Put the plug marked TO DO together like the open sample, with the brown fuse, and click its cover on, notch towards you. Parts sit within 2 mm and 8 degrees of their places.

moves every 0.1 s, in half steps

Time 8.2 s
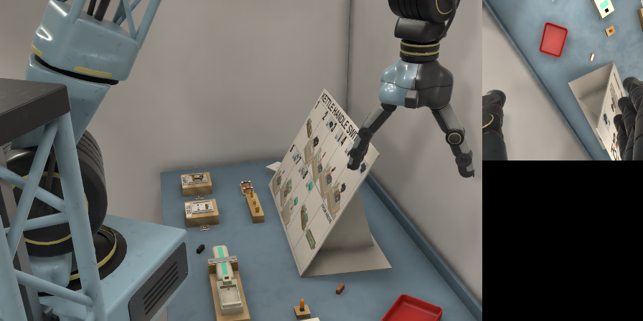C524 R567603475500600500408500539152t500408676i530590678m500590678r470590678e493463421

hold
Ri500503499r500503499
Ri500513494r500513494
Ri500520490r500520490
Ri500527483r500527483
Ri500521485r500521485
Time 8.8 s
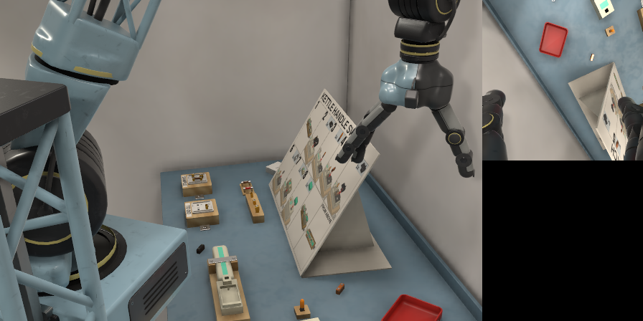C524 R567603475500600500408500539152t500407676i530615665m500590678r470615665e493463421

Ri500513490r500513490
Ri500507494r500507494
hold
Ri500501499r500501499
R492504508500504500500t500504500m500497500
R479510517500508500500t500507500m500493500
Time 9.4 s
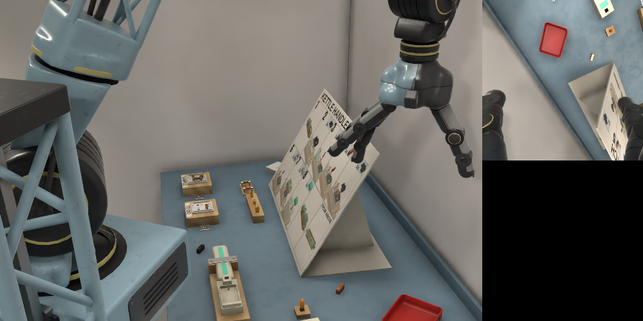C524 R567603475500600500408500540152t500408676i530625657m500589678r470625657e493463422

R460520531500516500500t500510500m500490500
R445528546500522500500t500510499m500490499
R432536555500528500500t500509499m500490499
R424540563500530500500t500508500m500490500
R422542564500532500500t500507500m500490500
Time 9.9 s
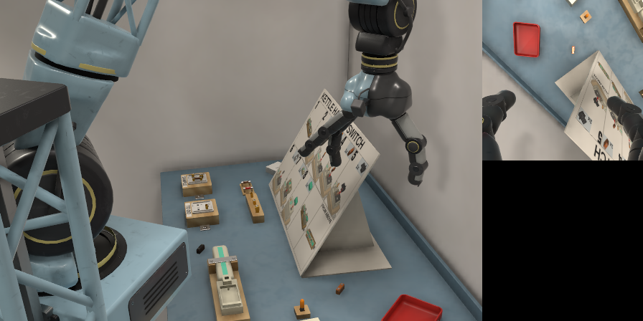C524 R552611487500600500419500558126t500423676i530625657m500572678r470625657e490463430

R421542566500532500500t500507500m500490500
R422542569500532500500t500507500m500489500
R429542574500532500500t500507500m500489500
R435542579502534501500t500508499m500489500
R442544584502534501500t500508500m500489500
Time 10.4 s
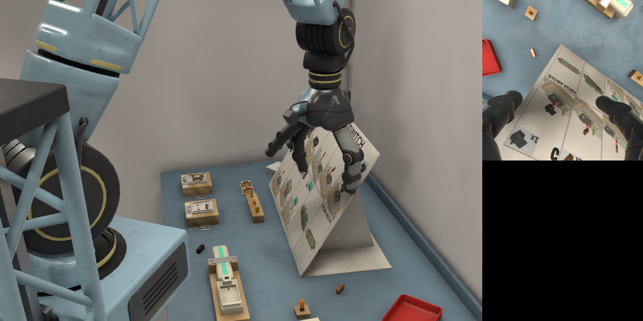C524 R534621503500600499438501578103t500432676i530625657m500557678r470625657e487466445

R448542589502532501500t500509500m500489497
R453542593501532498500t500509500m500489492
R457542593501532498500t500509500m500489488
R458542591500532500500t500509500m500490486
R462536582502528501500t500509499m500490490
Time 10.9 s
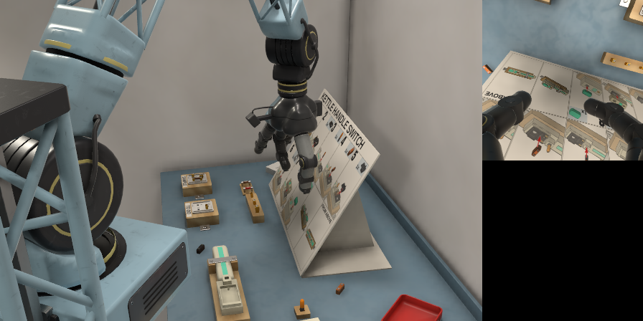C524 R519634529500600499468501595068t500445676i530625657m500537665r470625657e484475465

R468530569503522499500t500510494m500490495
R476522551503516499500t500511489m500490498
R483516534502512501500t500511485m500490499
R490510522502508501500t500510487m500489500
R494504513t500509492m500495500
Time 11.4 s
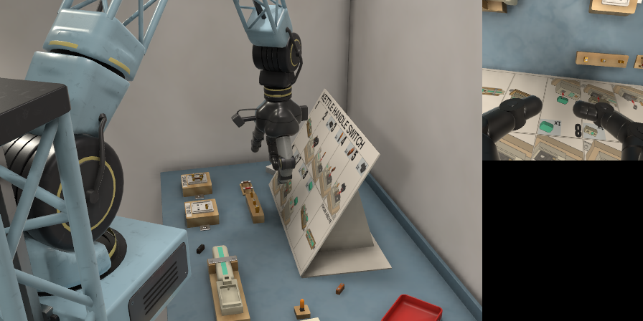C524 R513640541499600500482500598035t500463661i530625657m500521660r470625657e481481476

R497502507501502498500t500507497m500495500
Rt500506500
R500500500500500500500t500505501m500498500
Rt500506500
Rt500506500
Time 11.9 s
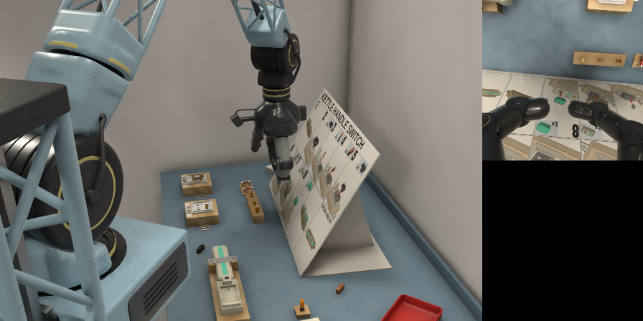C524 R513640542500600500483500599021t500472658i530625657m500517660r470625657e481481476

R498500499t500506500
Rt500505500
Rt500505500
R494508504t500502498i500498502m500496498r500498502
R484522511t500501500i500499500m500500501r500499500
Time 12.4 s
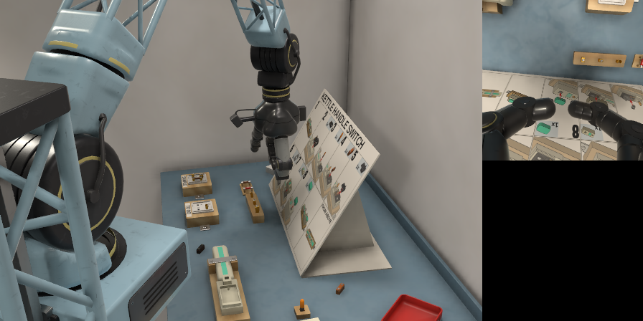C524 R513640542500600500483500599014t500479658i530625657m500516660r470625657e481482477

R474542519t500501499m500498499
R463560525t500501501i500501499m500502501r500501499
R459566528i500502499r500502499
R460560526t500501500
R469546521
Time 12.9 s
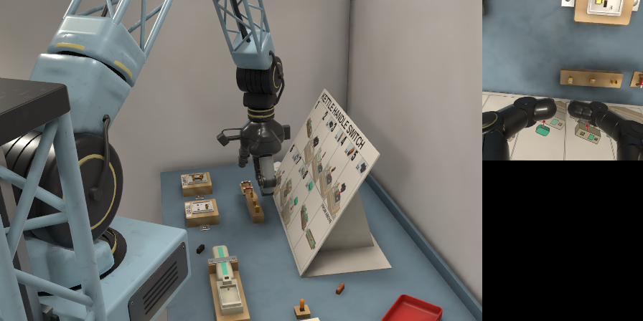C524 R503654548500600499483501599013t500480658i530625656m500517660r470625656e479490487

R478532515502502501500
R487520510
R491512505
hold
R498502499
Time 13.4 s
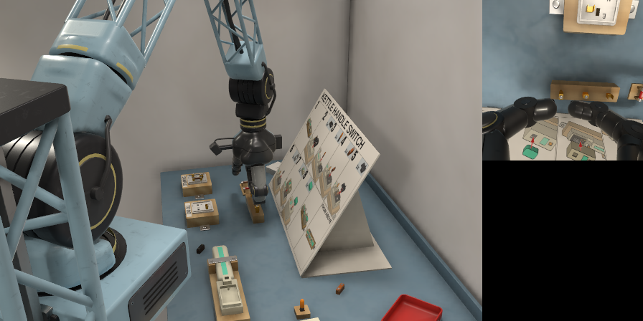C524 R500660551500600500484500599013t500480658i530625657m500517660r470625657e478494491

hold
hold
R500502500
R502512501
R502522501
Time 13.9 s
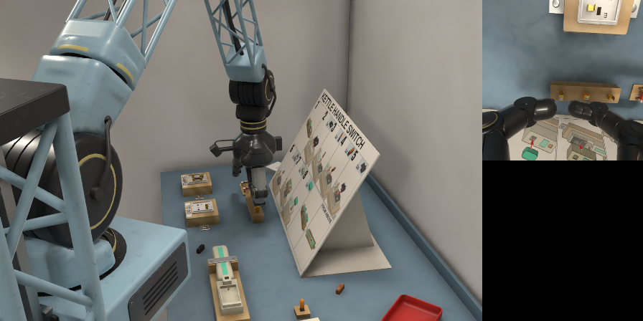C524 R500662551499600500484500599013t500480658i530625657m500517660r470625657e478495492

R500526500
R500522500
R501516498
R501510498
R500504500
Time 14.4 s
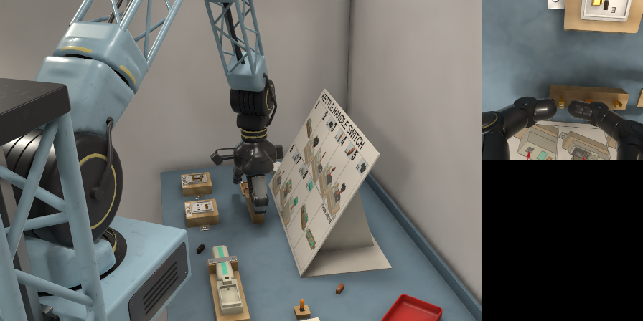C524 R500666551499600500484500599013t500480658i530625657m500517660r470625657e480498494

hold
R500500500
hold
Rt500502500m500498500
Rt500505500m500495500
Rm500495500
Rt500504500m500495500
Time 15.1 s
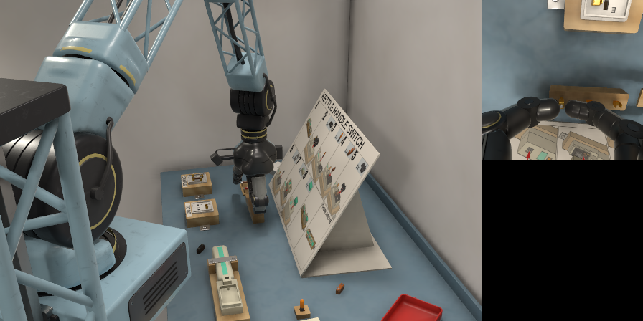C524 R500666551499600500484500599005t500484658i530625657m500513660r470625657e480498494

Rt500504500m500495500
Rt500504500m500495500
R500498500t500504500
R500486500t500500499m500498498
R500470500t500501498i500498502m500495496r500498502
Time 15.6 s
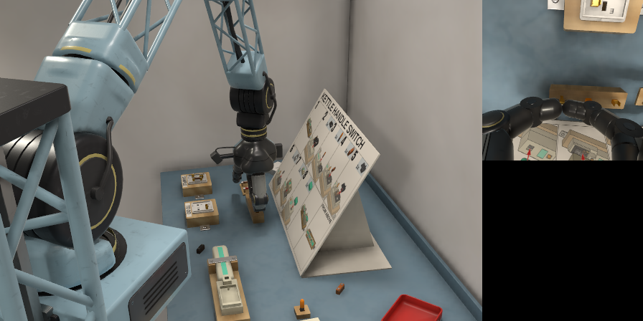C524 R500664551499600500484500599000t500487658i530625657m500510661r470625657e479498494

R500456500t500503497i500494505m500492495r500494505
R493450501t500504497i500491508r500491508
R465456506t500505497i500492506m500492496r500492506
R430468511i500492506r500492506
R403482517i500492506r500492506
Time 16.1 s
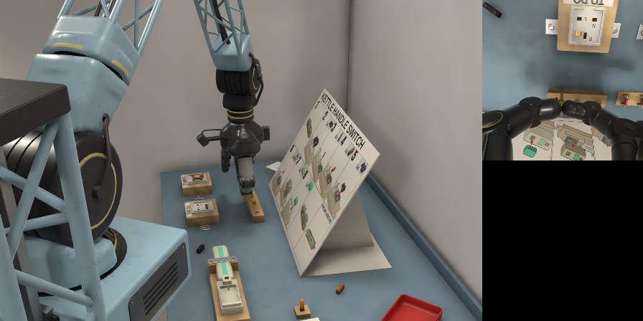C524 R490654552499600500484499599000t500486658i530613666m500509660r470613666e473490490

R398492519i500492505r500492505
R408500516i500492505r500492505
R425502513
R448506508i500494503r500494503
R470510504
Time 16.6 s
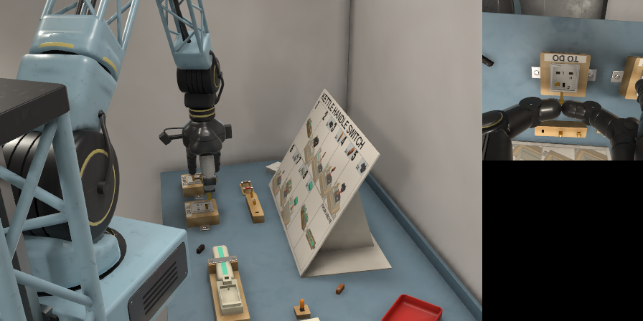C524 R470654555500600500484500599000t500486658i530602673m500509660r470602673e460488492

R486512503i500495502r500495502
R495510502i500495502r500495502
R500506500i500495502r500495502
hold
hold
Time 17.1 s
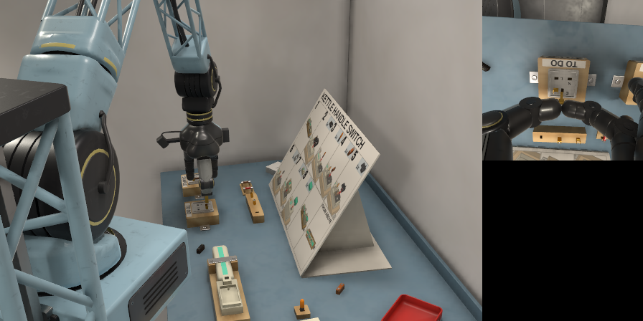C524 R469656556500600500484500599000t500486658i530596676m500509660r470596676e459490494

hold
R499510502
R499520502
R500522500
R500514500
hold
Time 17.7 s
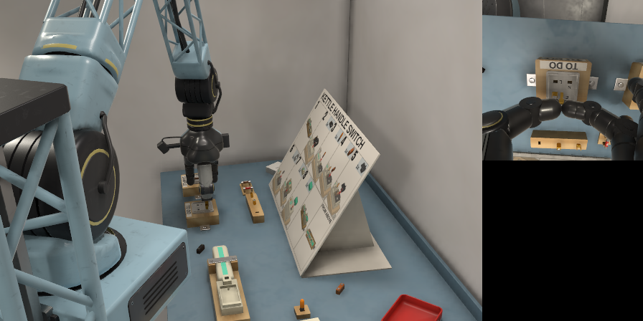C524 R469660556499600500484500599000t500486658i530595676m500509660r470595676e459492496

hold
hold
hold
R500508500
R500518500
R500520500
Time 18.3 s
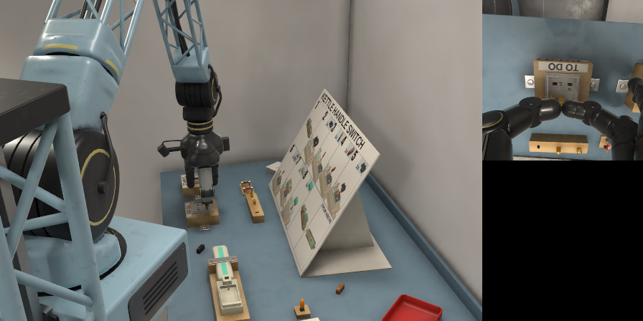C524 R469663556499600500484500599000t500486658i530595676m500509660r470595676e460494497

R502516501
R500510500
R500506500
hold
R501500498
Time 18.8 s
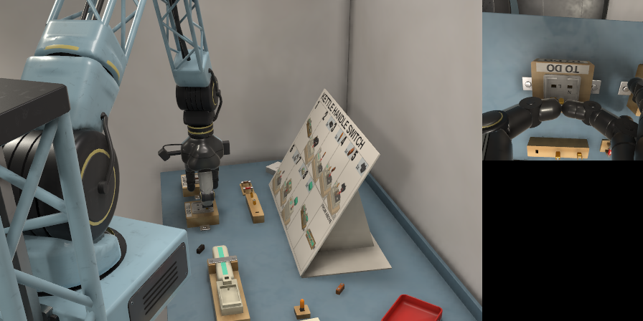C524 R469664556499600500484500599000t500486658i530595676m500509660r470595676e460495499

hold
R500500500
Rt500504497m500494497
Rt500501499m500498499
Rt500499500m500501500
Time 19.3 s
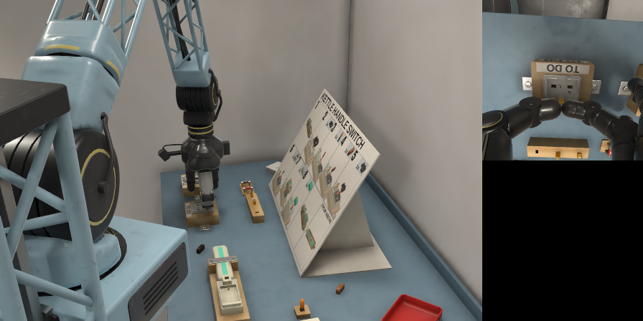C524 R469665556499600500484500599000t500486658i530595676m500509660r470595676e460495499

hold
Rt500498500m500502500
Rt500496500i500512494m500505500r500512494
Rt500494500i500520489m500507500r500520489
Rt500496500i500520488r500520488
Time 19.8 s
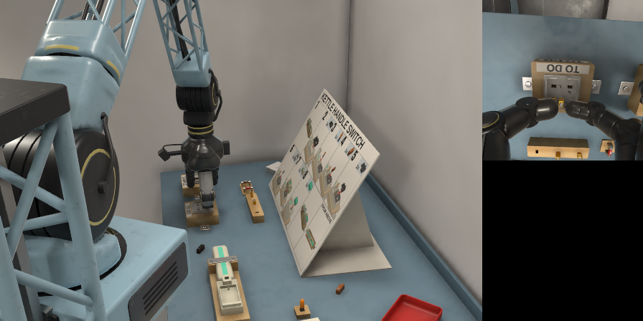C524 R469665556499600500484500599010t500481658i530610668m500515660r470610668e460495499

Rt500498500i500515489r500515489
Ri500510492r500510492
R500498500i500507494r500507494
R500486500
R506472501i500502498r500502498
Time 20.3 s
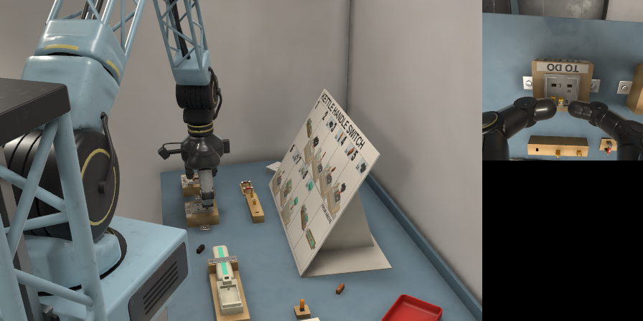C524 R469663556499600500484500599013t500480658i530624658m500517660r470624658e460495498

R530468502
R558476508
R584488513t500501500
R595498513
R595502513
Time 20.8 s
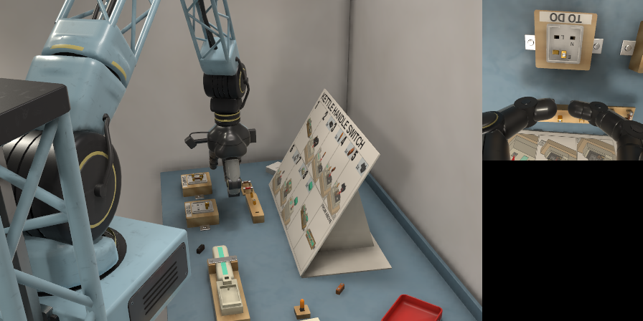C524 R488659559499600500484500599013t500481658i530624657m500517660r470624657e469494495

R586508513
R559522510
R531536505
R511536500
R504528502501500498500
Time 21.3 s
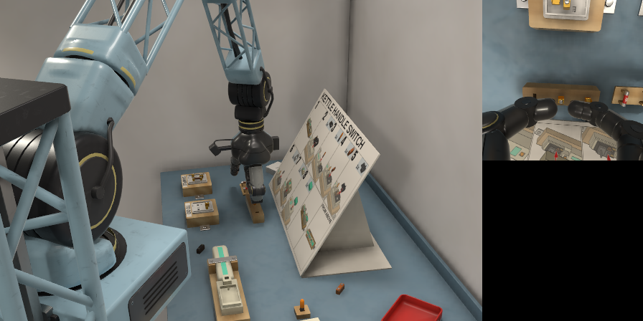C524 R499665561499600500484500599013t500481658i530624657m500517660r470624657e478501497

R500518500
R498510499
hold
R500500500
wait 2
Rt500502500m500498500
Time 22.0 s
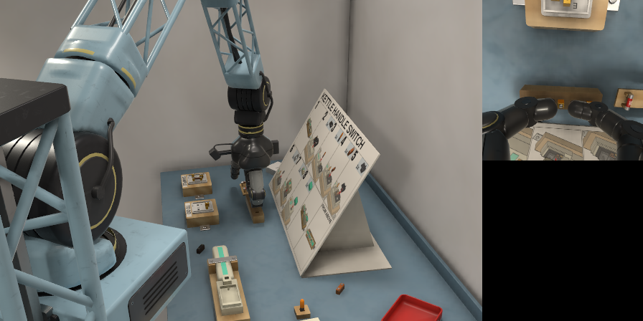C524 R498667561500600500484500599012t500481658i530624657m500517660r470624657e478503499

Rt500505500m500494500
hold
Rt500504500m500494500
Rt500504500m500494500
Rt500504500
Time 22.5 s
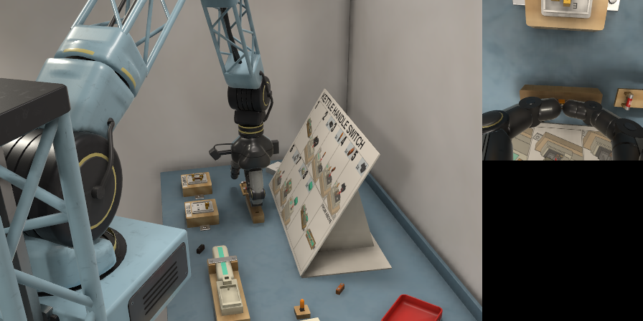C524 R498667561500600500484500599001t500486659i530624657m500510661r470624657e478503499

R500498500t500501499i500499501m500497498r500499501
R500488500t500502497i500495505m500494495r500495505
R500474500t500504496i500493506m500492494r500493506e486482492
R500460500i500492506r500492506e484474487
R496456498t500506497i500492506m500492496r500492506e488472484
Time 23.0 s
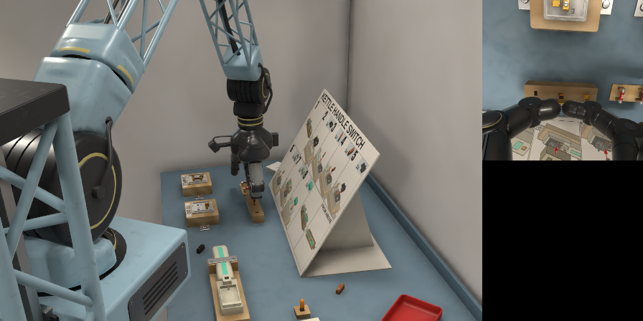C524 R498661561500600500484500599001t500485658i530616664m500510660r470616664e476500497

R477458497i500492506r500492506e479468482
R450462495i500492505r500492505e465466485
R419474495i500492505m500491495r500492505
R405488493i500492505r500492505
R400498494i500492505r500492505
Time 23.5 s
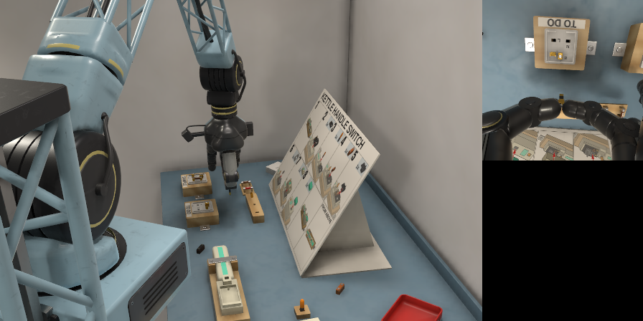C524 R481654559500600500484500599001t500485659i530604672m500510661r470604672e466492494

R405500493i500493504r500493504
R422500494
R439502495
R460508498i500498501r500498501
R477512499
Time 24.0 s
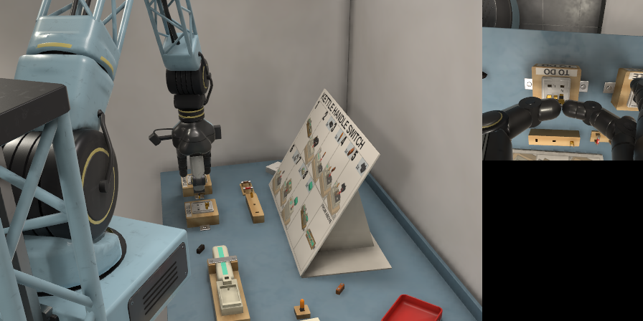C524 R464656558500600500484500599001t500485659i530598675m500510661r470598675e455490495

R489512500
R498508499
R500504500
hold
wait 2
R500508500
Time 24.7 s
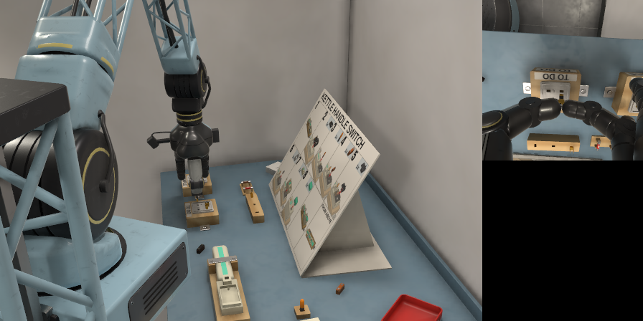C524 R463657558500600500484500599001t500485659i530598675m500510661r470598675e455491496

R499516502
R499518502
R500516500
R501510498
R501506498
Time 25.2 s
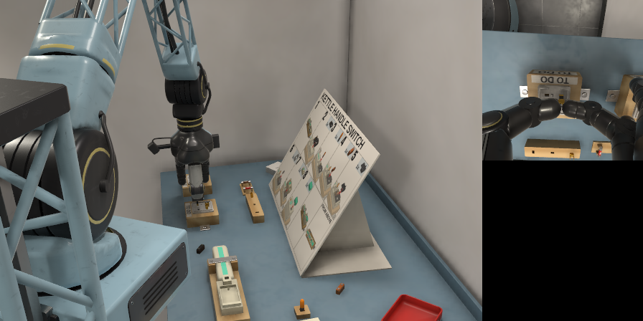C524 R463661558500600500484500599001t500485659i530598675m500510661r470598675e455493498

hold
hold
hold
R500512500
R500522500
R500522500
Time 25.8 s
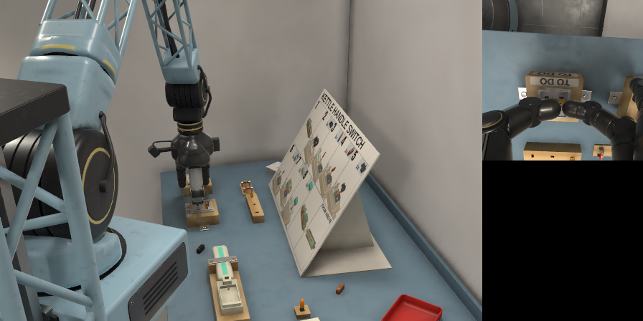C524 R463664558500600500484500599001t500485659i530598675m500510661r470598675e455495499

R500514500
hold
hold
hold
Rt500503498m500496498
Rt500500501m500499500
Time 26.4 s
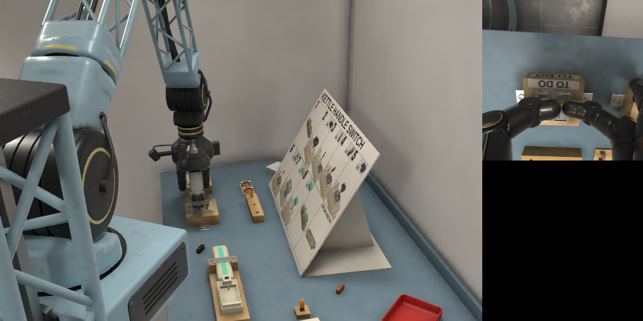C524 R463665558500600500484500599001t500485659i530598676m500510661r470598676e455496500

Rt500499500m500501500
hold
Rt500498500m500502500
Rt500498500m500502500
Rt500495500i500502499m500506500r500502499
Rt500496499i500512493m500506499r500512493
Rt500498499i500514492r500514492
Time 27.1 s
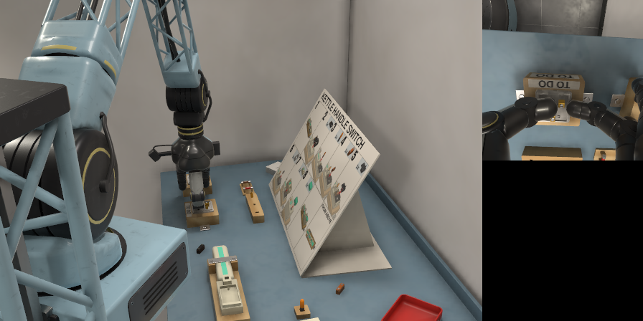C524 R463665558500600500484500599011t500481659i530600674m500515660r470600674e455496500

Ri500525482r500525482
Ri500517487r500517487
Ri500511491r500511491
R501490498
R500474500
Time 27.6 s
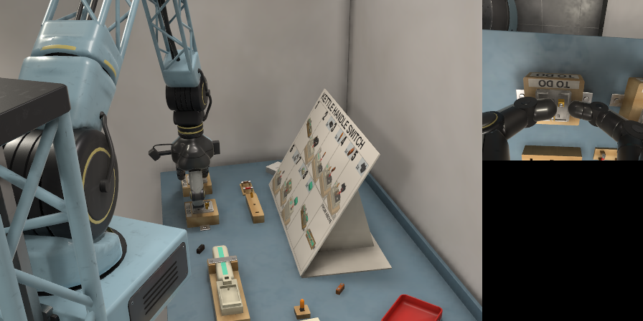C524 R463664558500600500484500599013t500481658i530624658m500517660r470624658e455496500

R519464506i500501499r500501499
R549470517
R579482528
R596492535
R600498537
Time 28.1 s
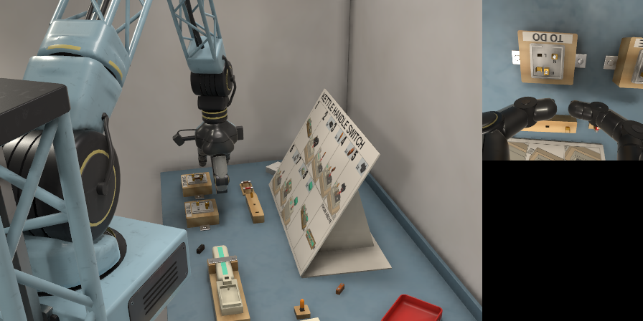C524 R480658564500600500484500599013t500481658i530624657m500517660r470624657e463495498

R601502538
R589510532
R563528521
R535538511
R511536505
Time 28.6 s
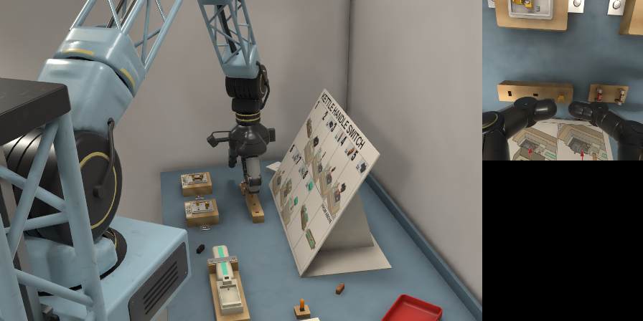C524 R497664571499600500484500599013t500481658i530624657m500517660r470624657e475505501

R502526501
R498516499
R500508500
hold
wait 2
Rt500503500m500497500
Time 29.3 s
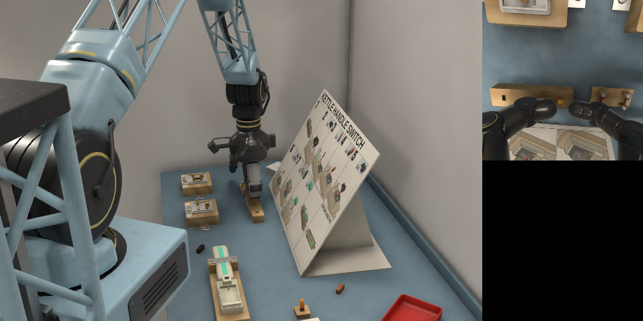C524 R497667571500600500484500599013t500481658i530624657m500517660r470624657e476507503

Rt500505500m500495500
hold
Rt500504500m500495500
Rt500504500m500495500
Rt500499500m500495500
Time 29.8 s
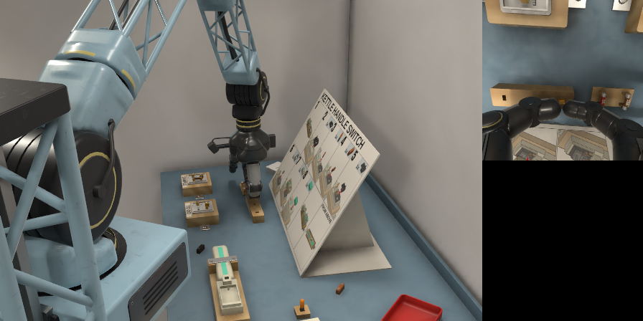C524 R497667571500600500484500599002t500486658i530624657m500510660r470624657e476507503

Rt500500499m500499499
R500502500t500502498i500497503m500497497r500497503
Rt500504497i500493506m500495496r500493506
Rt500505497i500493506m500494496r500493506
R500492500i500492506m500493497r500492506
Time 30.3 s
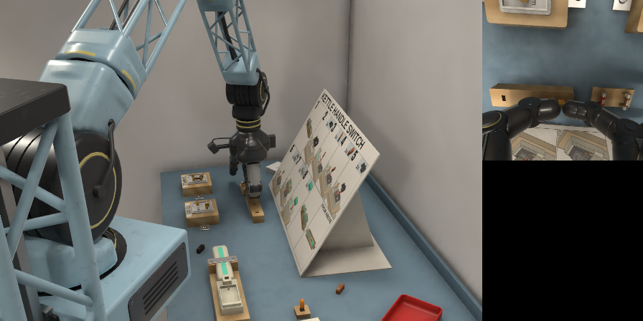C524 R497668571500600500484500599002t500485658i530618662m500510660r470618662e476507503

R500478500i500492506r500492506
R500464500i500492506r500492506
R500456500i500492505m500493496r500492505
R486454492i500492505r500492505
R463458480i500492505r500492505
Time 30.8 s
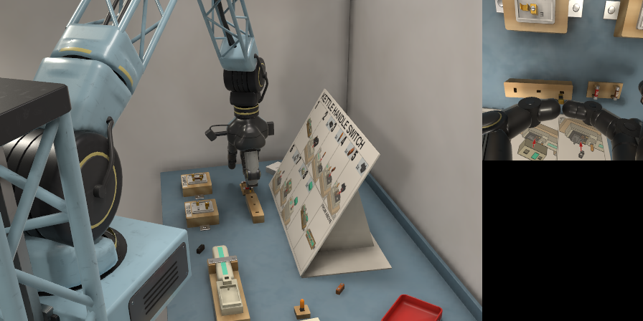C524 R495658570500600500484500599001t500485658i530606671m500510660r470606671e474501499

R436468466i500492505r500492505
R419484456
R410496452
R410500452
R419500456
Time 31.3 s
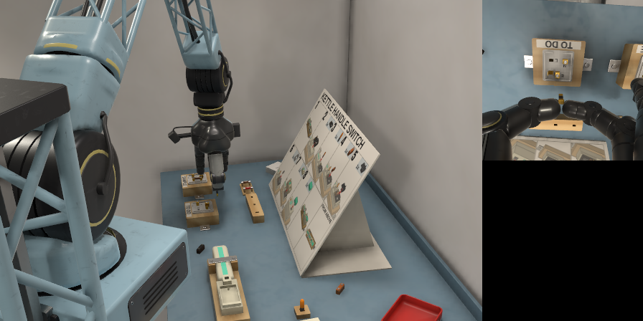C524 R474655558500600501484500599001t500485658i530599675m500510660r470599675e462491494

R434500462
R453504473
R470510483
R484512491
R493512497
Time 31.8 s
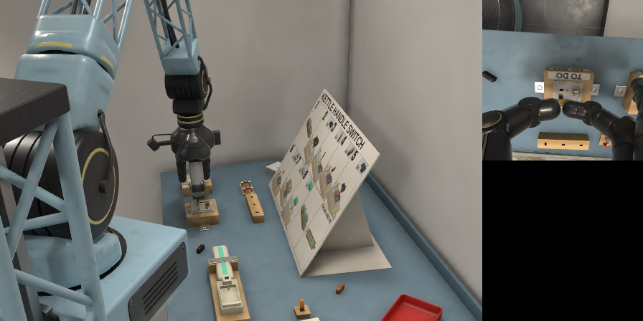C524 R464657552500600500484500599001t500485658i530599675m500510660r470599675e456488493

R498508499
hold
hold
hold
R500510500
R499520502
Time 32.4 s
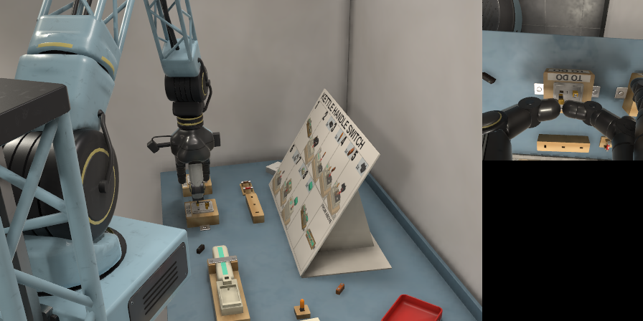C524 R464658552500600500484500599001t500485658i530599675m500510660r470599675e456489494

R501522503
R501514503
hold
hold
hold
R501510498
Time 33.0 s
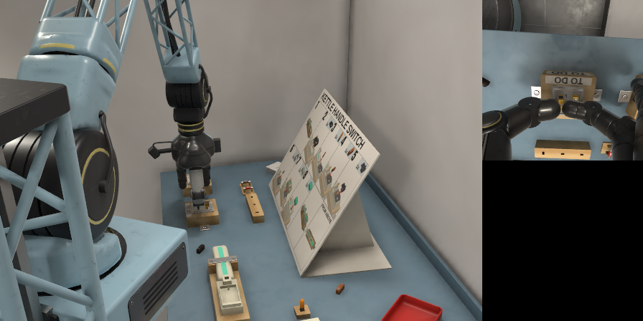C524 R464661553500600500484500599001t500485658i530599675m500510660r470599675e456492496

R501518498
R500518500
R500510500
hold
R500502500
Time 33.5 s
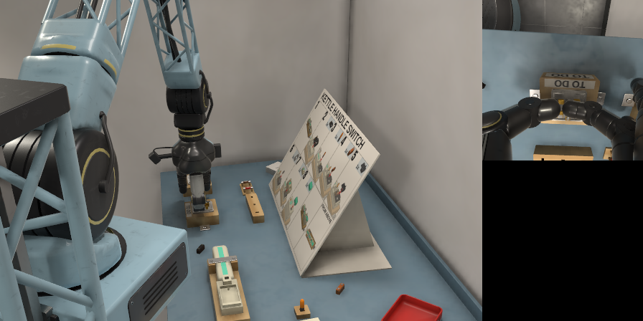C524 R464665552500600500484500599001t500485658i530599675m500510660r470599675e457494498

hold
hold
hold
Rt500502499m500496498
Rt500501500m500499500
Rt500499500m500501500
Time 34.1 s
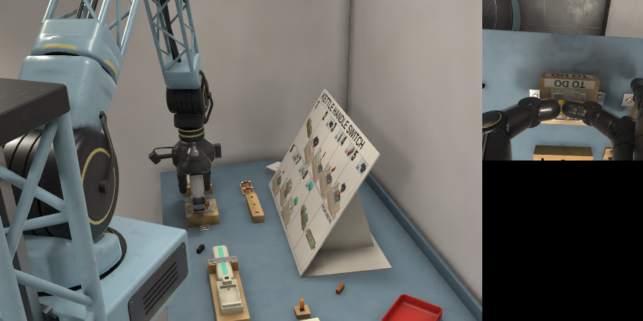C524 R464665553500600500484500599002t500485658i530599675m500510660r470599675e457494498

hold
Rt500498500m500502500
Rt500498500m500503500
Rt500495500m500507501
Rt500497500m500507501
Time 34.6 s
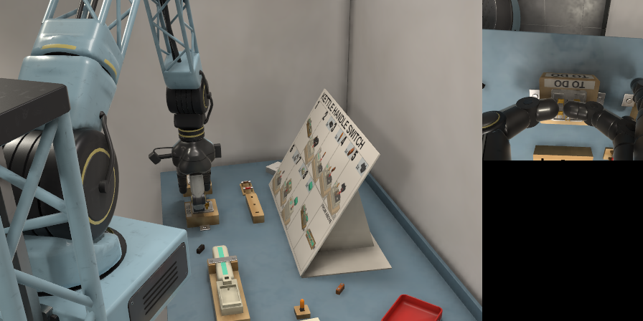C524 R464665553500600500484500599006t500482658i530599675m500512659r470599675e457494498

Rm500506501
Rm500505501
R500492500
R502476501m500504502
R512470516i500506497r500506497
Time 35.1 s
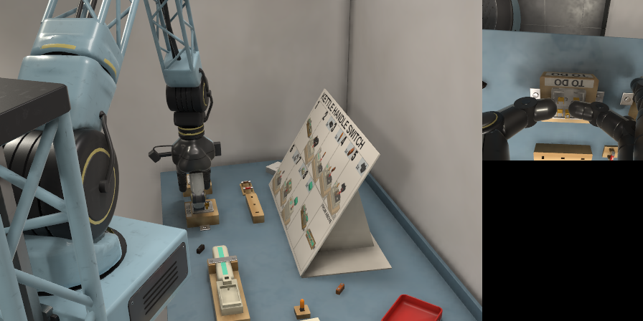C524 R464663553500600500484500599014t500481658i530599675m500518660r470599675e457492497

R530476541498500499500i500514491m500499500r500514491
R547488566i500518488r500518488
R557496579496500500500i500516488r500516488
R561498585496500500500i500512491r500512491
R561500585496500498500i500507494r500507494e520554535
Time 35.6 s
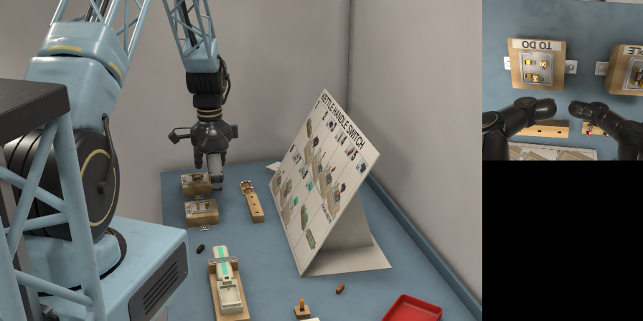C524 R476659569500600497484503599014t500480658i530620661m500517660r470620661e462499501

R561500585i500504496r500504496e517556536
R560500587498500499500i500502498r500502498
R558508582498500499500
R552520575498500499500i500501499r500501499
R538532554
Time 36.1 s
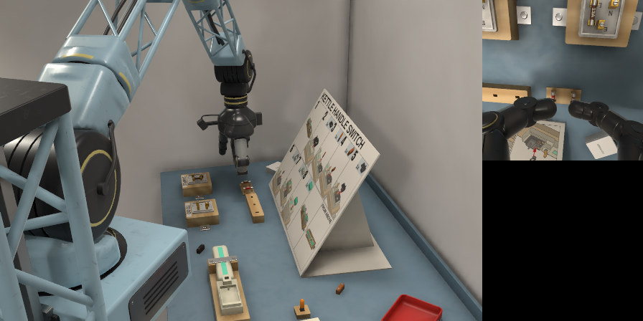C524 R491661591500600494484506598014t500480658i530624657m500517660r470624657e468517511

R520544528
R506546507
R498538499
R498524499
R500516500
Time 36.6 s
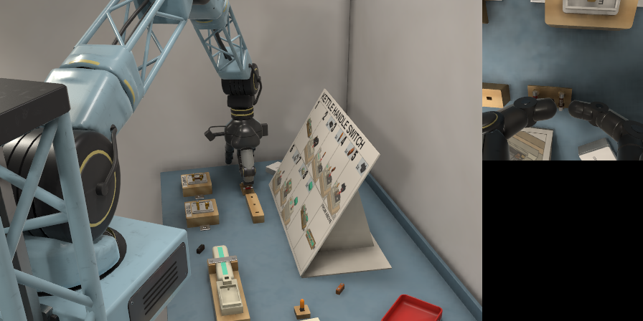C524 R493671595501600494484506599014t500480658i530624657m500517660r470624657e470526515

R500506500
hold
hold
hold
Rt500502500m500498500
Rt500505500m500495500
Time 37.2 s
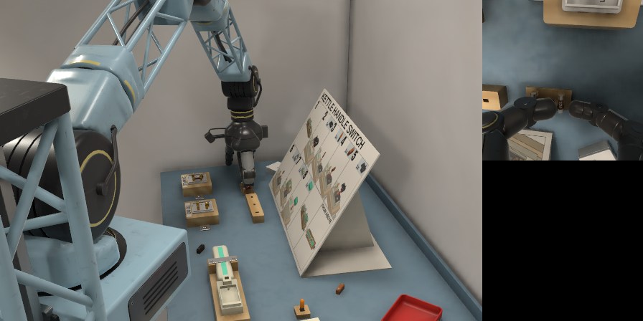C524 R493671595501600494484506599013t500481658i530624657m500517660r470624657e470527515

Rm500495500
Rt500505500m500495500
Rt500504500m500495500
Rt500504500m500495500
Rt500504500m500496500
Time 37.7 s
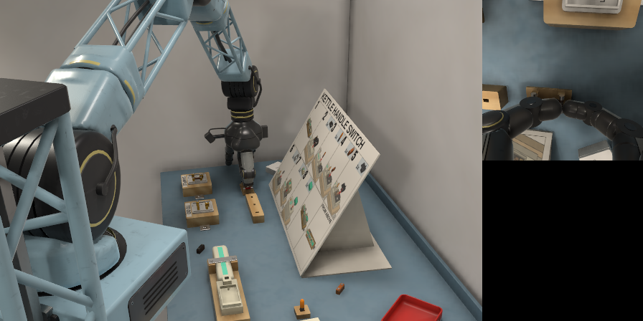C524 R493671595501600494484506599000t500487658i530624657m500509660r470624657e470526515

R500500500t500500499m500499499
R500500500t500501498i500498502m500497497r500498502
R500490500t500503497i500494505m500494496r500494505
R500474500t500504497i500493506m500493496r500493506
R499454497i500492506r500492506
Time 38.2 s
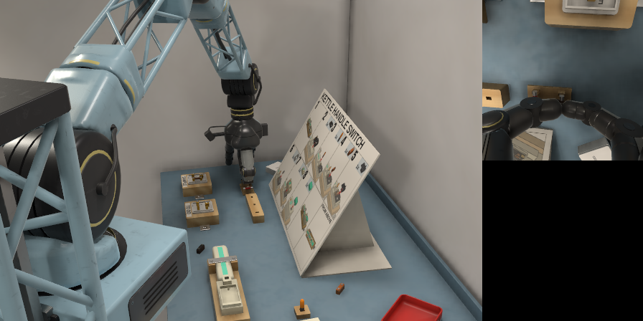C524 R493669595501600494484506599000t500487658i530620661m500509660r470620661e470525514

R495446491i500492506r500492506
R479450467i500492506r500492506
R462460442502500501500i500492505r500492505
R449476421i500492505r500492505
R444488412502500501500i500492505r500492505
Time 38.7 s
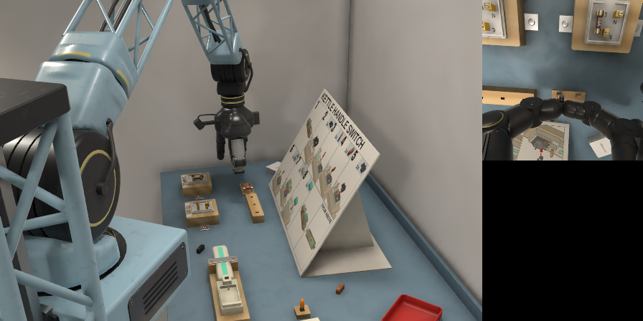C524 R487658584501600496484504599000t500487658i530607669m500509660r470607669e466508506

R443498410502500501500i500492505r500492505
R443498410504500502500i500491504r500491504
R443496410
R447496416502500501500i500495502r500495502
R454502430
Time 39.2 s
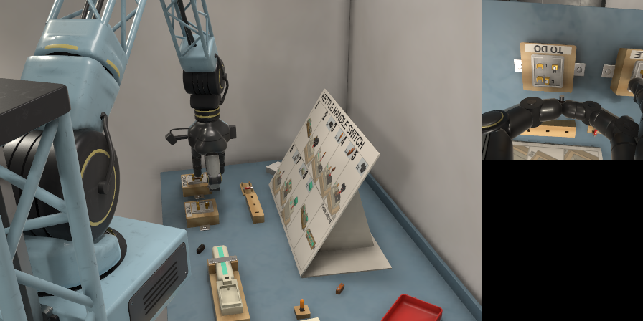C524 R472657561500600500484500599000t500487658i530596675m500509660r470596675e460493497

R465508445
R481516470499500502500
R493520486
R499518497
R498512499
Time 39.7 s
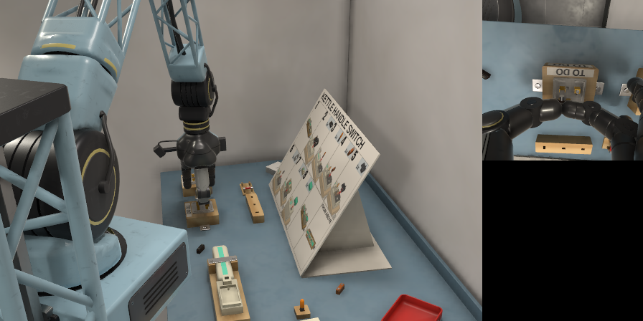C524 R468661553500600500484500599000t500487658i530595676m500509660r470595676e458492496

R500506500
hold
hold
hold
R500506500
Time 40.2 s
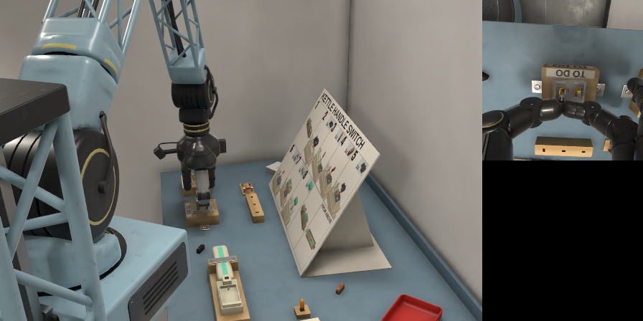C524 R467662553500600500484500599000t500487658i530595676m500509660r470595676e458492496

R501514498
R501514498
R500508500
hold
hold
hold
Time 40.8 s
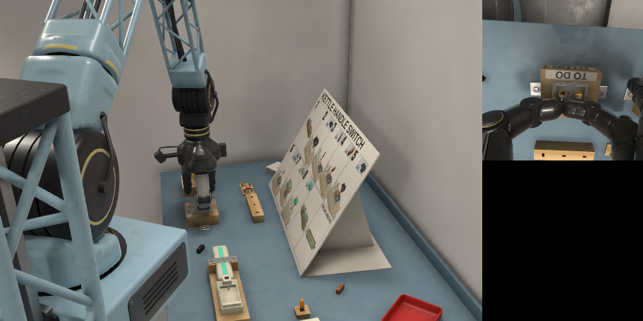C524 R467664553500600500484500599000t500487658i530595676m500509660r470595676e459494498

Rt500503499m500494497
Rt500501499m500498499
Rt500499500m500501500
hold
Rt500499500m500502500
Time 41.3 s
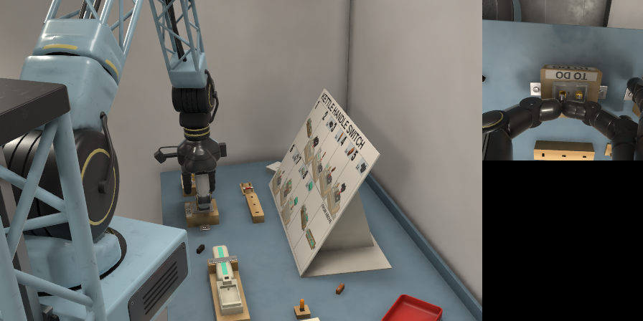C524 R467664553500600500484500599000t500487658i530595676m500509660r470595676e459494498

Rt500495500i500514493m500506500r500514493
Rt500494500i500517491m500507500r500517491
Ri500516490r500516490
Rt500498500i500516489r500516489
Ri500513491r500513491
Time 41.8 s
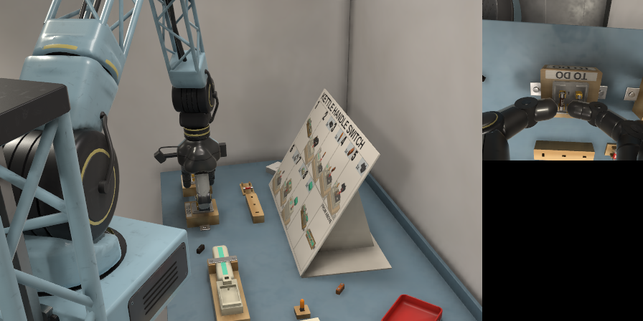C524 R467664553500600500484500599012t500481658i530615665m500516660r470615665e459494498

R501498498i500509493r500509493
R501490498
R500480500i500503498r500503498
R500472500
R500468500
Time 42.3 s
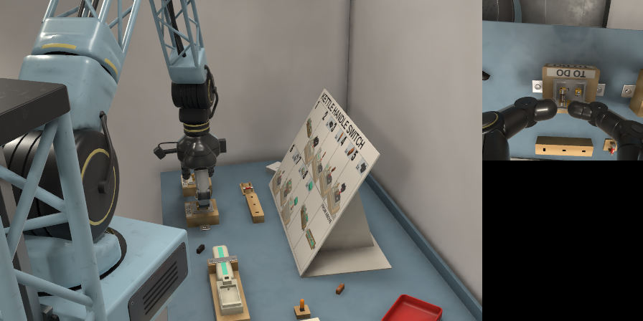C524 R467662553500600500484500599012t500481658i530623658m500516660r470623658e458492496

R500472500
R500478500
R500484500
R500490500
hold
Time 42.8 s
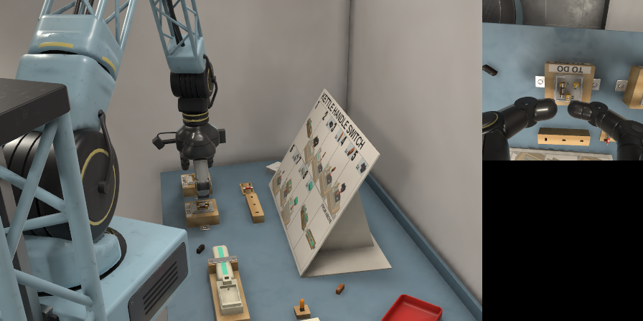C524 R467655553500600500484500599012t500481658i530625657m500516660r470625657e458488493

hold
hold
hold
Rt500497503i500498501m500503503r500498501
Rt500482515i500491508m500519514r500491508
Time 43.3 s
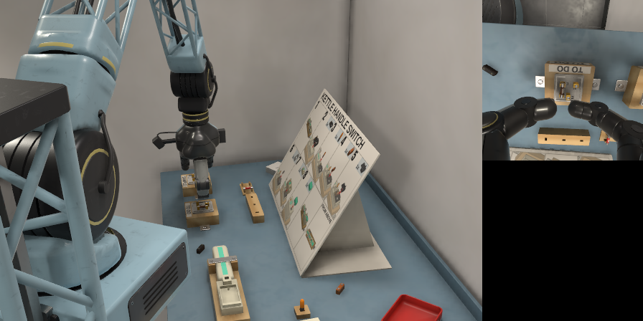C524 R467656553500600500484500599016t500479660i530623658m500519662r470623658e458488493

Rt500458522i500479515m500545521r500479515
Rt500441516i500472518m500559515r500472518
Rt500446504i500476513m500551503r500476513
Rt500465497i500485507m500529497r500485507
Rt500482496m500513497
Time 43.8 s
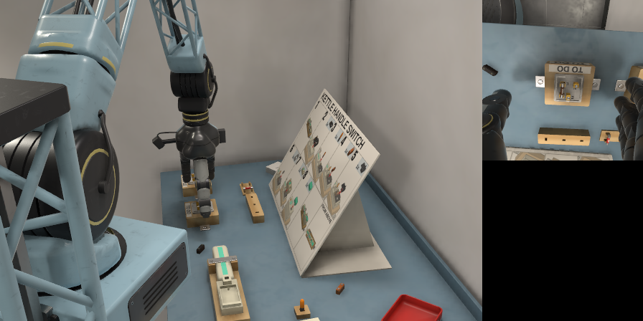C524 R467656553500600500484500599152t500412678i530592677m500587679r470592677e458488493

Rt500492497
hold
R501498492498500499500
R503494477495500498500
R503488458490500498500t500499500
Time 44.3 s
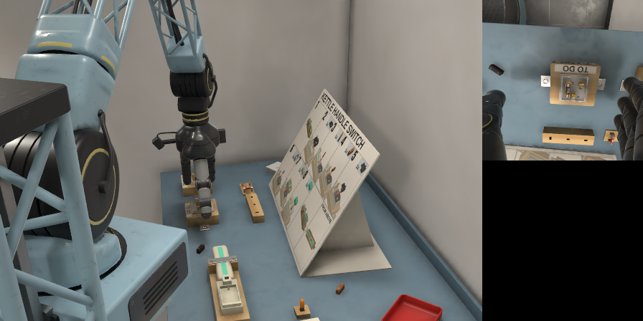C524 R468655549501600497484503599152t500407676i530591678m500590679r470591678e457488492

R505484439486502498500
R510482428481502498500
R509484423477500497500
R507496438482500496500
R504516460487500499500
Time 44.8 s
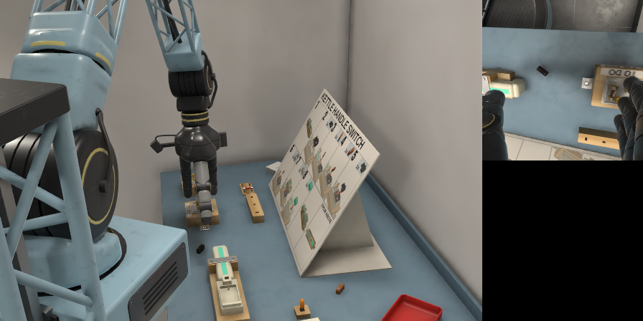C524 R470652532503598483485518597152t500407676i530590678m500590679r470590678e455483488

R504528482
R502526496
R500518500
R500514500
Rm500501500
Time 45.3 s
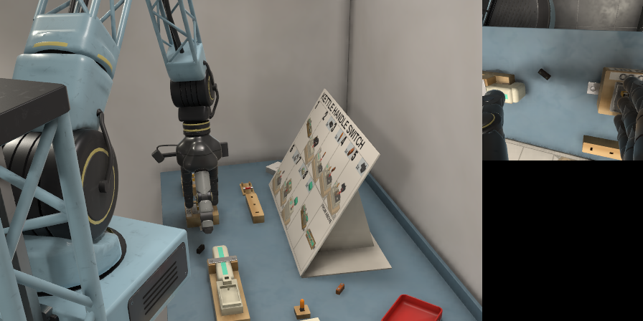C524 R470657531503598481485519597152t500407676i530590678m500590678r470590678e455487492

hold
R500506500
Rm500501499
hold
R500496500498500499500t500504500i500496500m500498499r500496500
R501478498503500499500t500507500i500493500m500494500r500493500
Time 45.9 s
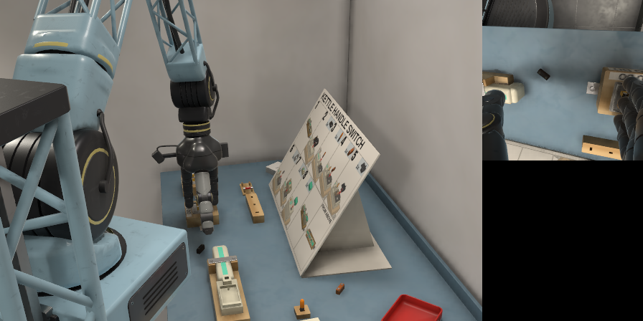C524 R470657531503598483484518597152t500408676i530589678m500589678r470589678e456486491

R504464511506506501500t500509500i500491500m500491500r500491500
R513456536510514502500t500510499i500490500m500490500r500490500
R523466567510524502500t500509500i500490500m500490500r500490500
R530484587507532503500t500508500i500490500m500490500r500490500
R532498597505536502500t500507500i500490500m500490500r500490500
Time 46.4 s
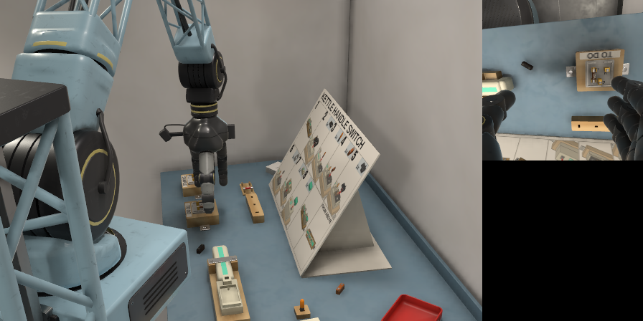C524 R474649543499599490500510599128t500422677i530573678m500573678r470573678e458484488

R533502599505538502500t500506500i500489500m500489500r500489500
R533502599506538501500t500507499i500489500m500489500r500489500
R533502599506538501500t500508499i500489500m500489500r500489500e502544540
R533504599506538501500t500508499i500489500m500489500r500489500
R533504599506536501500t500509500i500489500m500489500r500489500
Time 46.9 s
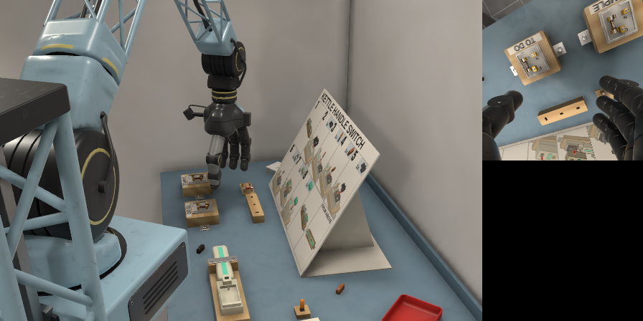C524 R482649570495600494534507594100t500433676i530556678m500556678r470556678e460496499

R533502599507536499500t500509500i500489500m500489500r500489500
R533502599507538499500t500510500i500495500m500495500r500495500
R531504599507538499500t500511500i500495500m500495500r500495500
R536504598508536497500t500510500
R544510594508534497500t500510500m500497500
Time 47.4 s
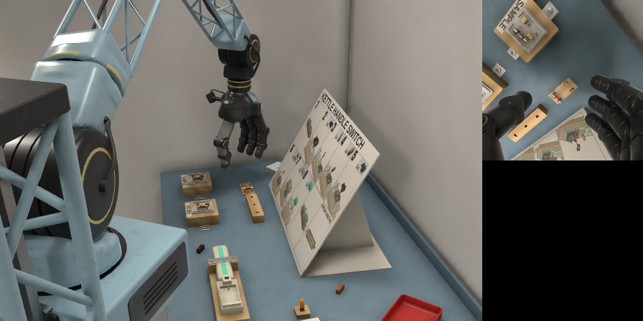C524 R490650594495600500561504579078t500445676i530546678m500546678r470546678e461512510

R556518586507528499500t500504500i500496500m500496500r500496500
R567526566504520500500t500501500i500499500m500499500r500499500
R570530544503510499500t500502500
R565528526t500503500
R557526518
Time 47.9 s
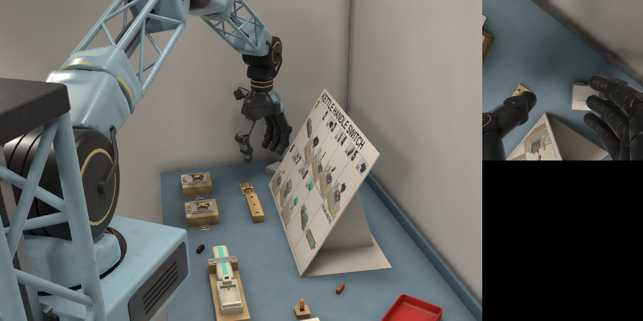C524 R505655612496600503575501566069t500452676i530543678m500544678r470543678e469532517

R549522513503500499500
R535518509
R524512506
R515506505
R508504501
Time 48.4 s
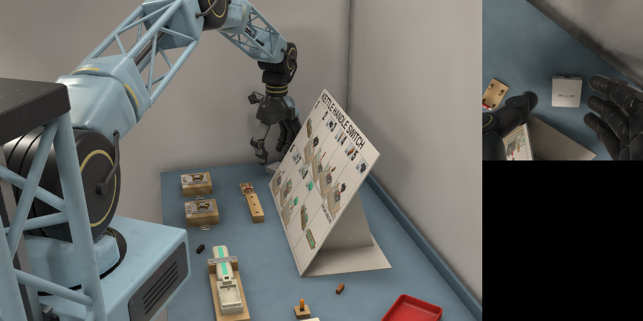C524 R515660615496600504575500566067t500453676i530544678m500544678r470544678e474540518

hold
R500500500
hold
hold
R502516501
R504532502
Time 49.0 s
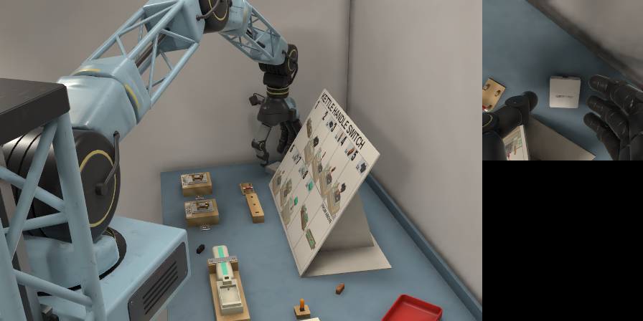C524 R515661615496600504575500566067t500453676i530544678m500544678r470544678e475541518

R505540502
R505532502
R502522501
R502514501
hold
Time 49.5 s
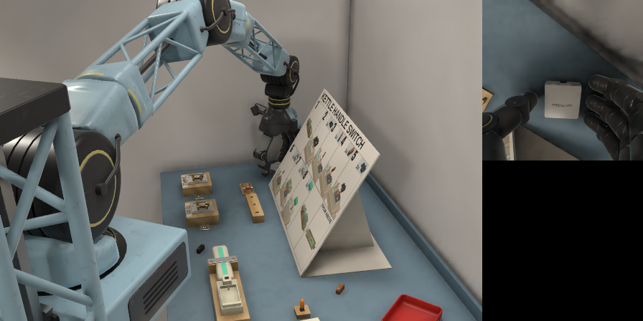C524 R516669616496600504575500566067t500454676i530544678m500544678r470544678e476547520

hold
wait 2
Rt500504500i500496500m500496500r500496500
Rt500505500i500495500m500495500r500495500
Rt500505500i500495500m500495500r500495500
Rt500505500i500494500m500495500r500494500
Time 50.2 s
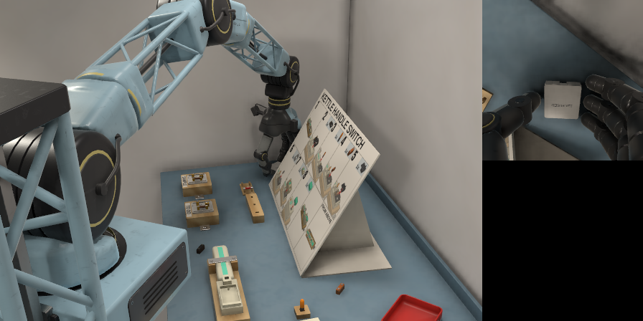C524 R516669616496600504575500566058t500458676i530539678m500539678r470539678e476547520

Rt500505500i500494500m500495500r500494500
Rt500505500i500494500m500495500r500494500
Rt500506500i500494500m500495500r500494500
Rt500506500i500494500m500495500r500494500
Rt500501500i500494500m500494500r500499500
Rt500504499i500498499m500498499r500498499
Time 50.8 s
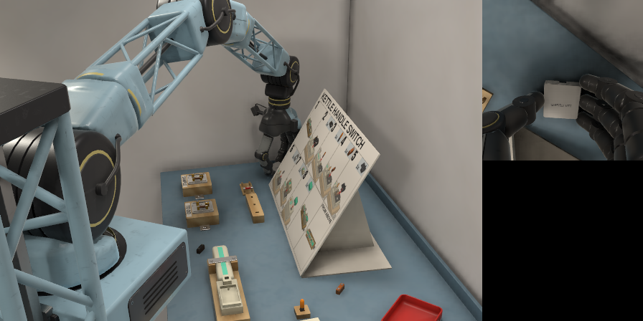C524 R516669616496600504575500566047t500463677i530531679m500533679r470532679e476547520

Rt500511497i500496498m500496498r500495498
Rt500517495i500494498m500494498r500492498
R500492500t500518495i500493498m500493498r500492498
R500478500i500492498m500492498r500491498
R500456500t500516496
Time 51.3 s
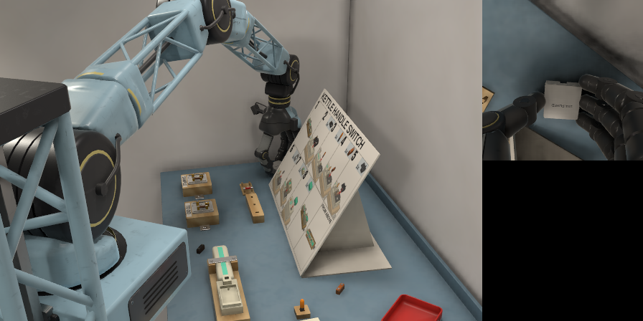C524 R516667616496600504575500566045t500465676i530530678m500533678r470531678e476546519

R498436499m500491498
R489424486500494500500e477434488
R468422462500482500500e462406481
R448438440500470500500e462388468
R434466421498462499500
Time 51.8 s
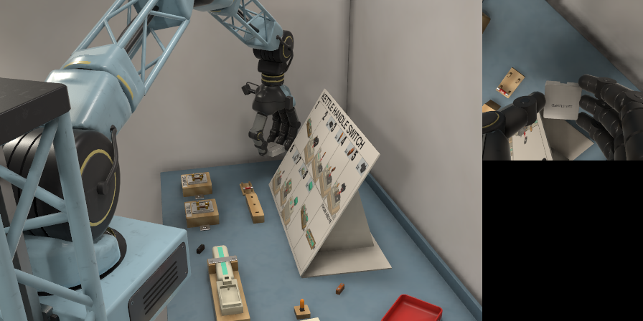C524 R512651611496600505569499572045t500465676i530529678m500533678r470531678e469525514

R426492409497458501500
R419500406497456501500
R417498405497454501500
R417498405497454501500
R420500404497454501500
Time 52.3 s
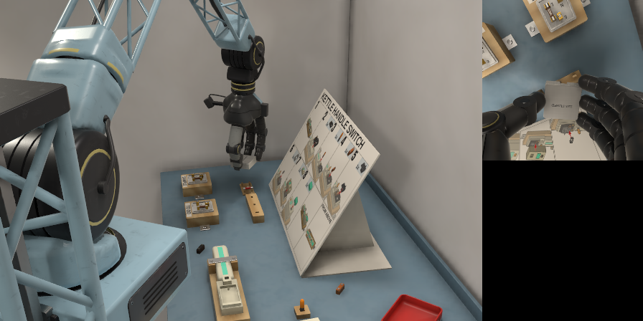C524 R492649586495600503536499593045t500465676i530529678m500533678r470531678e463502503

R420500404497454501500
R421500407497454501500
R424502410497456501500
R433510423497462501500
R449522441497472501500
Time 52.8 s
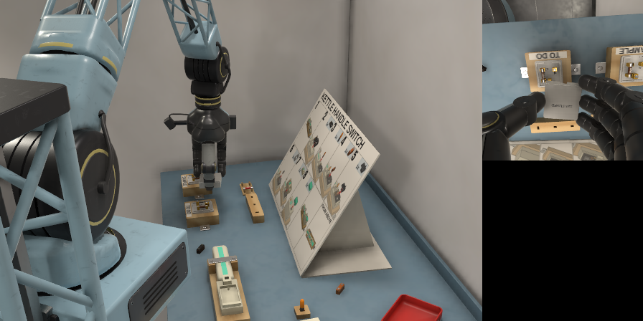C524 R470650560495600500492499600045t500465676i530529678m500533678r470531678e459488492

R468532462497482501500
R486532483
R497526497500498500500
R500518500
R500510500
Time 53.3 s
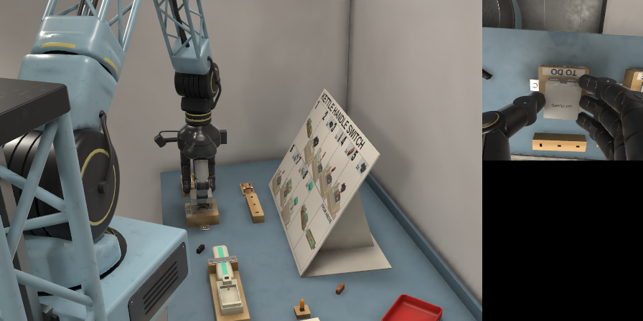C524 R466657555495600499484500599045t500465676i530529678m500533678r470531678e459490494

hold
hold
hold
R499508502500496500500
R499516502500492500500
R500518500
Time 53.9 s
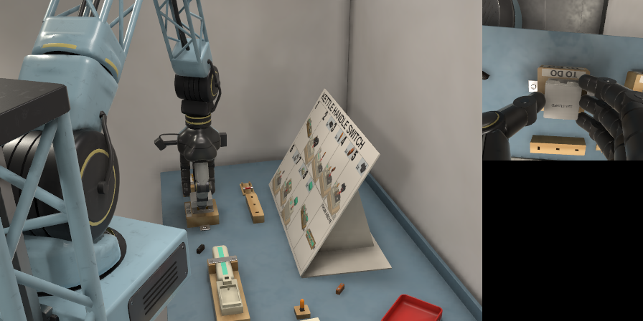C524 R466659555495600499481500598045t500465676i530529678m500533678r470531678e460492495

R500514500
R500510500
R500508500
R502506501
R503502503
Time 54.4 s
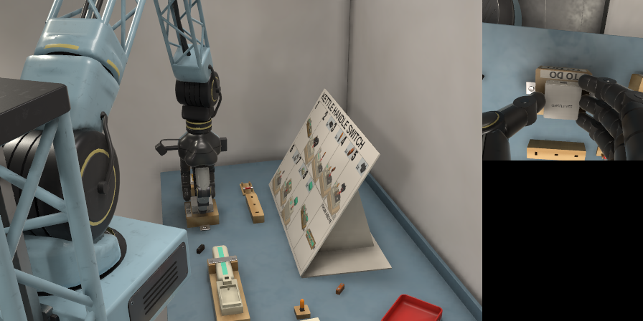C524 R466662555495600499481500598045t500465676i530529678m500533678r470531678e461494497

R499500502i500494499
R496500500
R496502498
R498502495
R502502495
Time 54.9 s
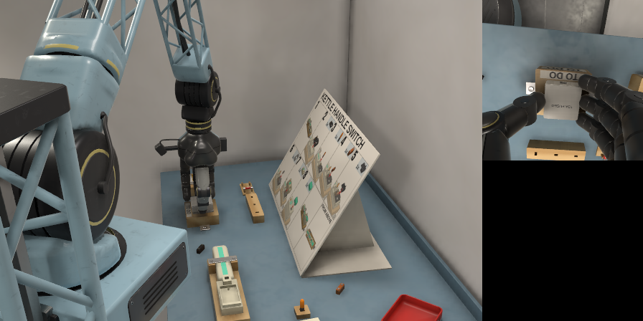C524 R466662555495600499481500598045t500465676i530529678m500533678r470531678e460493497

R505502498
R503502499
R500504500
R499508502
R500512500
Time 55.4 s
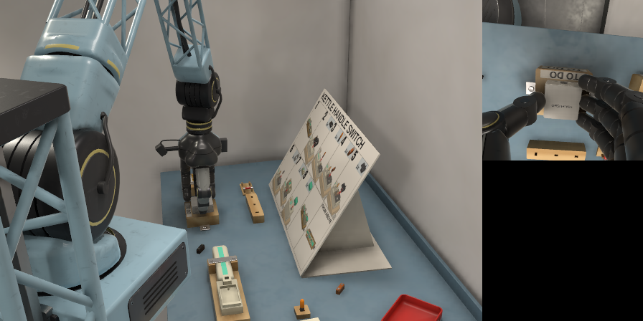C524 R466662555494600499480500598045t500465676i530529678m500533678r470531678e461494497

hold
R500510500
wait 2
R500502500
R500494500
hold
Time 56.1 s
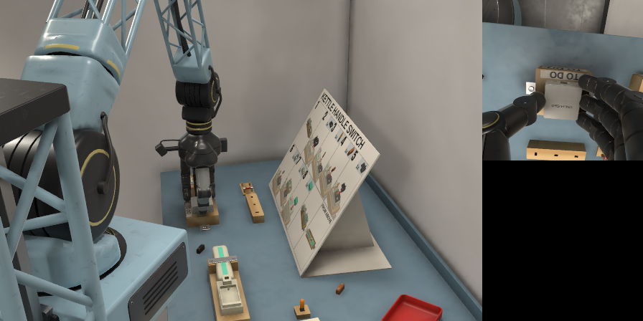C524 R466662555495600499480500598045t500465676i530529678m500533678r470531678e461494497

R500496500
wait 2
Rt500512497i500496499m500493498r500493498
Rt500504500i500499500m500498500r500498500
Rt500499500i500501500m500501500r500501500
hold
Ri500501500m500501500r500501500
Rt500500499i500501500m500501500r500501500
Rt500498500i500503500m500503500r500503500
Rt500493500i500510500m500506500r500507500
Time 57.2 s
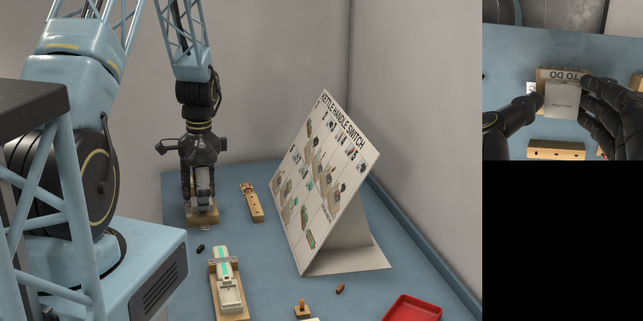C524 R466661555495600499481500598050t500462676i530531678m500535678r470534678e461493497

Rt500492500i500511500r500507500
Rt500496500i500507500
hold
hold
R500498500
R500486500
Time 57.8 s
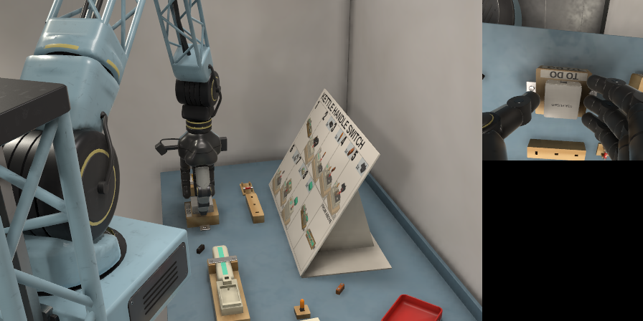C524 R466661555495600499481500598061t500456676i530541678m500540678r470541678e461493497

R500470500
R498448499
R495432498
R486414498
R476408496
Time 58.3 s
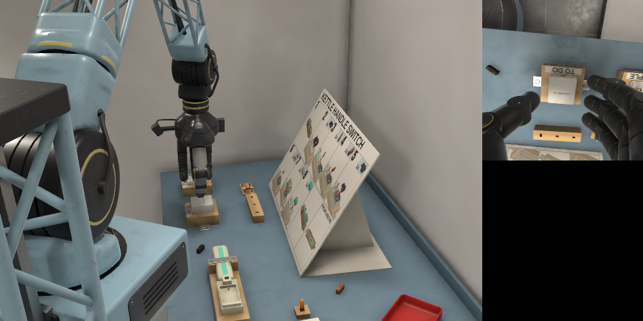C524 R465647555495600499481500598061t500456676i530541678m500540678r470541678e458484488

R473416497
R476432496
R483452499
R487468499
R492480499
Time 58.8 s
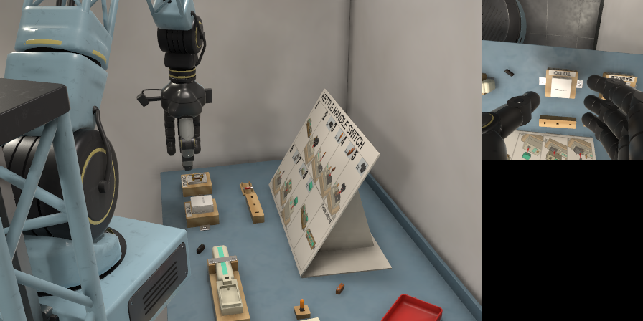C524 R460631554495600499481500598061t500456676i530541678m500540678r470541678e453475479

R496488500
hold
hold
hold
hold
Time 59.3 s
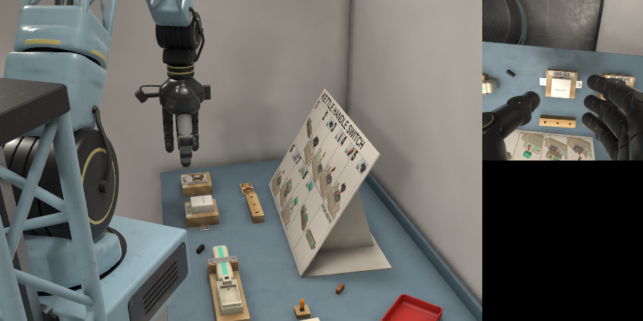C524 R459629554495600499481500598061t500456676i530541678m500540678r470541678e453474478

hold
hold
hold
hold
hold
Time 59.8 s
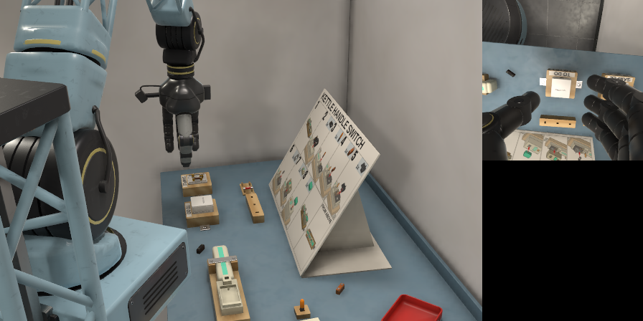C524 R459629554495600499481500598061t500456676i530541678m500540678r470541678e453474478

done
